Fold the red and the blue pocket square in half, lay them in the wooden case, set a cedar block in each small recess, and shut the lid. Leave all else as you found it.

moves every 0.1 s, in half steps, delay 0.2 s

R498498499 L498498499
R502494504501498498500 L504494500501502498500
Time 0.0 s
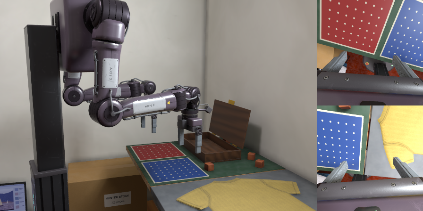C510 R528593538500600500547500412110e454543487 L485593618500600500547500412110e401543585

R509484512502496492460 L516484500506504494460
R520470525504490486460 L533470503509510489460
R531456539507484481460 L548456505513516485468
R542442552509480473468 L568442507519520479500
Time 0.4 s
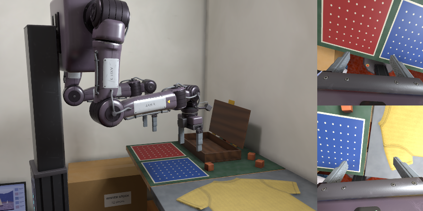C510 R531589541505600501550499414096e457543486 L489590618504600504544501410082e401543587

R549430563512478468500 L581432508522522474500
R550426566511476465500 L587424506523524472500
R549422567511474465500 L586420503524526470500
R542420568511472465500 L583420497524528470500
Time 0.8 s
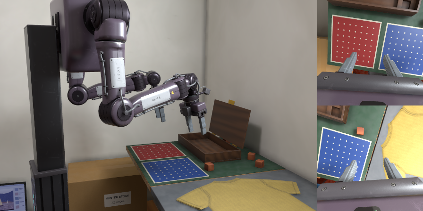C510 R541575554527596511563491423064e467543484 L507576620524596517529510405064e406543597

R532418569511470465500 L578418489523530472500
R520416569511468465500 L572414479523532472500
R512412572511466465500 L568412470524534470500
R501412570508462466500 L562412460526538471500
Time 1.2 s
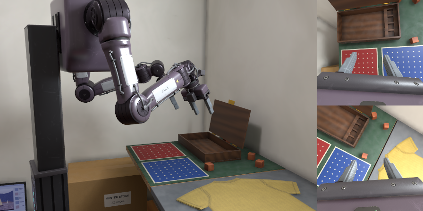C510 R549557570547584527575478437064e480540482 L524558618548584525511523403064e412540608

R489416570507458465500 L558412452527542474500
R476420565503452463500 L547416442530548476500
R464428558500446461500 L535424432532554477500
R453444542493440464500 L512440428533560482500
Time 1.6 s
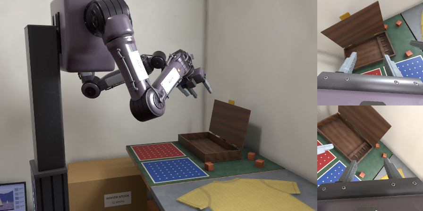C510 R548539585556568547583459462064e491536481 L537539608571567522487544411064e417536618

R438464524487436467500 L489460427536566491500
R431486507483440474500 L468484431532562500500e493526436
R435508488479448484500 L454506443526554508500e500530408
R452522475479460492500 L451520465518544513500e513524406
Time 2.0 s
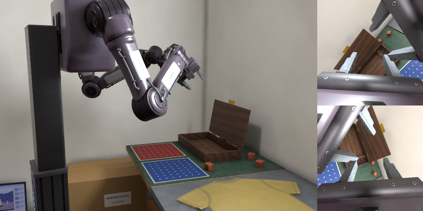C510 R538531588547562563576436506063e487538481 L535530597580559504454566441063e415539613

R477524468482476499500e458512557 L458524492511526513500e519512423
R492522465486488501500e501500522 L466524510506512513500e523506437
R493516468488492500500e564480470 L470520512506508510500e525500477
R495514465488492500500e618450420 L469514510506508510500e514484575
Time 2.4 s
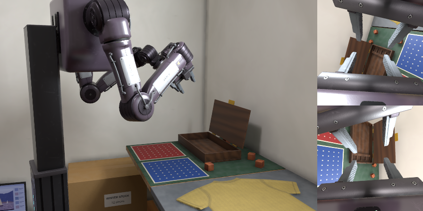C510 R531536581536569562569435532064e480540490 L526535594574567494436567462064e418542597

R495518460487494502500e612436415 L469514510506508510500e501462646
R496522456485494503500e585436429 L461522519506508513500e490440665
R494524443480492502500e580422429 L444528532508506518500e483414666
R495524428476494505500e575408426 L432530542509506524500e480400646
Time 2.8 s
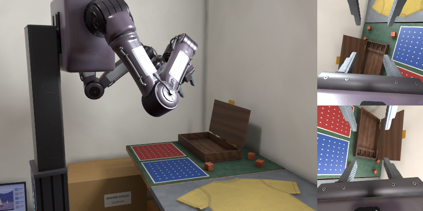C510 R531540572532576556567440543064e502529473 L519539597567574493428563470064e418535621

R497526413475496507500e561400427 L425530547508506526500e475390619
R496526399472498509500e547396428 L414530552508502530500e470388603
R494526386470502512500e534396434 L404528558506498534500e465384584
R493522385471506513500e517400438 L399522559506494534500e461390563
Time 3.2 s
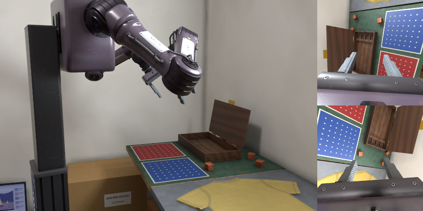C510 R530545555528586543568451554064e515507456 L504545607553585497417551476064e411512649

R487516386472508516500e505408443 L394518559504490533500e458398545
R482512388474510517500e496416451 L394514552500488532500e456404532
R474508390476514518500e488424456 L391510545497486533500e456414521
R465506392476516521500e482430459 L390506538497484533500e458420513
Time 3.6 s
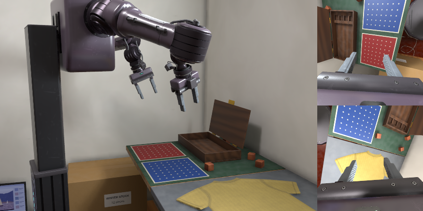C510 R528550530519596522576471558064e517486442 L482550619531595502409530471064e401488660

R463504400478518522500e477438464 L395502529495482532500e464432507
R465500413482516520500e476450470 L405500521496482528500e468444500
R468498431486514517500e479464476 L422500515496486523500e470460499
R477500452490510513500e489474487 L446498510497490517500e482472499
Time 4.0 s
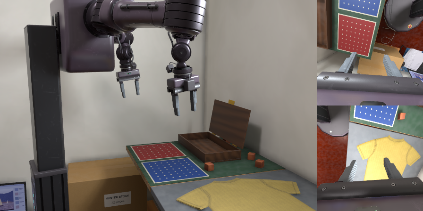C510 R520550509506600505586492550064e511472433 L459551626508600501410508458064e391473661

R487500471493504508500e495488493 L468500507e491484499
Re501496498 L488500505500498504500e497494501
R498500496 L497500501499500502500e503498502
hold
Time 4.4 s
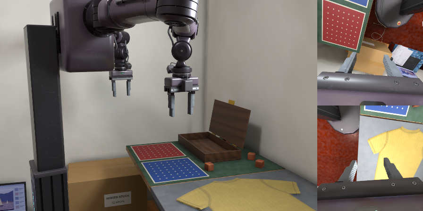C510 R517551502499600500589500547064e508469431 L451551628500600500411500453064e387469660

hold
L497498498
hold
R497498498 L495496497
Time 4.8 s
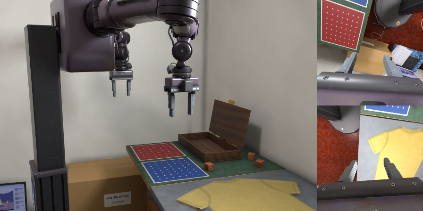C510 R517551502500600500588500547064e508469431 L451551628500600500411500454064e387469660

R497498498
R497498498
hold
hold
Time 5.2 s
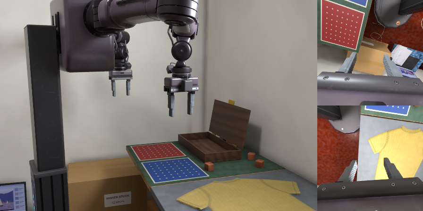C510 R517550501500600500588500547064e508469431 L451550628500600500411500454064e387469660

hold
R498504499e503504502 L498504499e504502500
R498516499e503514502 L497516498e504514500
R498530499e503526502 L498530499e504528500
R498540499e503534502 L498540499e504534500
R498538499e503534502 L498538499e504534500
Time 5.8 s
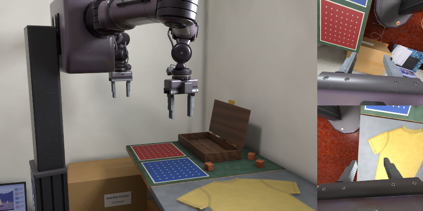C510 R517555501500600500588500547064e508472431 L451555628500600500411500454064e387472660

R498534499e503532502 L498534499e503532502
R498532499e502532501 L498532499e503532502
R497532498e502534501 L498530499e502534501
R497534498e502536501 L498534499e503536502
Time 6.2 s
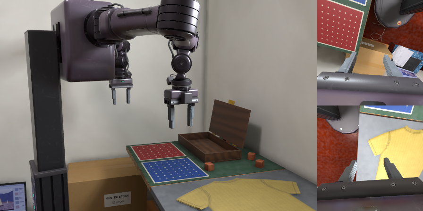C510 R517563501500600500588500547064e508479431 L451562628500600500411500454064e387479660

R498534499e503538502 L498536499e503538502
R500538500e503540502 L498540499e503540502
R498540499e503542502 L498540499e502542501
R498542499e503542502 L498540499e502542501
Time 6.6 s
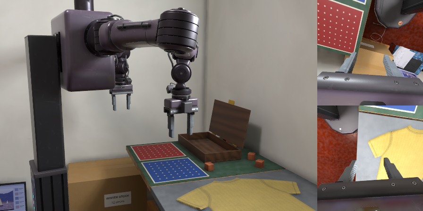C510 R517571501500600500588500547064e508487431 L451571628500600500411500454064e387487660

R497540498e502542501 L497538498e502542501
R498540499e502542501 L497540498e502542501
R498540499e503544502 L498542499e503544502
R498534499e502542501 L498536499e502542501
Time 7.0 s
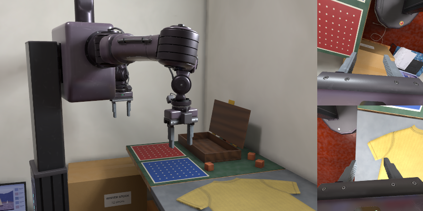C510 R517580501500600500588500547064e508497431 L451580628500600500411500454064e387497660

R497522501e502534501 L498522499e502534501
R498508499
L497500501
hold
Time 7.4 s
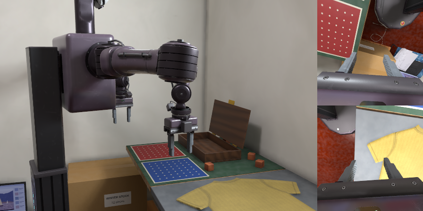C510 R517585501500600500588500547064e508504431 L451585628500600500411500454064e387504660

hold
hold
B500501500
B501507496
B502519488
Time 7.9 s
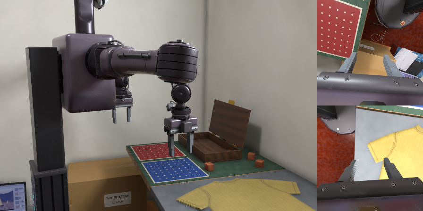C510 R517585501500600500588500547064e508503431 L451585628500600500411500454064e387503660

B503532479
B505543473
B506551469
B507555466
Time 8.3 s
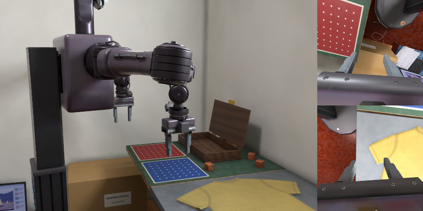C510 R512586505499600501590500543064e498503438 L452585634500600500409500458064e389503673

B507555465
B507552467
B506545471
B504536477
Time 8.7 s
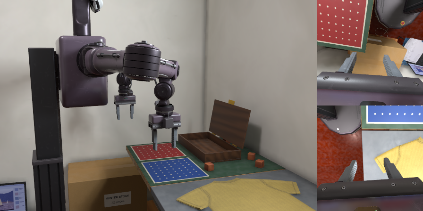C510 R501585520500600500594500533064e480503453 L454586655500600499405500467064e397503698

B502524485
B501511493
B505501499
B513499501
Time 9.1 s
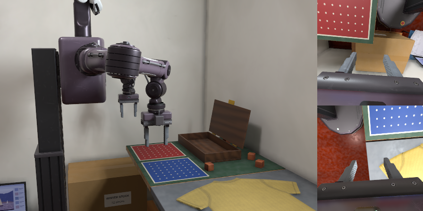C510 R495585529500600500596500527064e471504460 L456586666500600499404500473064e401503710

B524501500
B535503499
B543505500
B547505500
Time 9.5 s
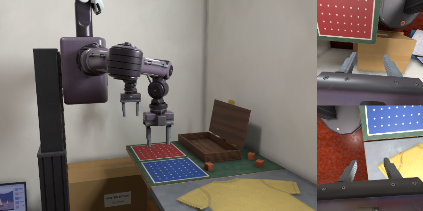C510 R501585528500600501596500527064e481503463 L463585666500600500404500473064e411503713

B548505500
B547504499
B543504499
B536503500
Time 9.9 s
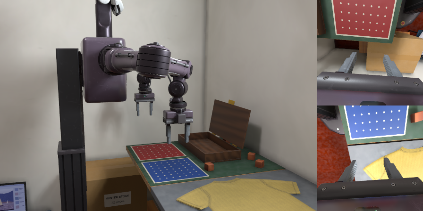C510 R522586538499600500596501527064e500503471 L484586675500600499404500473064e430503721

B527502500
R494498500 B518501500
hold
hold
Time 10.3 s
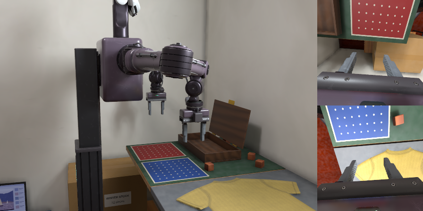C510 R536586543499600500596501527064e512503475 L498586680500600499404500474064e442503725

hold
hold
hold
hold
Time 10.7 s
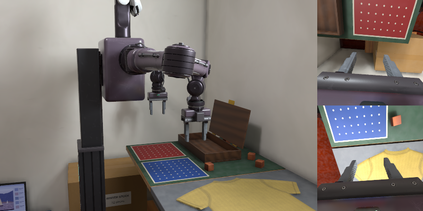C510 R535585542500600500596500527064e512503475 L497585680500600500404500474064e442503725

hold
hold
hold
hold
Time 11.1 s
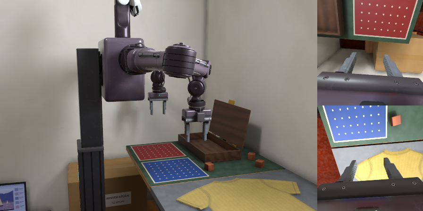C510 R536586543499600500596501527064e512503475 L498586680500600500404500474064e442503725

R491504514 L497504497
R486512531 L496512494
R476522555 L494522492
R467528576e587496562 L491528489
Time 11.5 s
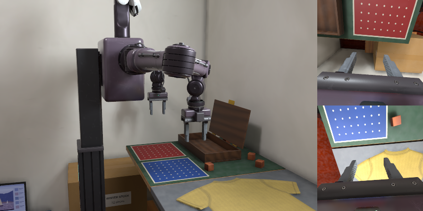C510 R535586545500600500596500527064e516504477 L497586680500600500404500474064e442504725

R462532586e602486588 L488532486
R458532590e600486606 L486534485
R458534590e593494622 L486536485
R458534590e578504628 L488534484
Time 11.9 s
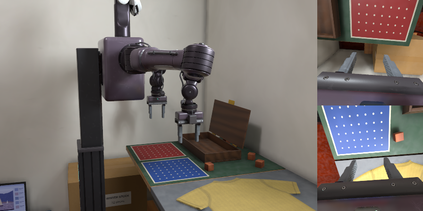C510 R528593562500600500596500527064e537502496 L496593677500600500404500474064e445505725

R457534589 L488534484
R456534591 L488534484
R458534591e528532629 L487534483
R458534591e515512635 L487534483
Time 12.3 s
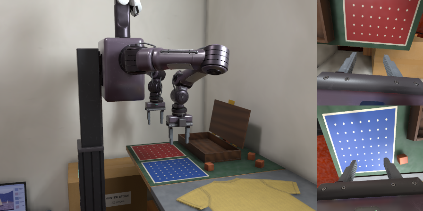C510 R519601582500600500596500527064e550506524 L494601674500600500404500473064e447508725

R458534590e501516628 L488534484
R458534590e491526613 L489534482
R460536586 L489534482
R463536576 L489536482
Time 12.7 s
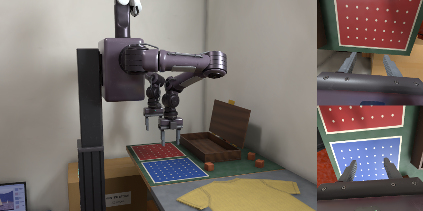C510 R510609602500600500596500527064e551511553 L491609671500600500404500473064e451510725

R471542558 L492542487
R481546540 L494546492
R492540518 L497538495
R497528503 L497526495
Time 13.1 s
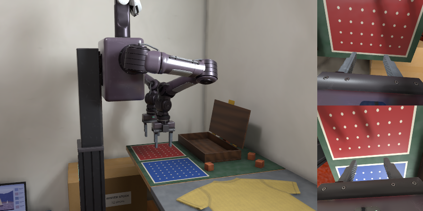C510 R503619619500600500596500527064e546519568 L489619668500600500404500474064e455514724

R499512497501500498500 L499512497
hold
hold
hold
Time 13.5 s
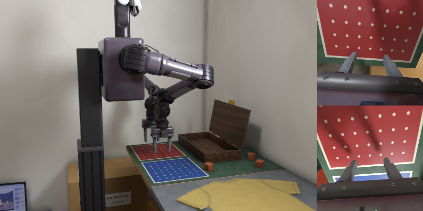C510 R503623619500600500596500527064e545522569 L489623668500600500404500473064e456516724

hold
L499500497
R501500496
hold
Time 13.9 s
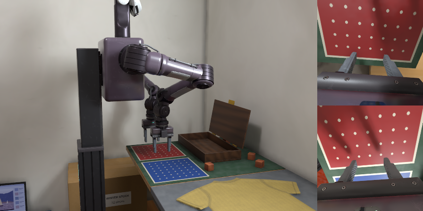C510 R503623619500600500596500527064e545522569 L489623668500600499404500473064e456516724

L499498497
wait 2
R499508497 L499508496
R501518498 L501518496503498499500
R501524498 L501522496
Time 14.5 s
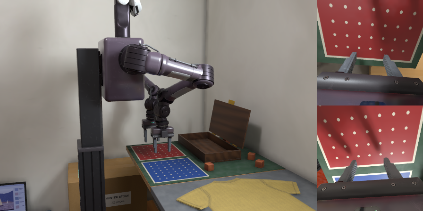C510 R503623619500600500596500527064e545522569 L489623668500600499404500473064e456516723

R501522496 L501522496
R499516496501500503500 L499516496
R499510497 L499510497
R499504497500500500500
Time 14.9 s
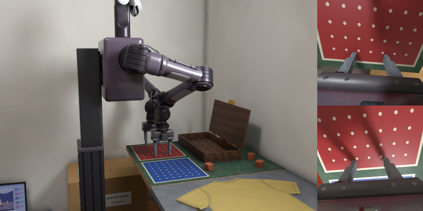C510 R503628619500600500596500527064e544525568 L490628667500600500404501473064e459519723

R496502499 L499502497500500500500
hold
hold
R496502499500500500490 L498502499500500500490
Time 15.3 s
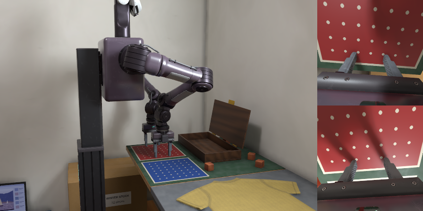C510 R503629619500600500596500527064e544525568 L490629667500600500404500473064e459519723

R496502499500500500490 L498502499500500500490
R496502499500500500490 L499502497500500500490
hold
L498502499500500500490
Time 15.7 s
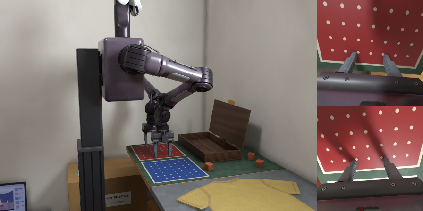C510 R503629619500600500596500527064e544525569 L490629667500600500404500473055e459519723

R499502497502500501490 L498502499500500500490
R499502497502500501490 L498502499500500500490
R501502498500500500490
R499502497500500500490
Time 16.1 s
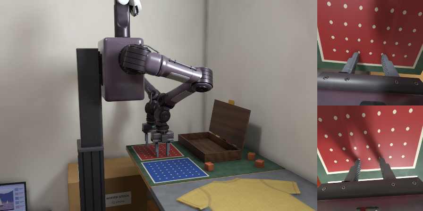C510 R503629619500600501596500527045e544525568 L490629667500600500404500473054e458519723

R499502497500500500490 L498502499502500501490
R499502497500500500490 L498502499502500501490
R499502497500500500490 L499502497500500500490
R499502497500500500490 L499502497500500500490
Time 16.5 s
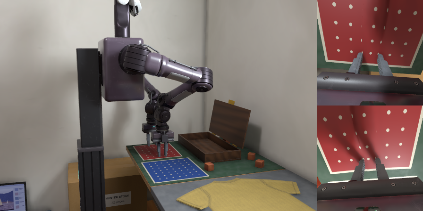C510 R503629619500600500596500527025e544525568 L490629667500600501404500473035e459519723

R499502497500500500492 L498502499500500500490
R499502497500500500492 L498502499500500500490
L498502499500500500492
R499502497500500500495 L498502499500500500492e507498498
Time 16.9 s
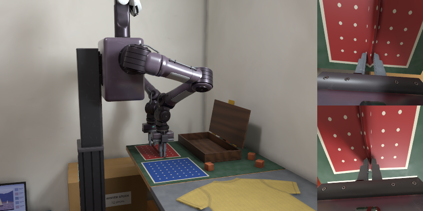C510 R503629619500600500596500527006e544525568 L490629667500600500404500473016e459519723

L498502499502500501495e511498499
hold
hold
hold
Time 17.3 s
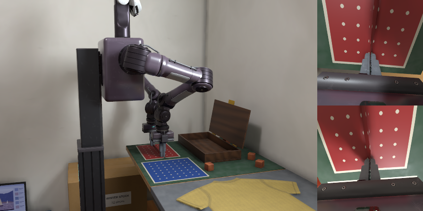C510 R503629619500600500596500527002e544525568 L490629667500600501404500473002e460519723

hold
R499494496 L498494499
R497482495e504486501 L498482499
R497462497e508472502 L499464497
R499446497 L498446499498500499500
R503430497 L501430498
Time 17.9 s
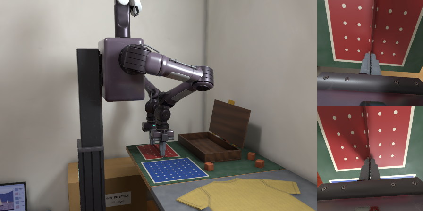C510 R503625619500600500596500527002e545522568 L490625667500600501404500473002e458517723

R508420496499500497500 L507420498501498498500
R520414498500500494500e509422505 L519414500504500495500
R535414501502500492500e510406501 L535414503502500492500
R551420504504500489500e504402493 L553420506504500489500e510472501
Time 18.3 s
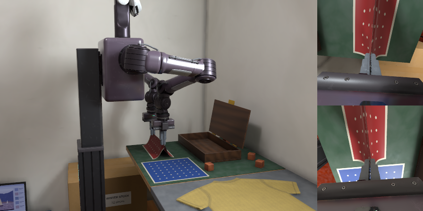C510 R505608619502600501596498527002e548510567 L492608667503600500404503473002e453511725

R566432504503500484500e500418487 L567430507505500485500e521470499
R581448509504500482500e499442483 L584448508506500483500
R593466511506500481500 L593466511506500481500
R601476512507500479500 L601476512507500479500
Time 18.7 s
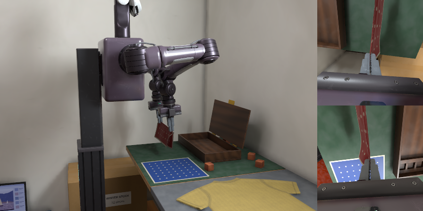C510 R522592621514599504595485526002e548493564 L509592670515599504405515473002e457506725

R603484512505500478500 L605482513507500479500
R604490517505500478500 L605490515507500479500
R603498519506500481500e501492492 L601498518504500480500
R601504518506500483500e504506489 L599504519504500482500
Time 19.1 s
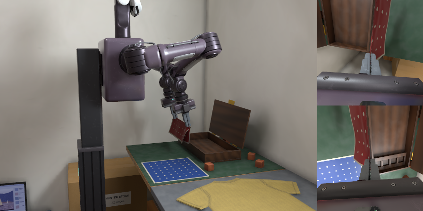C510 R543590624527596507592472526002e549489560 L529590673527596508408529474002e466505723

R601508520506500483500 L601508520506500483500
R601512520505500485500 L601510520506500483500e541508484
R599512517505500485500 L601512520505500485500e543506484
R591518517504500487500 L591518519504500487500e542510482
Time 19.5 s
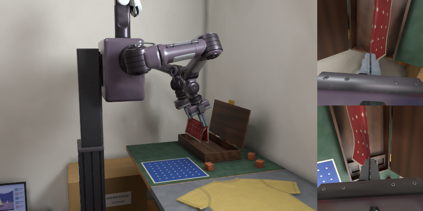C510 R565591629539592510588460525002e549491559 L552591678539591511412540475002e474507720

R579526517504500489500 L579526517504500489500e537518483
R561534513 L560536515502500492500e533520481
R543540510 L542542512e531516483
R525534506503500499500 L527536507e524518485
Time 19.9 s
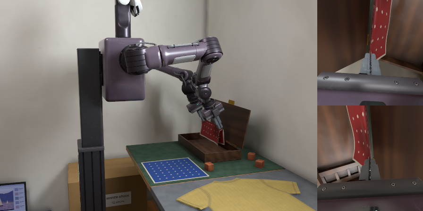C510 R584597633545588512585453524002e549495562 L570597682546588513415547476002e482510716

R514522502 L516522503e516512490
R504510499 L504510499
hold
hold
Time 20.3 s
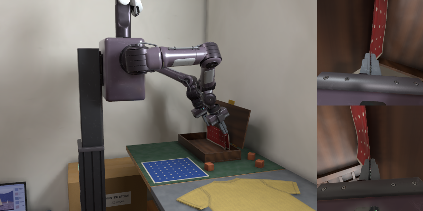C510 R588603635546588513585453523002e549499563 L575603683546588513415548476002e485512714

R499498497
hold
hold
L501498496
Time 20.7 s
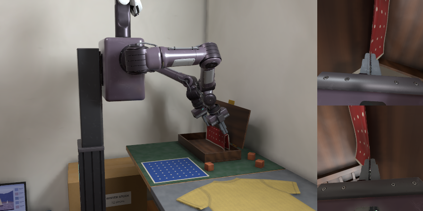C510 R588603635546588513585452523002e549500563 L575603683546588513415548476002e485512714

hold
hold
hold
hold
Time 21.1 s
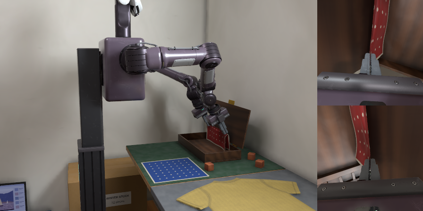C510 R588603635546588513585453523002e549500563 L575603683546588513415548476002e486512714

R491500495 L491500495
R482500492 L481502494
R470502490499500497500 L468502490501500498500
R460504487 L458504486
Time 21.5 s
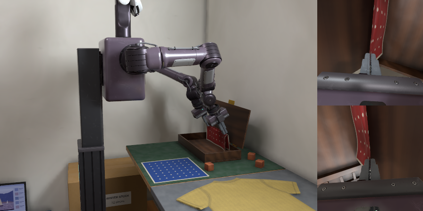C510 R586603634546588513585452523002e549499563 L573603682546588513416548476002e485512714

R452508487 L450508486
R451512484 L448512485
R449520483499500502500 L451520484499500502500
R449530483499500504500 L451528484499500504500
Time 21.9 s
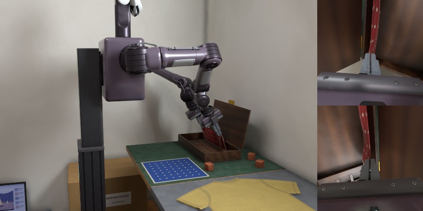C510 R577605632547588512584452524002e550500562 L563605680547587513416548476002e479513717

R452538485498500506500e495520509 L452536485499502508500
R456544486497500510500 L454542485499502510500
R456546486497500516500 L454546485496500513500e509512492
R457546484496500518500 L456546486494500517500
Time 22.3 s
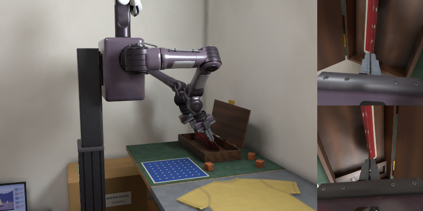C510 R566613629542590511587456524002e549505563 L553613677542590512413544476002e477516718

R461540485494500517500 L460540487496500518500
R466534489494500517516 L464534488496500518516
R473524491498500514500 L475522492496500513500
R485512495499500508500 L485512495498500508500
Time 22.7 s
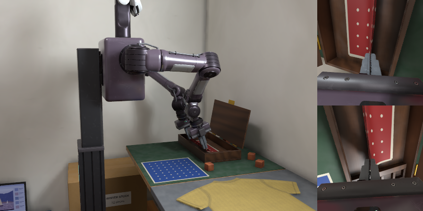C510 R558623626530595507592469526002e549510563 L545623674530595508408531475002e479518716

R493502496 L493504496499500504500
L497498497
hold
hold
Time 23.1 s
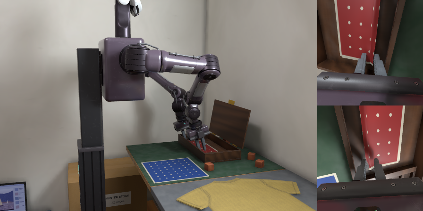C510 R556624626526596507593473526018e549512562 L543624674526596507407527474018e479519716

hold
R496490499 L497490497
R494478498 L495478496
R489460494e503472497 L489460494
R482446490500500500540 L482444490503498499540
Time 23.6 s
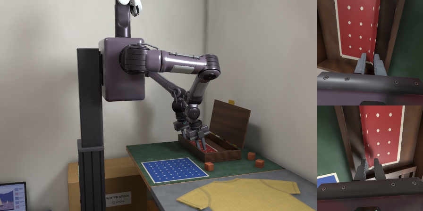C510 R556623626526596507593473526018e549510562 L542623674526596507407527474018e478518717

R473438479501500498540 L473438479503498499540
R464442461501500498540 L465442464501500498540
R457458438500500500540 L458458440500500500540e519488493
R452478419499500504534 L452476419501500504538
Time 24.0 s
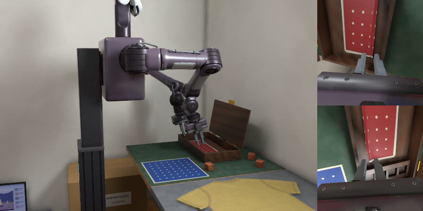C510 R551611623527596508592472526023e551502557 L538611671527596508408528474019e476514719

R452492409498500508500e507488439 L452490407500500506500
R454500401498500508500e504488436 L454500401498500508500
R457506400497500510500 L455506399496500511500e582510440
R457512400496500513500 L457510398496500513500e595490421
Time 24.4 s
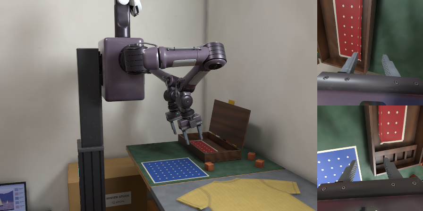C510 R541607605524597507593475526064e552498543 L528607653525597507407526474058e488516712

R460516397496500513500 L462514397498500514500e597480407
R462518397496500513500e477530383 L462516397498500514500e584490403
R464516398495500515500e460552363 L462516397496500513500e564504405
R462518397495500515500e440554361 L460518397495500515500e554506404
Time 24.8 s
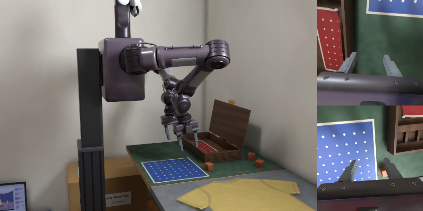C510 R533610583515599504595484527064e550501522 L519610631515599505405516474064e508514693

R462520404496500513500e426544371 L462518402495500515500e543512407
R464522409496500511500e424526391 L466522409496500513500
R474530431497500510500e437520427 L472530432497500510500
R483538455498500508500e457522459 L481538456496500505500
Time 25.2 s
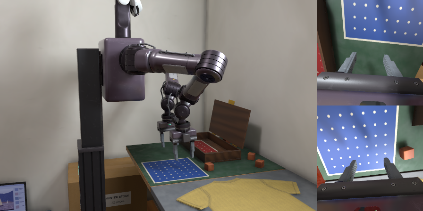C510 R525614561504600501596496527064e535510494 L511614609504600502404504473064e517517672

R492536479 L492536480497500503500
R497526495 L497528497
R497514501 L497514501
hold
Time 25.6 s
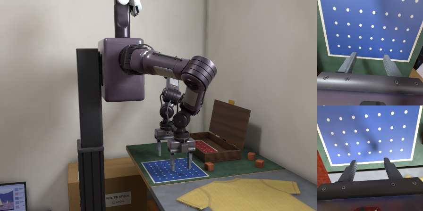C510 R522622552500600500596500527064e529514488 L508622600500600501404500473064e517523666

hold
hold
hold
hold
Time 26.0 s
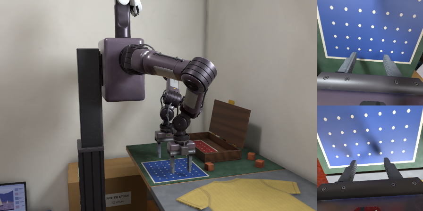C510 R521623552500600500596500527064e529514488 L508623600500600500404500473064e517523666

R499498504 L499500504
R498498508 L498500506
hold
hold
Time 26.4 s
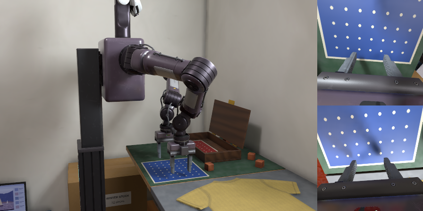C510 R521623553500600500596500527064e530514489 L508623600500600500404500473064e517523667

hold
R498508499 L497508501
R498518499 L497518501
R497524501 L497524503
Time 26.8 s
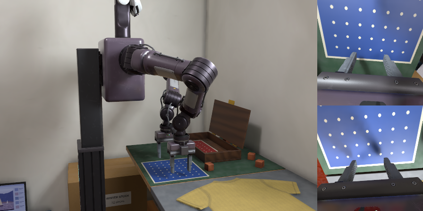C510 R522624553500600500596500527064e530515489 L508624600500600500404500473064e517524667

R499524502 L497524503
R497518501 L497518501
R497510501 L497510501
L497504501
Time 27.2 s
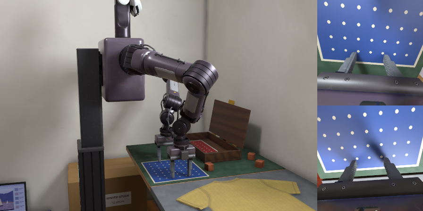C510 R522629553500600500596500527064e531517491 L508629601500600500404500473064e516527666

R497502501
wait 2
R497502501498500499490 L497502501500500500490
R497502501498500499490 L497502501500500500490
R497502501500500500490 L497502501500500500490
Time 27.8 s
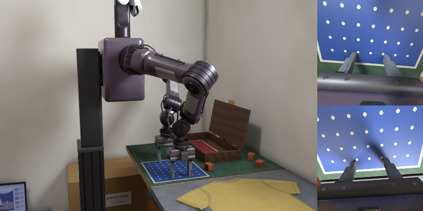C510 R522629553500600500596500527064e531517491 L508629601500600500404500473064e516527666

R498502499500500500490
R498502499500500500490
R498502499500500500490 L497502501500500500490
R498502499500502500490 L497502501500500500490
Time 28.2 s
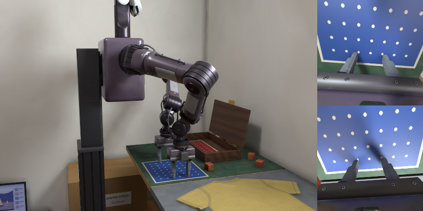C510 R522629553500600499596500527046e531517491 L508629601500600500404500473055e516527666

R497502501500500500490 L497502501500500500490
R497502501500500500490 L497502501500500500490
R497502501500500500490 L497502501500500500490
R498502499500500500490
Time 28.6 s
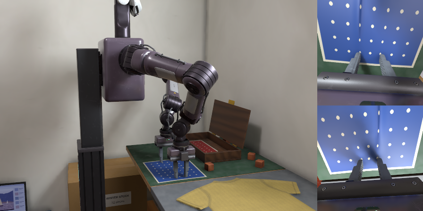C510 R522629553500600500596500527027e531517491 L508629601500600500404500473045e516527666

R498502499500500500490
R498502499500500500492 L497502501500500500490
R497502501500500500493 L497502501500500500490
L497502501500500500490
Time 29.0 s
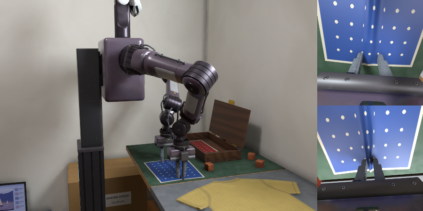C510 R522629553500600500596500527008e530517490 L508629601500600500404500473035e516527666

R497502501498500499495
L497502503500500500490
R497502501500500500500 L499502504500500500490
L499502504500500500490
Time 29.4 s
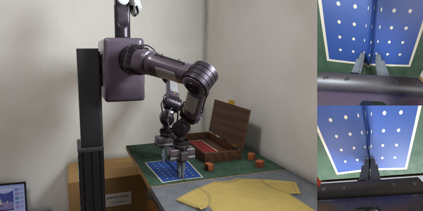C510 R522629553500600499596500527002e531517491 L508629600500600500404500473026e516527666

L497502503500500500490
L497502503500500500490
L497502501500500500492
L497502501500500500492
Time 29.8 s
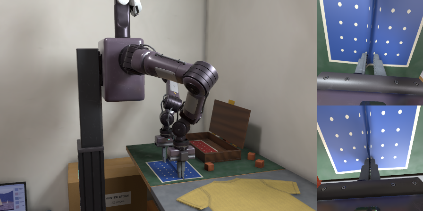C510 R522629553500600500596500527002e531517491 L508629601500600500404500473016e516527666

L497502501500500500493
hold
hold
hold
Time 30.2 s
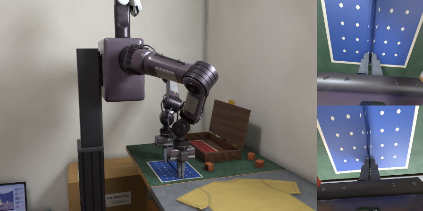C510 R522629553500600500596500527002e531517491 L508629600500600500404500473006e516527666

L497502503500500500495
hold
hold
hold
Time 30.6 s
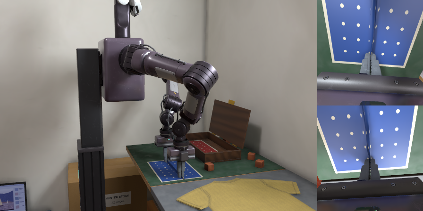C510 R522629553500600500596500527002e531517491 L508629600500600500404500473002e516527666

hold
R497494501 L499494504
R498482499 L499482504
R498460499 L497462501
R497440503e494474487 L497442503501502498500
R499424508501500498500e497466491 L499426508e510448507
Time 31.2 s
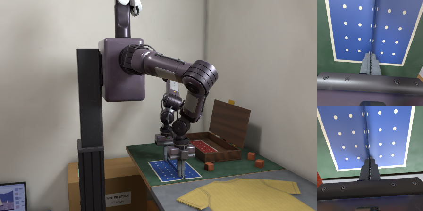C510 R522625552500600500596500527002e530516489 L508625601500600500404500473002e517525667

R505416516 L505416516503500499500e515420507
R512418535501500496500 L512416535503500497500e503430528
R518422554501500492500 L518422556502500492500
R525428573502500488500 L525430573502500488500
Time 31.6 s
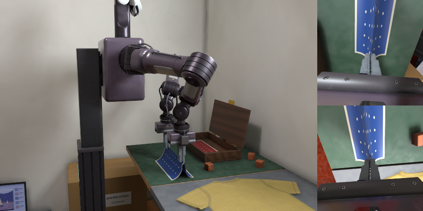C510 R523608556502600501596498527002e530508489 L510607605502600501404502474002e518511671

R532436584502500486500e563460584 L532438584504500487500
R537452588502500486500e561452597 L538452590504500487500
R544466592504500487500e550452600 L544466590504500487500
R549478596505500485500e539458601 L550478594505500485500
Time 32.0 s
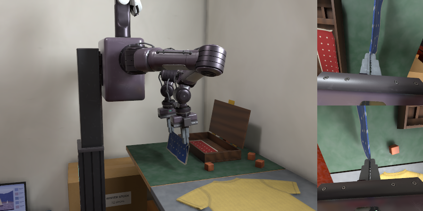C510 R531594574512599503596488527002e544500507 L517594622512599503404512474002e512500688

R553484597506500483500e530474596 L551484596506500483500
R553488595506500483500e521488591 L553488597506500483500
R556488594506500483500e515506576 L558490594506500483500
R563494590506500483500 L563496590505500485500
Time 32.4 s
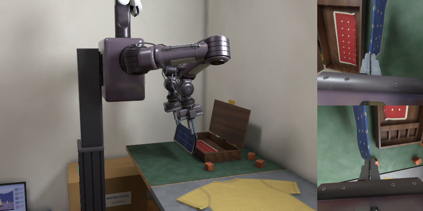C510 R542590595523597506594476526002e551494528 L529590643523597506406524474002e498495704

R571500580505500485500 L570500582505500485500
R579506574505500485500 L579504576505500485500
R583510569505500485500 L582508571505500485500e476506515
R585510567505500485500 L585510569505500485500e484506510
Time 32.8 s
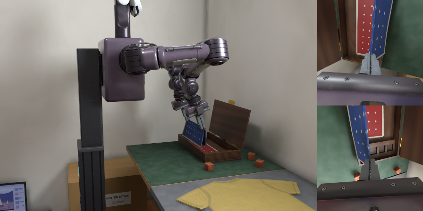C510 R558590614534594509590465525002e552496542 L545590662534594510410535475002e486496714

R585510567505500485500 L584510567503500484500e494510506
R579518561504500487500 L577516561502500486500
R572526551504500489500 L569524552504500489500
R561534532 L559534534502500492500
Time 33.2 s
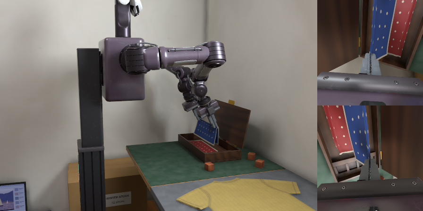C510 R576593629543590511586456524002e551500554 L563593677543589512414545476002e484498715

R549542516501498496500 L547540517
R534536505 L532534504
R520524498 L519522500501500498500
R505512497 L507508498
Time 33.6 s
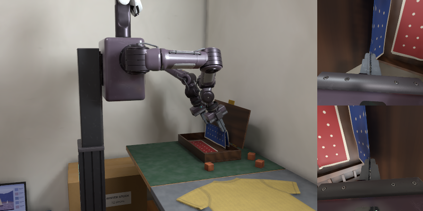C510 R588601635546588512585453524002e550505560 L574602684545588513415547477002e488503713

R499502497501500498500 L499502497
hold
hold
hold
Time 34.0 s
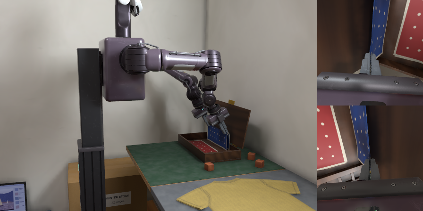C510 R588603635546588513584452524002e550507560 L575603684546588513415548477002e489504712

hold
R499500496 L499498496
R499500491e499498502 L498496493
Re499496502 Le508498494
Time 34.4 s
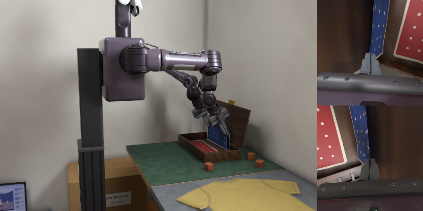C510 R589603635546588513584452524002e550507560 L575603684546588513415548477002e489504712

hold
hold
hold
hold
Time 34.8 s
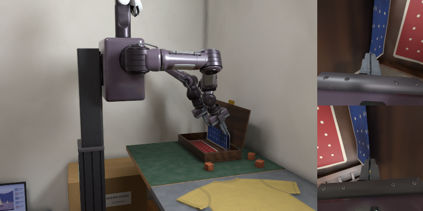C510 R589603634546588513584452524002e550506560 L575603683546588513415548477002e490503712

R491500495 L490500497
R483500494 L481502494
R471502491 L470502490
R460504487 L460504487
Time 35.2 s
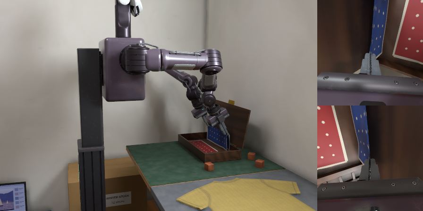C510 R587603634546588513584452524002e550506560 L574603683546588513415548477002e489503712

R452508485 L454508485
R451512484500502500500 L451514484
R450522486501502503500 L451522484e489506507
R452530485499500504500 L452528485499500502500
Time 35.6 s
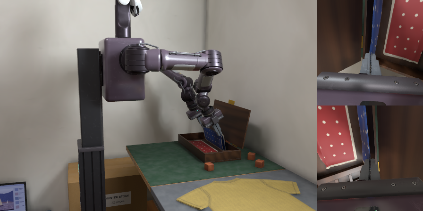C510 R578605632546588513585452523002e551507558 L564606680546588513415548477002e484505715

R454536485498500506500e499518504 L454536485498500506500
R456542486498500508500e498520506 L456542486498500508500
R458544486498500508500e496526505 L458542486497500510500
R458540486497500510500e497524503 L458540486497500510500
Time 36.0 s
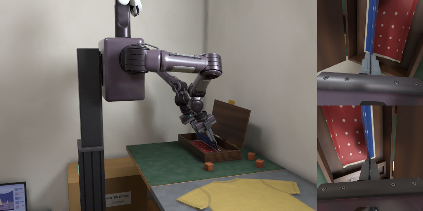C510 R568613629543590512587456523002e550511558 L554614677543589512414545476002e483507716

R462536488498500512500e495524503 L462536488497500510500
R468530490499500510516e497516501 L468530490497500510516
R480520491498500506500e497514503 L479518493499500508500
R489510494499500504500e497510503 L487510496
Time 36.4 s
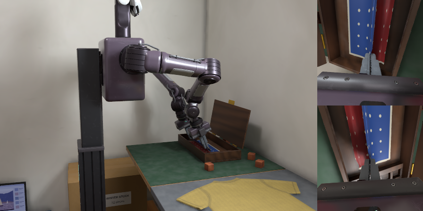C510 R560622627536593510590463524002e550516559 L546622675536593510411538475002e483510715

R495502496 L495502496499500502500
R497498497
L499496497
hold
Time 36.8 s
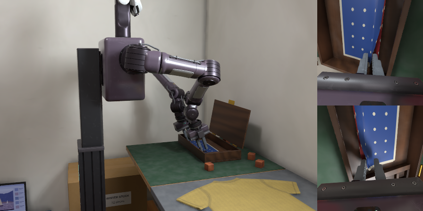C510 R558623626534594509590465524018e549517559 L545623675534594510410535475018e484511715

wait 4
R498496499
hold
hold
hold
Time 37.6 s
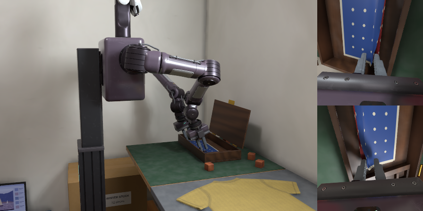C510 R558623626534594509590465524018e549517559 L545623675534594510410535475018e484511715

R497490497 L497490497
R493480496 L495480496
R487462494499500502500 L491466495499500502500
R482448490501500504538 L485454495499500504538
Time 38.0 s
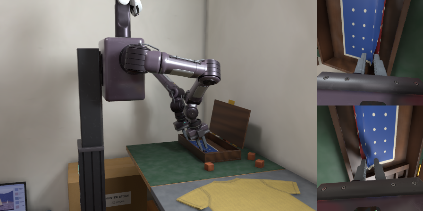C510 R558621626534594509590465524018e550516558 L545621674534594510410535475018e483510716

R481444479502508507500 L477442499496496505500
R482452465505520510500 L471436505493490508500
R487472450511532510500e508490444 L462440519488478511500
R494492435517542507500e504500428 L456448532484468510500e443476521
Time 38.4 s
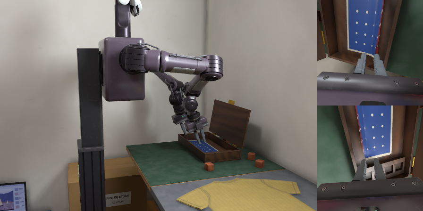C510 R554610622530595509594469517018e552511552 L540610675530595508409531471019e477505719

R497502425520548504500e500508414 L453456542480460508500
R497504425522552505500 L451458547479458508500
R497506425520552504500 L450460551479456508500
R499506426520550504500 L452460550480456508500
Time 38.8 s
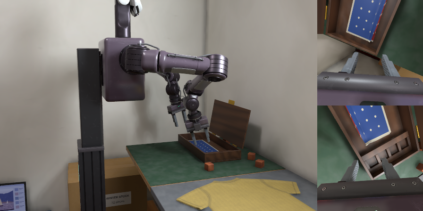C510 R553609607529595512594474479056e552512533 L530599684522597501420519443056e460501724

R499506424520550504500 L454462546480458508500
R499506424522550505500e466504411 L457464541481462507500
R499506424522552505500 L469472532486472504500
R499506424520550504500 L479482520492482504500
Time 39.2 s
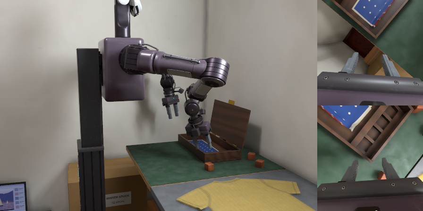C510 R553611591531594515579483441056e546514513 L520591695518598492442504419056e441502725

R500506429520548504500 L491492508497490503500
R501506433518544504500
R500504449514534502500
R498502468510522501500 L498498499
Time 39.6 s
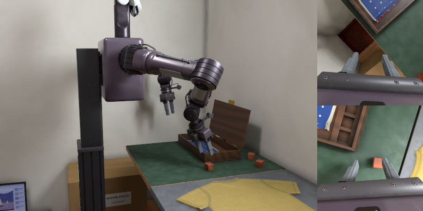C510 R553612576534592517553496415056e534515494 L518589698517598490450500414056e437503725

R499500485504510501500
hold
R500500500500500500500
hold
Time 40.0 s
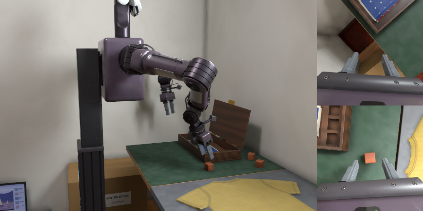C510 R553613571535592517544500410056e530514490 L518589698517598490450500414056e437503725

hold
hold
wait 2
R496500499 L497500501
hold
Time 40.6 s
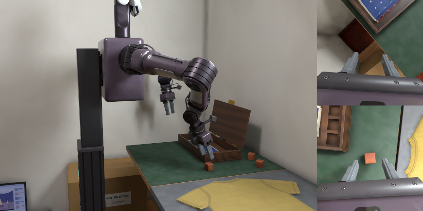C510 R553613571535592517543500410056e530514490 L518589698517598490449500414056e437503725

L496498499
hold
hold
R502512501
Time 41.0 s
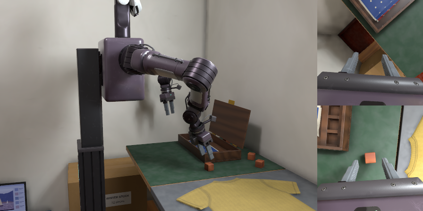C510 R553613571535592517543500410056e530515490 L517589698517598490449500414056e437503725

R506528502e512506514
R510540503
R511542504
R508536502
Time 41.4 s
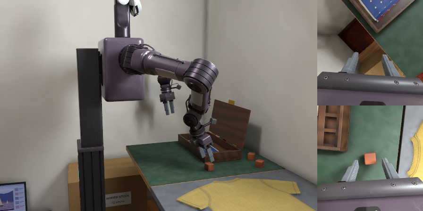C510 R555618572535592517544500410056e532516492 L517589698517598490449500414056e437503725

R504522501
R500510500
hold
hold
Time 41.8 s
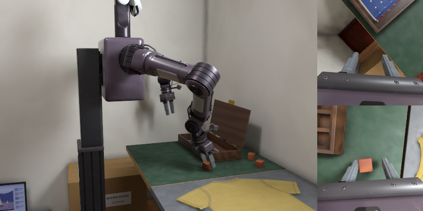C510 R556624573535592517544500410056e533519494 L517589698517598490449500414056e437503725

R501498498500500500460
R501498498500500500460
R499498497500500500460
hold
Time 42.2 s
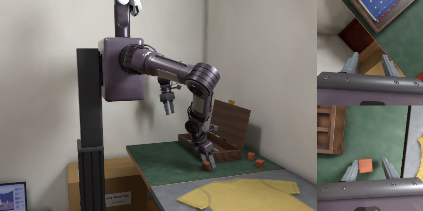C510 R556624573535592517544500410056e533519494 L517589698517598490449500414056e437503725

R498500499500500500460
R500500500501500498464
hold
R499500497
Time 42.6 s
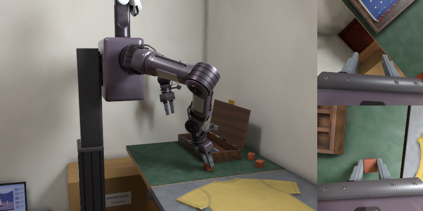C510 R556624573535592517544500410031e533519494 L517589698517598490449500414056e437503725

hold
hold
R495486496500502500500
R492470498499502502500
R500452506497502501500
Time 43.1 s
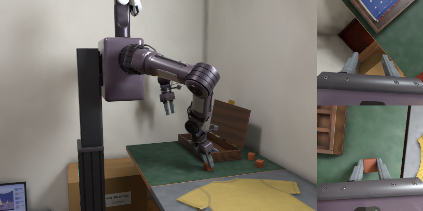C510 R556623572535592517543500410031e533518493 L517589698517598490449500414056e437503725

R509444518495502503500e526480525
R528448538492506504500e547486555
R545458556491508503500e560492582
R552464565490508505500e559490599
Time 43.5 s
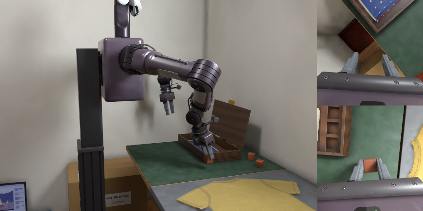C510 R558612577534593513541498409031e537515498 L517589698517598490449500414056e437503725

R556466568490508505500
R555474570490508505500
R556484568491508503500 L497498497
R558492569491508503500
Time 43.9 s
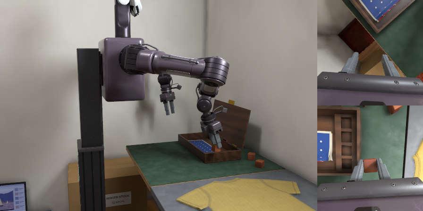C510 R571606592531595504535492407031e548513519 L518589698517598490449500414056e437503725

R559500570490508505500
R556508567491508503500e506504613
R551514558491508501500e497506608
R539524542494506500500e491510587
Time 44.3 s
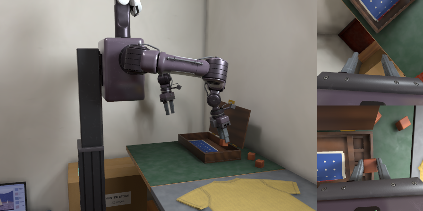C510 R585606609527596493529485405031e552514543 L518589698517598490449500414056e437503725

R528532524497502501500e489520561
R518528508500500500500
R509522499
R503512497
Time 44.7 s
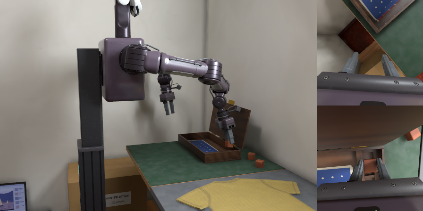C510 R590612615526596490528483405031e550517557 L517589698517598490450500414056e436503725

hold
hold
hold
R501500498
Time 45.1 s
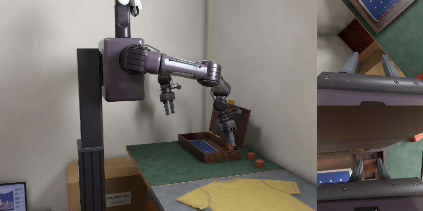C510 R591614615526596491528483405031e549518557 L517589698517598490449500414056e436503725

R504504499
R504512499
R502516501
R501512503
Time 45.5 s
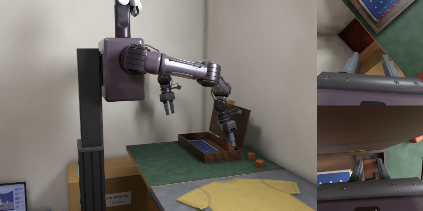C510 R592615615526596491528483405031e549519558 L517589698517598490449500414056e436503725

R501506504501500498500
R499504502508498494500
R499504497516498490500
R497504495523500488500
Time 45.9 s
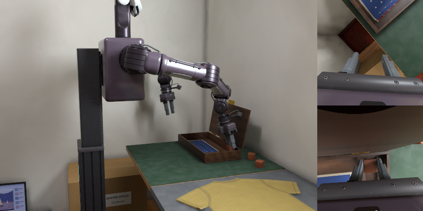C510 R593618616528596493528485405031e549520558 L517589698517598490449500414056e437503725

R496504494525500489500
R496504494520500490500
R496506494513500492500
R497506495
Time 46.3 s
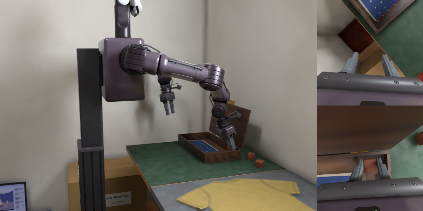C510 R592619615536593508527498404031e550522544 L518589698517598490449500414056e437503725

R497506497
hold
hold
hold
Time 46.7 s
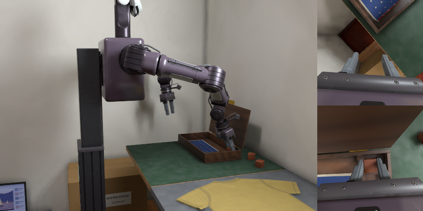C510 R592620615537592510527500404031e550522542 L517589698517598490450500414056e436503725

hold
hold
R499498496
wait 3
R499498497500500500512 L512492489501504498488
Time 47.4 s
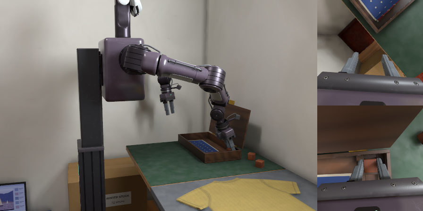C510 R592620615537592510527500404031e550522542 L517589698517598490449500414056e436503725

L530484480502510494500
L554474469503516490500
R499496497 L572466460504520489500
R497490497 L582460453504524487500
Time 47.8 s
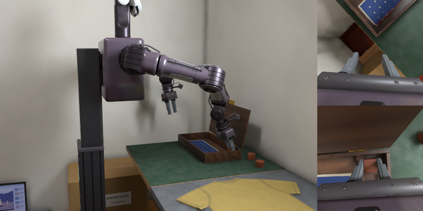C510 R592620615537592510527500404031e550522542 L526585693521597489442504419048e442502725

R497482495e503488499 L588456449504526487500e582470493
R497468491500498500500e506478489 L589456447505526485500e583468489
R498456480500494500500e505472477 L588456449505526485500
R508462461500486500500 L588456449505526485500
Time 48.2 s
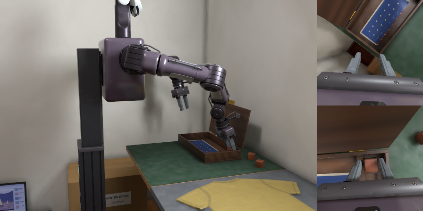C510 R592616614537592510528500404043e551520540 L544577684528595488430512430044e459496724

R522476440500476500500 L588456449505526485500
R535490425502470501500 L589456447505526485500
R543500419502466501513 L589458447504526487500
R549504419500466500500e488484446 L588458449504526487500e569478463
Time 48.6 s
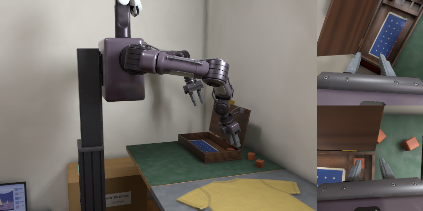C510 R597611603535592516543500410043e550514526 L564568673535592485419522446044e475491719

R554502425500468500500e491484462 L587456450503526484500e566476458
R556502430501470498500e495490477 L587456452503526484500
R552502437501472498500 L582462453505524485500
R539500452500478500500 L570480458504520489500
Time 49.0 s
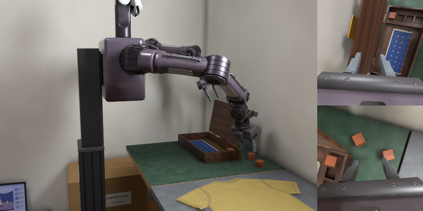C510 R608612586530592525564500423056e548511516 L584559662541589480413532464044e489487710

R525500468500486500500 L557500466502514492500
R511498487 L541522477502508494500
L528536486
R496498501 L513532494
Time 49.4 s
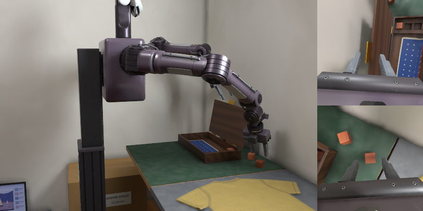C510 R615613578527592529572500431056e547511514 L598559654544587477411539475044e499487702

L506520496
L503510499
hold
hold
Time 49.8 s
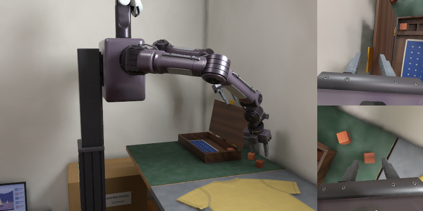C510 R615612578527592528572500431056e547511514 L600564653545587477411539475044e501490700

R497498501
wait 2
R497498501
R497498503 L495498503
R497498503
hold
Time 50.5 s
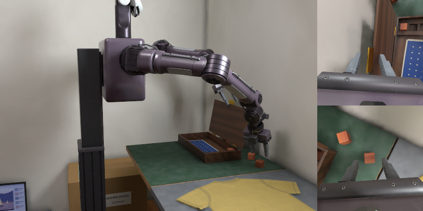C510 R615613579527592528572500431056e547511515 L600564653545587477411539475044e501490700

L497498501
hold
R497504501
R499518504
R500530506
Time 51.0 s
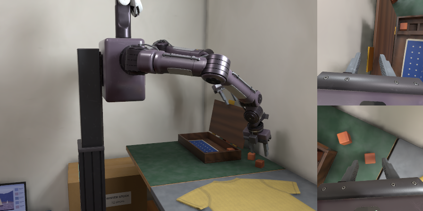C510 R615613579527592528572500431056e547511515 L600564653545587477411539475044e501490700

R504540508
R506540508500502500500
R502532507
R501518504
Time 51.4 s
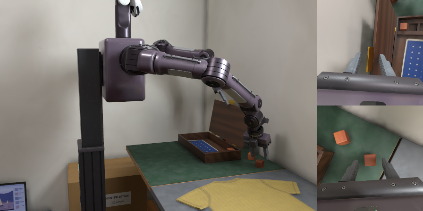C510 R616620580527592528572500430056e548516520 L600564653545587477411539475044e501490700

hold
hold
R496496499498500499460
R496498499498500499460
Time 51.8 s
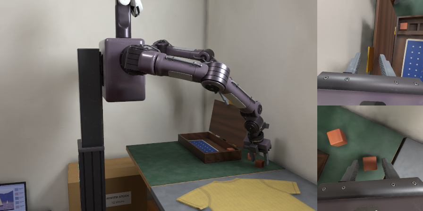C510 R617624581527592528571500430056e548518521 L600564653545587477411539475044e501490700

R497498501500500500460
R498498499500500500460
R498498499501500498461
hold
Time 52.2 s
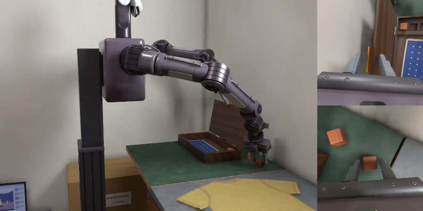C510 R617624581527592527571500430032e548518521 L600564653545587477411539475044e501490700

R496498499500500500500
hold
hold
hold
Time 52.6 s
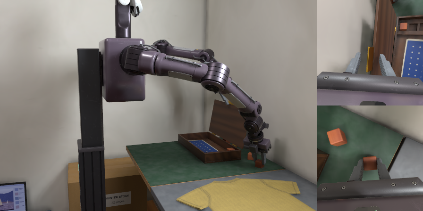C510 R617624581527592528571500430031e548518521 L600564653545587477411539475044e501490700

hold
R494482498
R490466497e502478494
R479448506498504499500
R463440517496512501500
R447444533492518504500
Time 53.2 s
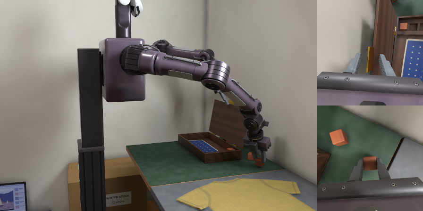C510 R615619580527592527571500430031e548513518 L600564653545587477411539475044e501490700

R438452549488524505500
R430460561486528504500e518482550
R427468565486530504500
R424482566486530504500
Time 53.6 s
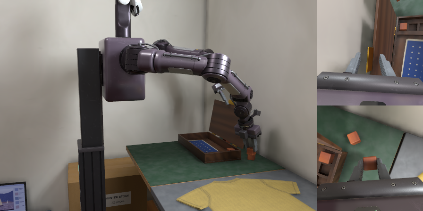C510 R604608589529594517560496420031e549508521 L600564653545587477411539475044e501490700

R424494566486530504500
R427506563486528504500
R433514556489526503500e501518601
R453526542491520501500
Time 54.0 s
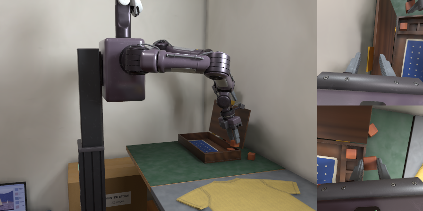C510 R588605603529596500540488409031e552510539 L600564653545587477411539475044e501490700

R475532526493512502500
R492532512497506501500
R501522503
R503512497
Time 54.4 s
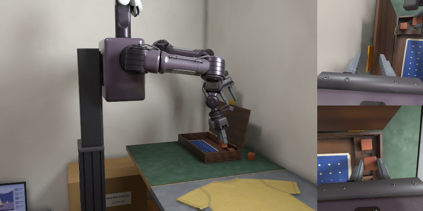C510 R580611612526596490529483406031e551515552 L600564654545586477411539475044e501490700

hold
hold
hold
hold
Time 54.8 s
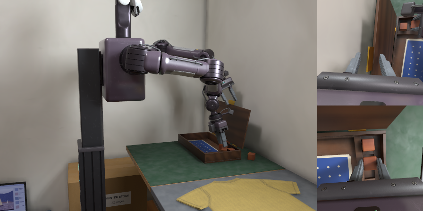C510 R580613612527596491528483406031e551516552 L600564653545587477411539475044e501490700

hold
hold
R499498496
hold
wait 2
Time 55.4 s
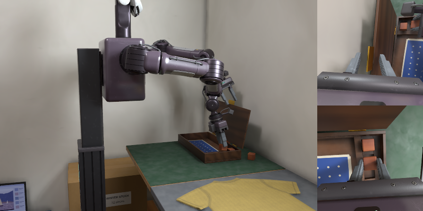C510 R581613612527596491528483406031e551515552 L600564653545586477411539475044e501490700

R498504499
R498510499
R498516499
R498516499503500499500
R499510502
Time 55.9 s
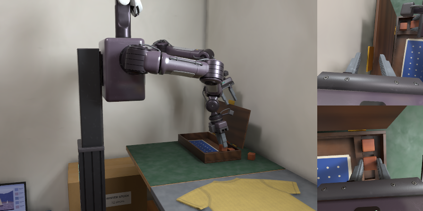C510 R581615612527596491528483406031e551517553 L600564653545586477411539475044e501490700

R501504504503500497500
R499502502510500495500
R499504497518500491500
R497504495523500488500
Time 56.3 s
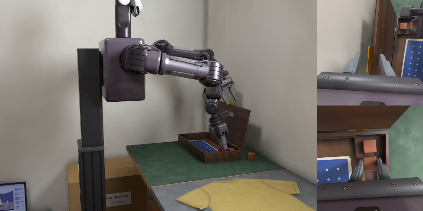C510 R581617613528596493528485405031e551518551 L600564653545586477411539475044e501490700

R497506495523500486500
R497506495518502491500
R497506495510502495500
R497506497505500497500
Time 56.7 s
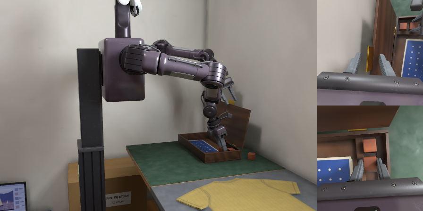C510 R581619612537593508527497404031e551519539 L600564653545586477411539475044e501490700

R496506499e500500500
Re501498504
hold
hold
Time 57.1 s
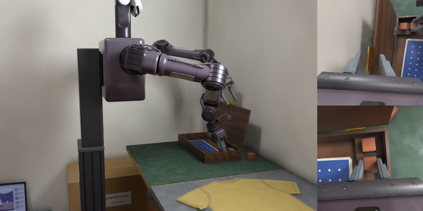C510 R580620612538592511527500404031e551519538 L600564653545587477411539475044e501490700

R498498499500500500512
hold
hold
hold
hold
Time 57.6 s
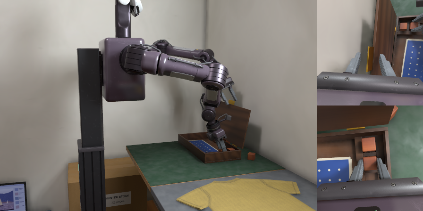C510 R580620612538592511527500404043e551519538 L600564653545587477411539475044e501490700

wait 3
R499494497
R497486497
R496472492500498500500
R497458484
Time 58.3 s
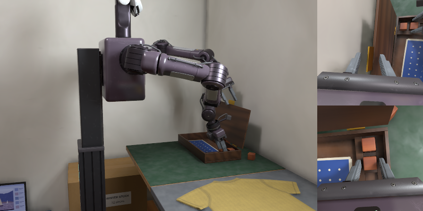C510 R580619611538592511527500404043e551519537 L600564653545587477411539475044e501490700

R500454468500494500500 L489498494
R510462444500486500500e496464440 L478498491501500498500
R518470424499482502500 L456498486499500496500
R523478411497480501500 L434498477500500494500
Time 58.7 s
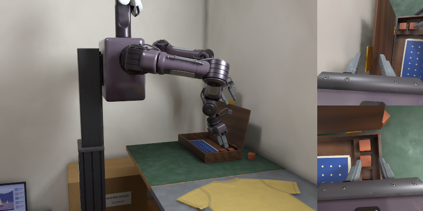C510 R581610605537592513532500405043e551513528 L598564653545586477412540475044e500490701

R525482409497478501500 L418500474502500492500e462498534
R530482413499478502500 L412504474502500492500e460498531
R539484431499474504500 L409512475502500492500e458506533
R553488458497470503500 L413524476503502490500e464516528
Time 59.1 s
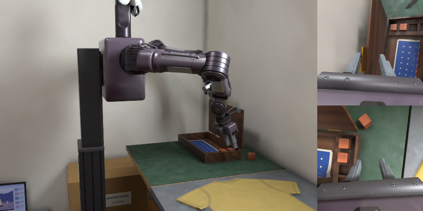C510 R587606585533593518547500412043e545507508 L582564647550584478414545475044e491490710

R568492492497466503500 L419534478503502490500e469520524
R575496522497462503500 L422544481502500492500e475524519
R569506547497464503500 L426554482501500492500e481528515
R554516566497470501500 L430560482501500492500
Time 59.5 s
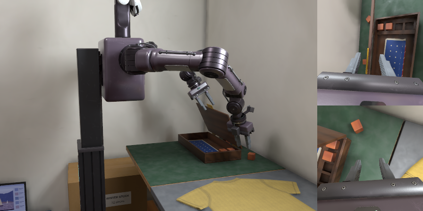C510 R602605582525594524568500427043e546505511 L564571642556581480417551477044e483494715

R539524576497474501500 L436566484502500492500
R529526579497478501500 L442570483502500492500
R520524567498484499500e513524597 L450574486502500492500
R514516547500488500500e504516573 L459576489502500492500
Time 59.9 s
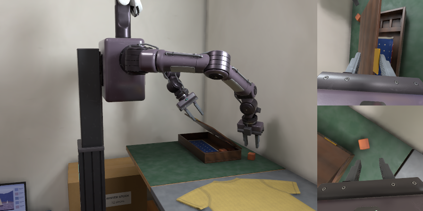C510 R612610598518595526582501443043e552509531 L550586638561577481421557478044e480503718

R507508525500494500500 L469564492502500492500
R502502507 L479546493e492542499
L489524494e489532501
L495508496499500497500
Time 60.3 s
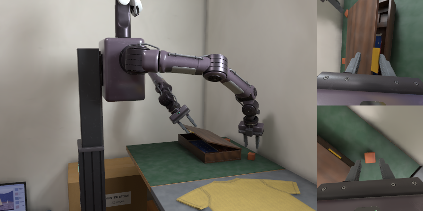C510 R614613605516595527585500448043e552511541 L543601637564575483423560478044e479512717

hold
hold
hold
R497514501
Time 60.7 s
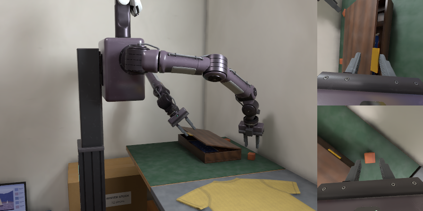C510 R614612605516595527585500447043e552511541 L543602637565574482424561478044e478514718

R499528504
R500540506
R503544505
R501538504
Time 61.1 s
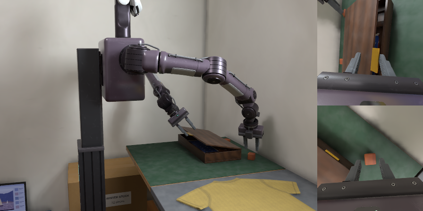C510 R615618606516595527585500447043e552515544 L543602637564574482424561478044e478514718

R499524502
R498510499
hold
hold
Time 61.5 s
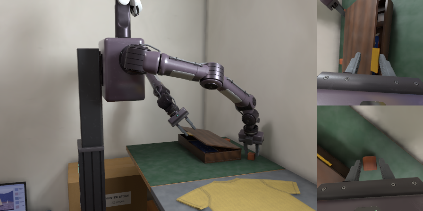C510 R615624607516595527585500447043e550520548 L543602637564574482424561478044e478514718

R499496497501500498460
R499498497501500498460
R497498497500500500460
R496498499500500500460
hold
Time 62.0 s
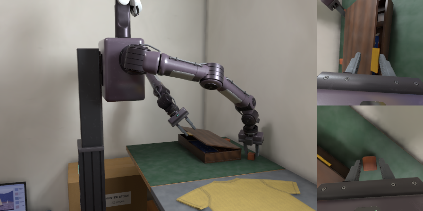C510 R615624607517595527585500447033e550520548 L543602637564574482424561478044e478514718

hold
hold
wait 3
R496484494 L506486502500500500500
R492466487 L512468502501500503500
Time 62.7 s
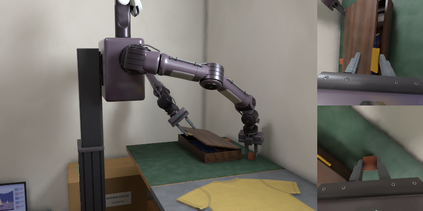C510 R615624607517595527585500447031e550520548 L543602637564574482424561478044e478514718

R486448472497504501500 L523446505501500504500
R481440456495508503500e506454449 L534428507498500506500
R475442433495514503500e501452431 L544420512498500506500
R469450419495518503500e494460420 L552420515499500508500
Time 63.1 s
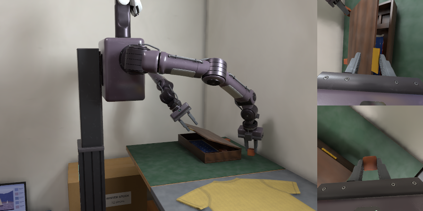C510 R613614601517595525583499445031e552512538 L547591638562576481422558478044e477509718

R466460417493520502500e486464426 L560422517499498508500
R463470427491522501500 L566428517498498508500
R455482445491522501500 L571438521497500510500
R448492464493524502500 L575446522499500510500
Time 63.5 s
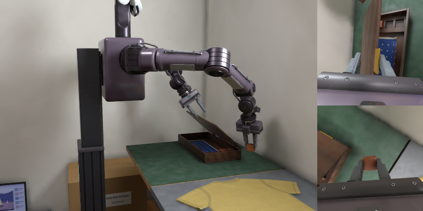C510 R605605583520597516572496431031e550504521 L562573642557580480418552477044e481499717

R445498474491524501500 L581456524499500510500e540474473
R443502482491524501500 L582468525497500510500e544478468
R443504494491524501500 L582480525498500508500e545486466
R444504511493524502500 L577490523498500508500
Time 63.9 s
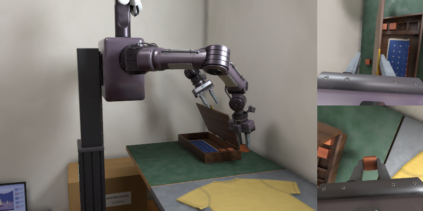C510 R594605578521597508561493421031e547503514 L578565646551583478414546476044e489493712

R447502542493522502500e518504550 L565502521498500506500
R449502566491522501500e525504578 L553508517499500504500
R451500581491522501500 L544512514501500504500
R449502586493522502500 L537514514501500504500
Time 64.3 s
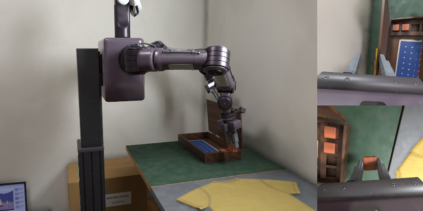C510 R583605586521598498546489412031e550504524 L593562651547585477412542476043e497492705

R450504583493520502500 L524514510
R453508573494518500500 L513510506
R463518555496514501500e496518577 L506498502500498500500
R477528532498508499500
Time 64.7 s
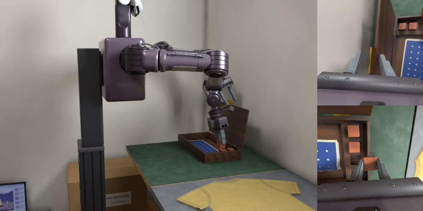C510 R573607604519598490532484407031e552508544 L600564653545586477411539476044e501493701

R487530513
R496524501
R501512498
hold
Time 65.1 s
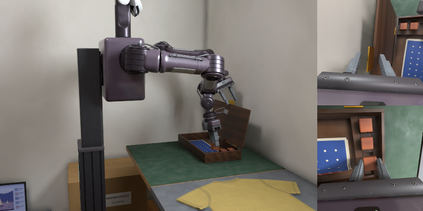C510 R570613609519597488528483406031e551512551 L600564653545586477411539475044e502493700

hold
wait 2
L497498497
L497498495
hold
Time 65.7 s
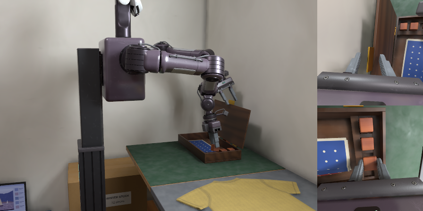C510 R570613609519597488529483406031e551512551 L600564653545586477411539475044e502493700

hold
hold
R498504499500502500500
R498512499
R499516502
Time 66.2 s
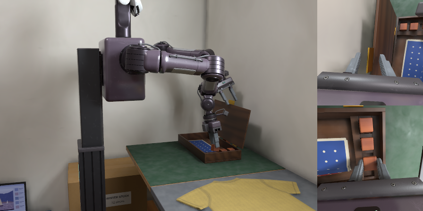C510 R570613608519597488528483406031e551512551 L600564653545586477411539475044e502493700

R501516503
R501510504
R501504504504500499500
R499502502510500495500
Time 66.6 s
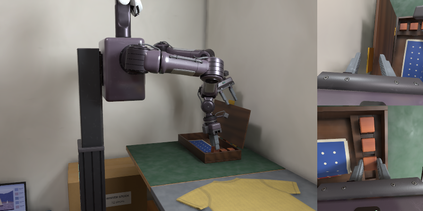C510 R570617609519597488528483405031e551515553 L600564653545586477411539475044e502493700

R497504497518500489500 L499498497
R497506495523500486500
R497506495523500488500
R497506497518500491500
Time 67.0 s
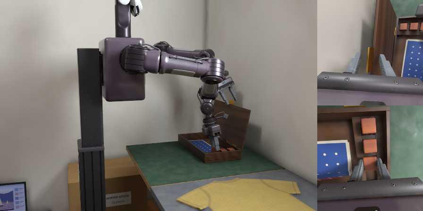C510 R570618609524597497527491404031e552515544 L600564653545586477411539475044e502493700

R497506497510500495500
R497506497505500497500
R496506499
hold
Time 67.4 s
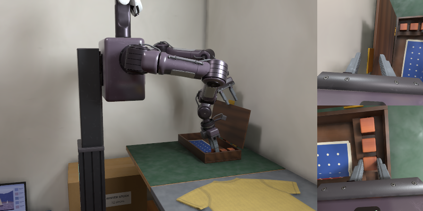C510 R570620609530595508527500404031e551516538 L601564653545586477411539475044e502493700

hold
R499498497
Re502492507
hold
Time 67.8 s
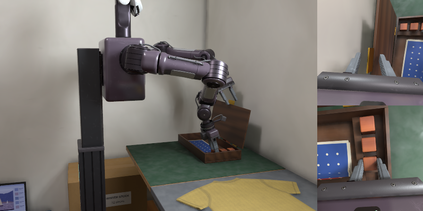C510 R570621609530595509527500404031e551517538 L601564653545586477411539475044e502493700

hold
hold
hold
R498498499500500500512 L491488501
L484476505
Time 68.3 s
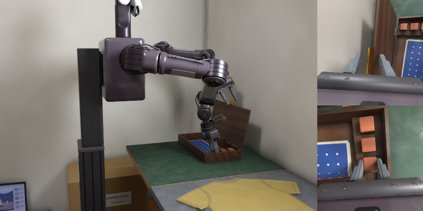C510 R570621609530595508527500404031e551516538 L601564653545586477411539475044e502493700

L472466514
R496496499 L461464523497498501500
R494486498 L450482537494492504500
R496472499501498498506 L445508547492488506500
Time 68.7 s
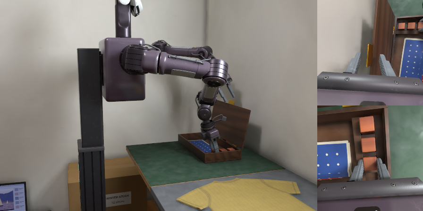C510 R570620609530595508527500404038e551515538 L595558656545586477412539474044e497490705

R498452506499492497500 L437534558489484507500e446518544
R503434511497484495500 L434548563489480509500
R513424525496470492500 L433554565487480508500
R522422536495456490500 L434556567487480508512
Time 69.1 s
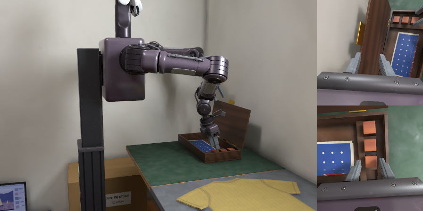C510 R570611610531594510533499406044e552510537 L582564668543587476414532461044e484494715

R528424543494450487500e503450516 L442556570488478511500
R530426545494448486500e501450517 L456554572488478511500
R532424544494446486500e498452512 L475556576486480510500
R532424544494446486500e496454511 L491556581487478508500
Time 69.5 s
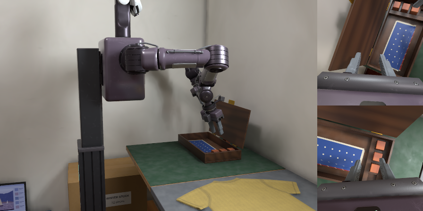C510 R576594619535592518564490424044e552499539 L570576684541588474420521444049e471500721

R531424546494446486500e495456515 L500556584489478509500
R529426547494446486500e493458515 L503556587488478511500
R530424545494446486500 L507552584489480509500
R530424545494446486500 L505548577489482507500
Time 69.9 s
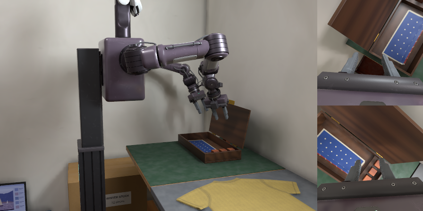C510 R583577630535589528588479456044e551489541 L570589703539588471429509430056e470505721

R531428546494446486500 L502536558492484506500
R530432550494446486500 L502522534495490503500
R531442552494448486500e490476543 L500508515
R532456550496452486500e490482549
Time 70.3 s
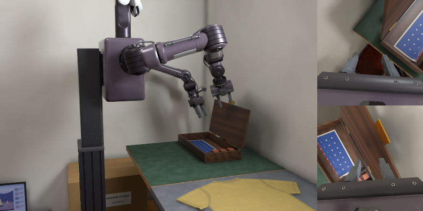C510 R590562641531588537595468496044e549482545 L571598717538587470437500422056e475509720

R530480545497462491500 L498496499502498501500
R524506537498476493500
R510528526499488496500 L499498496
R495536515
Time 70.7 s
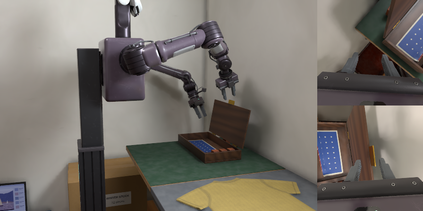C510 R597557652526587543589462524044e548480555 L571598718538588470438501422056e475509719

R466528500501500496500
R439516489502502492500
R417508477503502490500e502490467
R408506472503500490500e500486466
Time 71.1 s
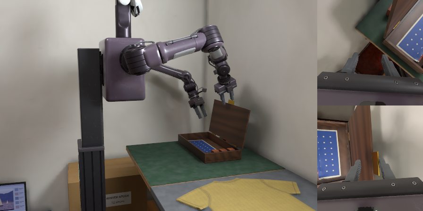C510 R591564654528586544588459525044e549482554 L571599718538588470438501422056e475509720

R406514472503500490500e502496473
R410524473503500490500e503504484
R416538473502500492500e503508497
R420548474502500492500e504516508
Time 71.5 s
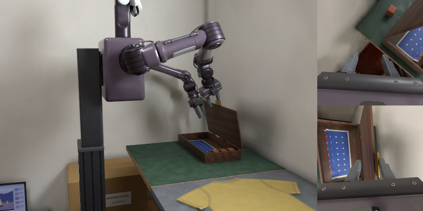C510 R569568647535582546584451524044e549480547 L571598717538588470438501422056e475509719

R423556477503500490500e506524514
R430564477503500490500e507534525
R439568480502500492500
R449566483500500494500
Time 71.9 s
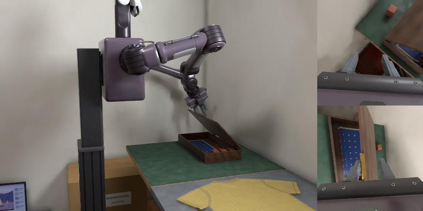C510 R554579643540578547580445523044e550485550 L571598717538588470438501422056e475509719

R464550488500500494500
R477532493501500496500
R489516494
hold
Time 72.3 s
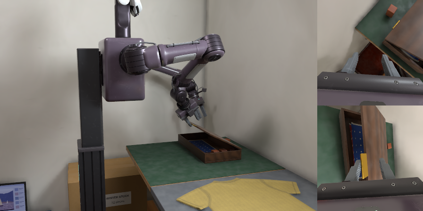C510 R546592641543576548578442522044e551493555 L571598718538588470438501422056e475509719

hold
hold
R495506496501500498500 L504500487500494500500
R492518493e500508515 L514506471499484502500
R486532491501500496500 L525512449501470504500
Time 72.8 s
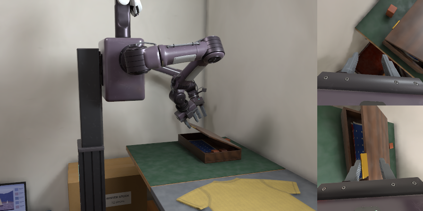C510 R546592641544576548578442522044e551494555 L571598717538588471438501421056e475509719

R485538493 L535516431501460504500e521514488
R487534494501500496500 L538520422501454504500e535516482
R491522495 L541520419501450504500e544520474
R495512496 L540522416501448504500e555526465
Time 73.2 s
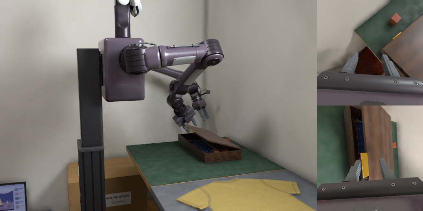C510 R543599640545575548577440522044e550498559 L577602706542589480459499409056e479512717

R497504497 L539522418503448505500e565524456
L539520418501450504500
L538520420501450504500
L535520423501452504500
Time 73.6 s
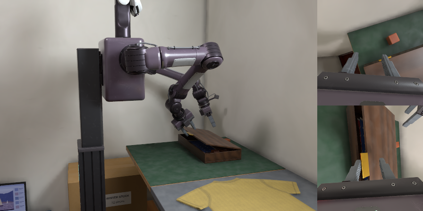C510 R542602640546574549576439521044e550500560 L587607688543590498497499400056e492517709

L532518426501456504500
L522514444501466504500
L514506464501478503500
L505502485500488500500
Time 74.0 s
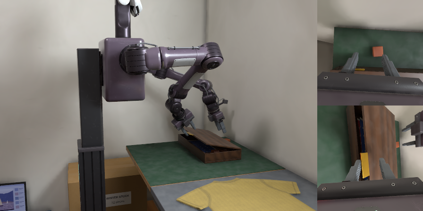C510 R542602640546574549576439521044e550500560 L595612672538592512531499405056e505523693

hold
hold
hold
hold
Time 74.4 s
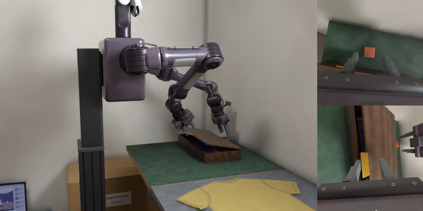C510 R542602639546574549576439522044e550500560 L596613669536592515538500408056e507524690

hold
L499498497
hold
L499496497
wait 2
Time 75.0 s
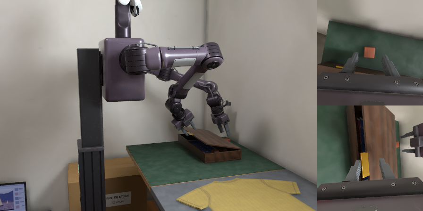C510 R542602639546574549576439521044e550500560 L596613669536592514538500408056e507524690

hold
L502512501
L505528504
L507540504502498501500
L508544502e514516464
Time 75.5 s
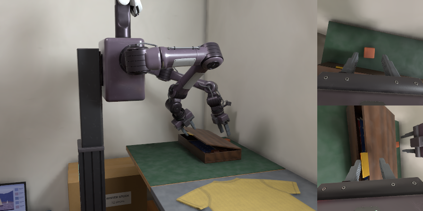C510 R542602639546574549576439521044e550500560 L597615669536592514538500408056e507525689

L506536502
L504522501
hold
L498502499
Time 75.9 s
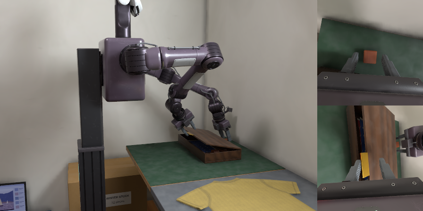C510 R542602640546574549576439521044e550500560 L599623670536592515539500408056e509528683

L498498499
L496498499500500500460
L496498499500500500460
L498498499500500500460
hold
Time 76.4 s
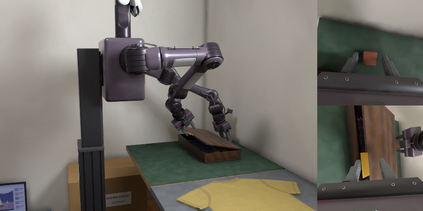C510 R542602640546574549576439521044e550500560 L599624670536592515539500408056e509529683

L499496497500500500460
L497496497500500500461
hold
hold
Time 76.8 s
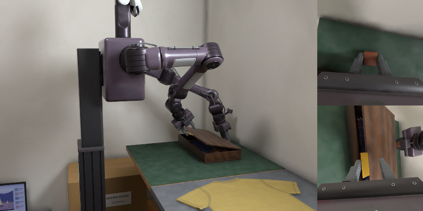C510 R542602640546574549576439521044e550500560 L599624670535592515539500408031e509529683

L498498499
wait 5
L496498499
hold
L496498499
hold
hold
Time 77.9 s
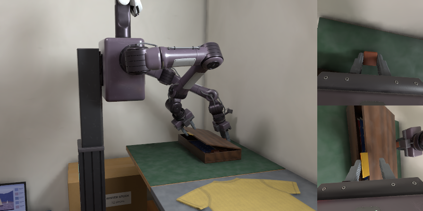C510 R542602640546574549576439521044e550500560 L599624670535592515539500408031e509529683

L494482498
L490466499
L480450510
L472442527498500499500
L466444552
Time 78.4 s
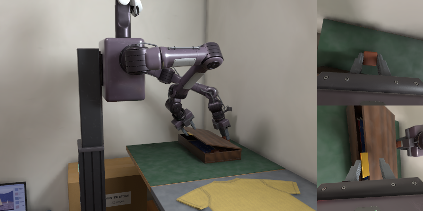C510 R542602639546574549576439521044e550500560 L597618671536592515539500408031e507526688

R501496498 L460454573497502501500e461470561
R504484501 L458462583495502503500e456470559
R510468503499500502500 L455470586e451478554
R522446505499500504500 L450480585497502501500e446486550
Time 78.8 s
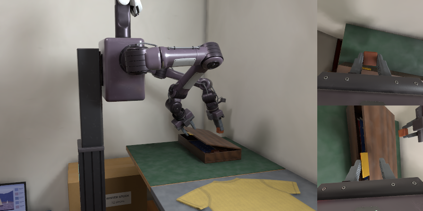C510 R542601640546575548576439522044e550499559 L589608686535593513538498408031e498519703

R533428509498500506500 L445486585497502501500e443486547
R545418510498500506500 L443490585497502501500
R553418513499500508500 L444494583497502501500
R560422515499500508500e494456467 L443496572497502501500
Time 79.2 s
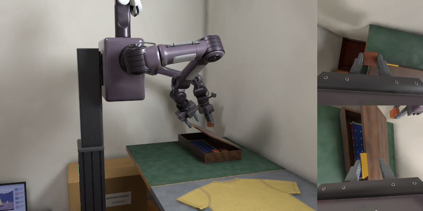C510 R549587642542577547579443523044e550490553 L578604705535593510537496407031e484516714

R566428517498500508500e493460477 L444496557497502503500
R572436519498500508500e494472486 L441498532497502503500
R575444520498500508500e496484492 L441500506497502501500
R580456519499500510500e496492505 L440502489497502501500
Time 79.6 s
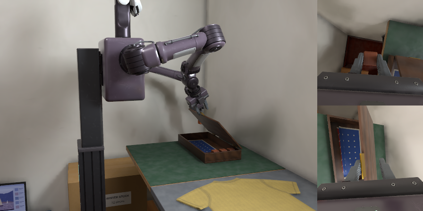C510 R563572646537581546582448523044e549481547 L565604718533594507536495407031e472514720

R586466521499500510500 L443502482497502503500
R584480521497500510500 L453502470497502503500
R575490520498500508500 L464500455496502501500
R564498516498500506500 L480500431496502501500
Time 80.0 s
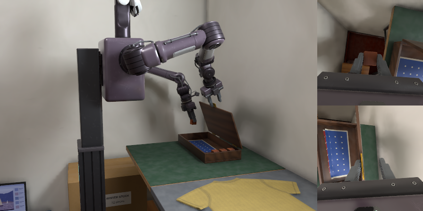C510 R582564651531584544586456524043e549481550 L553605715532595505534493406031e462513723

R555506513499500504500 L495502412497502503500
R547510511499500504500 L505500399497502503500e541506490
R540510507499500504500 L509500394e549508486
R526510504 L509498394497502501500e552512483
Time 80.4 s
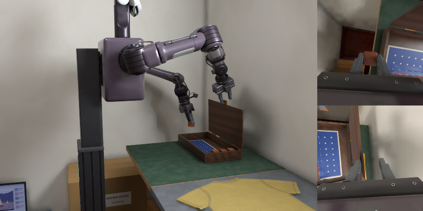C510 R595563655527586544588460525043e548483557 L551605697531595502533491406031e465514722

R515508500 L505500392496502501500e555514478
R506498500 L505498392496502501500
L505498392497502501500
L506498391497502501500
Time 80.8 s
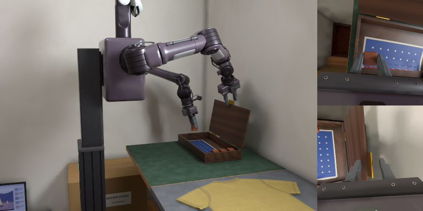C510 R600564656526586543588461525044e548485560 L554606674530595499532489406031e476517718

R497500497500500500500 L508498391497502501500
L509498394497502501500
L507500395497502503500e568512444
L507500395495502503500
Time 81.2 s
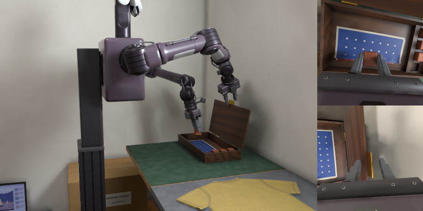C510 R600564656526586543588461525044e548485560 L556606648529596496531487406031e490522709

L507498393496502501500
L507498393
L507498395497502501500e554512425
L505502399497502501500e547508427
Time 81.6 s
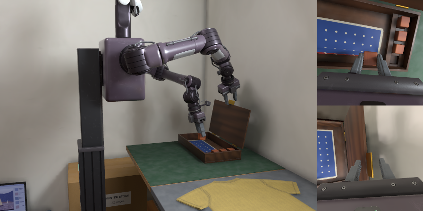C510 R600564656526586543588461525044e548485560 L557606627528596494530485406031e503525695

L507508408497502501500e539508431
L503520432498502499500e524516447
L503528459498502499500
L499528483
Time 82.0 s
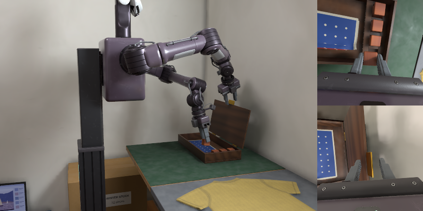C510 R600564655526586543588461525044e548485560 L559608608527596492529484406031e511527680

L497522497
L498512499
hold
L498498499
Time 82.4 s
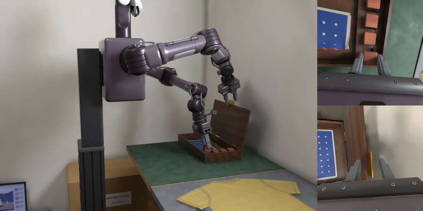C510 R600564656526586543588461525044e548485560 L559613606527596491528483405031e511530678

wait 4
L497498501
R496498499
hold
hold
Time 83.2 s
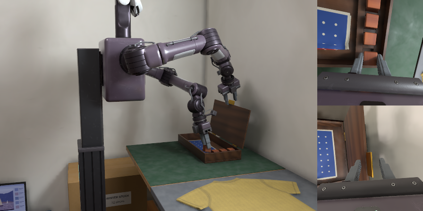C510 R600564656526586543588461525044e548485560 L559613606527596491528483405031e511530678

L500506500
L500512500
L500516500
L501516503
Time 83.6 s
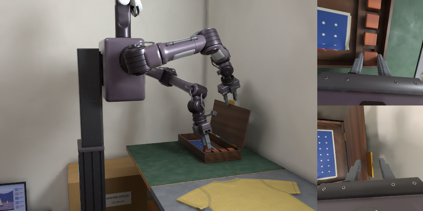C510 R599564656526586543588461525044e548485560 L560615606527596491528483406031e511531678

L503512505
L502506507501498498500
L499502504508500494500
L498504499516500490500
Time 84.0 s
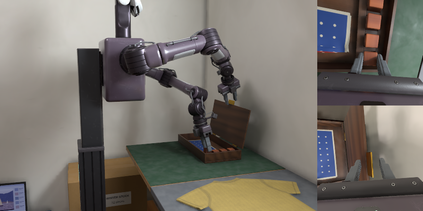C510 R600564656526586543588461525044e548485560 L560618607527596491529483406031e510532678

L499504497523500488500
L497506497523500486500
L499506497518500489500
L499506497513500494500
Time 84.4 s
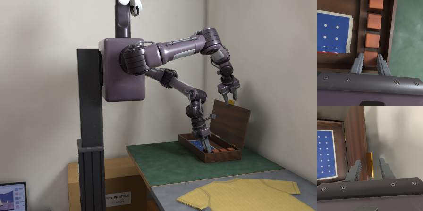C510 R599564655526586543588461525044e548485560 L560619606536593507527496404031e513532671

L498506499
L498506499
L498504499
hold
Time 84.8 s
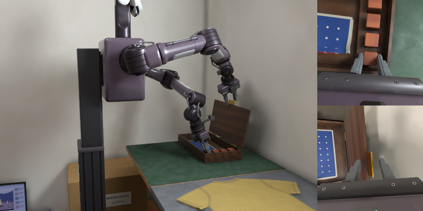C510 R599564656526586543588461525044e548485560 L560620606538592510527500404031e514533667

hold
hold
L498498499500500500512
hold
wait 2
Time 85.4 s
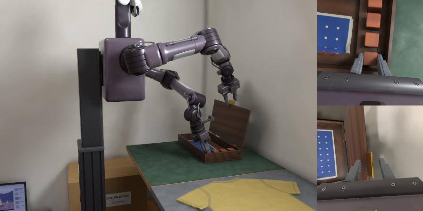C510 R600564656526586543588461525044e548485560 L560621606537592510527500404031e514533667

hold
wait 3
L496494501
L497486501
L496472505500500500517
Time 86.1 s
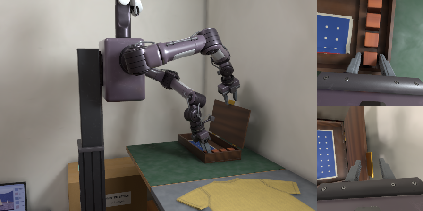C510 R600564656526586543588461525044e548485560 L560621606537592510527500404043e514533667

L492456512500502500500
L484450531499508502500
L474458555501514503500
L465468575503518505500
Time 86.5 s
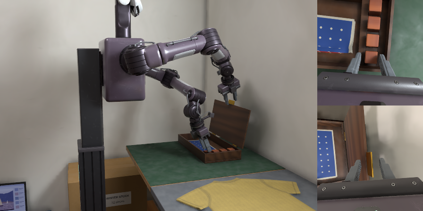C510 R600564656526586543588461525044e548485560 L559613608537592509525500403043e513530673

L460474584500520506500
R490498499 L457476587500522506500
R475498494501500498500 L457478589501522504500e438470594
R454498487501500496500e503490478 L457478587503522505500
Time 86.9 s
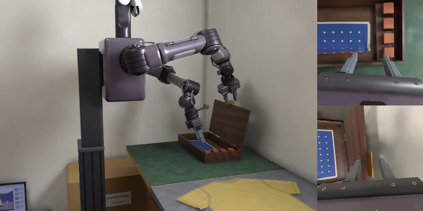C510 R599564656526586543588461525044e548485559 L551607625535594505512501401060e504526693

R431498480502500494500e502484467 L457478587502522507500
R416502475502500492500e502484463 L458478585500522506500
R408506472502500492500e501488465 L457478587500522506500
R408514472502500492500e502496473 L457476589502522507500
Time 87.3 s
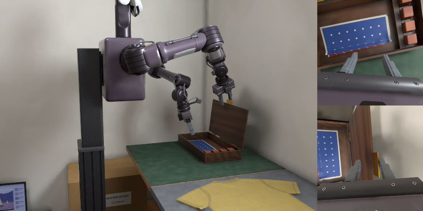C510 R588564653529585544587457525044e549481552 L542602644531595500494502400060e487518712

R412526474503500490500e503504484 L458478590502522507500
R416540473503500490500e504512495 L459478588501522504500
R420550474501500490500e504518506 L457478587501522504500
R426556476502500492500e506524514 L457478587502522507500
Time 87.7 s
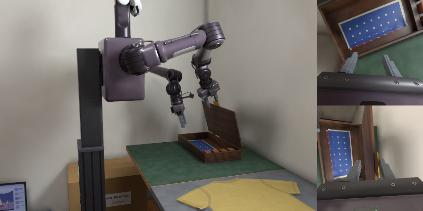C510 R568569648535581546584450523044e549481547 L533597664527596495477501403060e464512723

R431564478502500492500 L459478588502522507500
R441570481502500492500 L460478586502522507500
R447578483502500492500 L461478582503520505500
R454582485502500492500e502552539 L468482567501516504500
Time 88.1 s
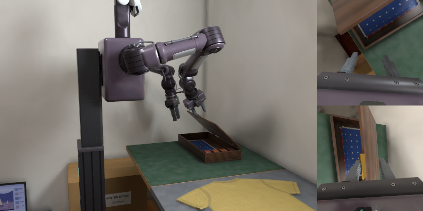C510 R551584643541578547580444522044e550488552 L523592686521597491459501409060e445507725

R462582488502500492500e500552544 L475488546501512504500
R472574489502500492500e498548537 L485492527501508503500
R480562491502500494500e493540529
R487548494502500494500
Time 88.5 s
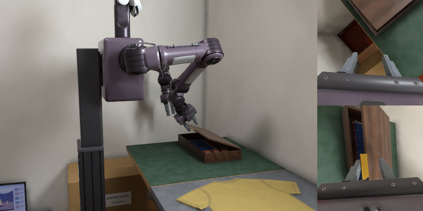C510 R543600641545575549577440521044e550499560 L518589697518598490451500413060e436505725

R491536495
R495524496501500498500
R497514497
R499508497
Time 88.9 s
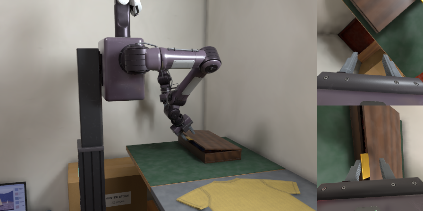C510 R541610640548573549575437521044e549505564 L517589698517598490450500413060e436505725

R499506497
R499504497501500498500
R499504497
R499504497
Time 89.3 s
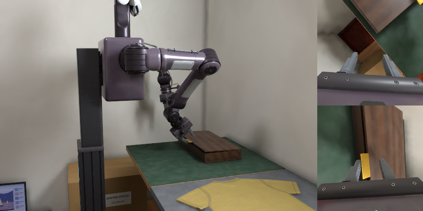C510 R541613640548573549574437521044e549506565 L517589698517598490450500413060e436505725

R499504497
R499504497e502512492
R499504497e503520484
R499504497e501516490
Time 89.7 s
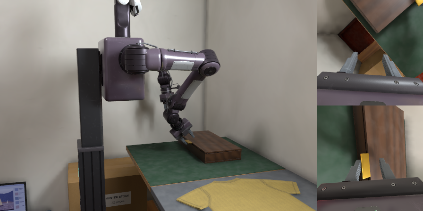C510 R541614640549572549574436521044e549508564 L517589698517598490450500413060e436505725

hold
R499500497
hold
hold
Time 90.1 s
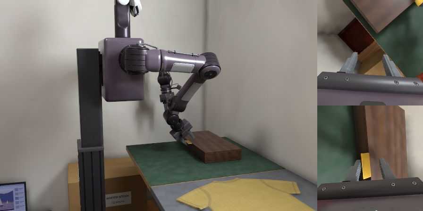C510 R541615640549572549574436521044e549510563 L517589698517598490450500413060e436505725

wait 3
L499498496
hold
R499498496
hold
hold
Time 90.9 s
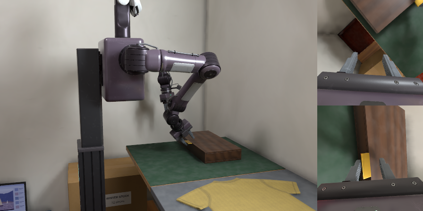C510 R541615639549572549574436521044e549510563 L517589698517598490450500413060e436505725

R494492494501500498500
R487484487501500498526
R483474476499500502500
R480466464496500507500
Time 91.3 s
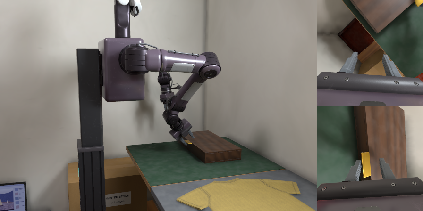C510 R539613638549572549574435521044e550509562 L518589698517598490450500413060e436505725

R484464453489502513500
R494462446485504520500e513476441
R500462441481504525500e508462444
R503462440480504529500e504458441
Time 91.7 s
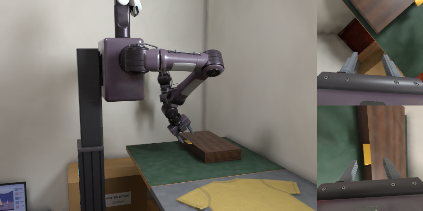C510 R537605627540581542581447525070e552506551 L517589698517598490450500413060e436505725

R503462438480504529500e499452443
R503460438479504531500e496452448
R503458438478504531500e493460451
R503460438478504531500e491464451
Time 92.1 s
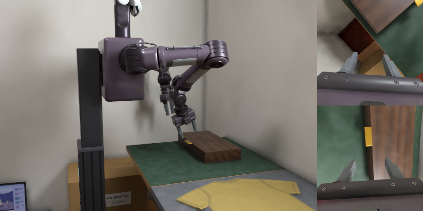C510 R538597616524592530590468528070e552495538 L518589698517598490450500413060e436505725

R503462440480504529500
R501464446481504525500
R501472458485504520500
R500480473491502514500
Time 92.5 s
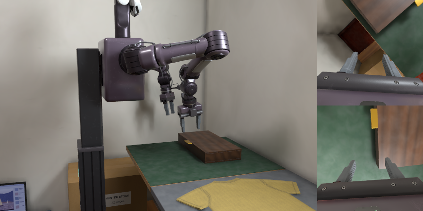C510 R538589603504599514596492528070e550489528 L518589698517598490450500413060e436505725

R500490485496500507500
hold
R499500497
hold
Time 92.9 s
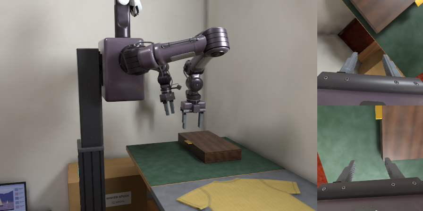C510 R539586600497599510596500528070e549487525 L517589698517598490450500413060e436505725

hold
hold
hold
hold
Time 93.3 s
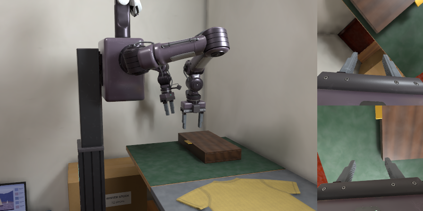C510 R539586600498599510596500528070e549487526 L517589698517598490450500413060e436505725

hold
hold
hold
hold
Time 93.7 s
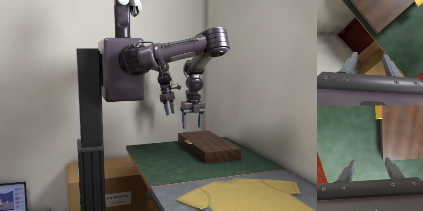C510 R539586600498599510596500528070e549487526 L517589698517598490450500413060e436505725

done
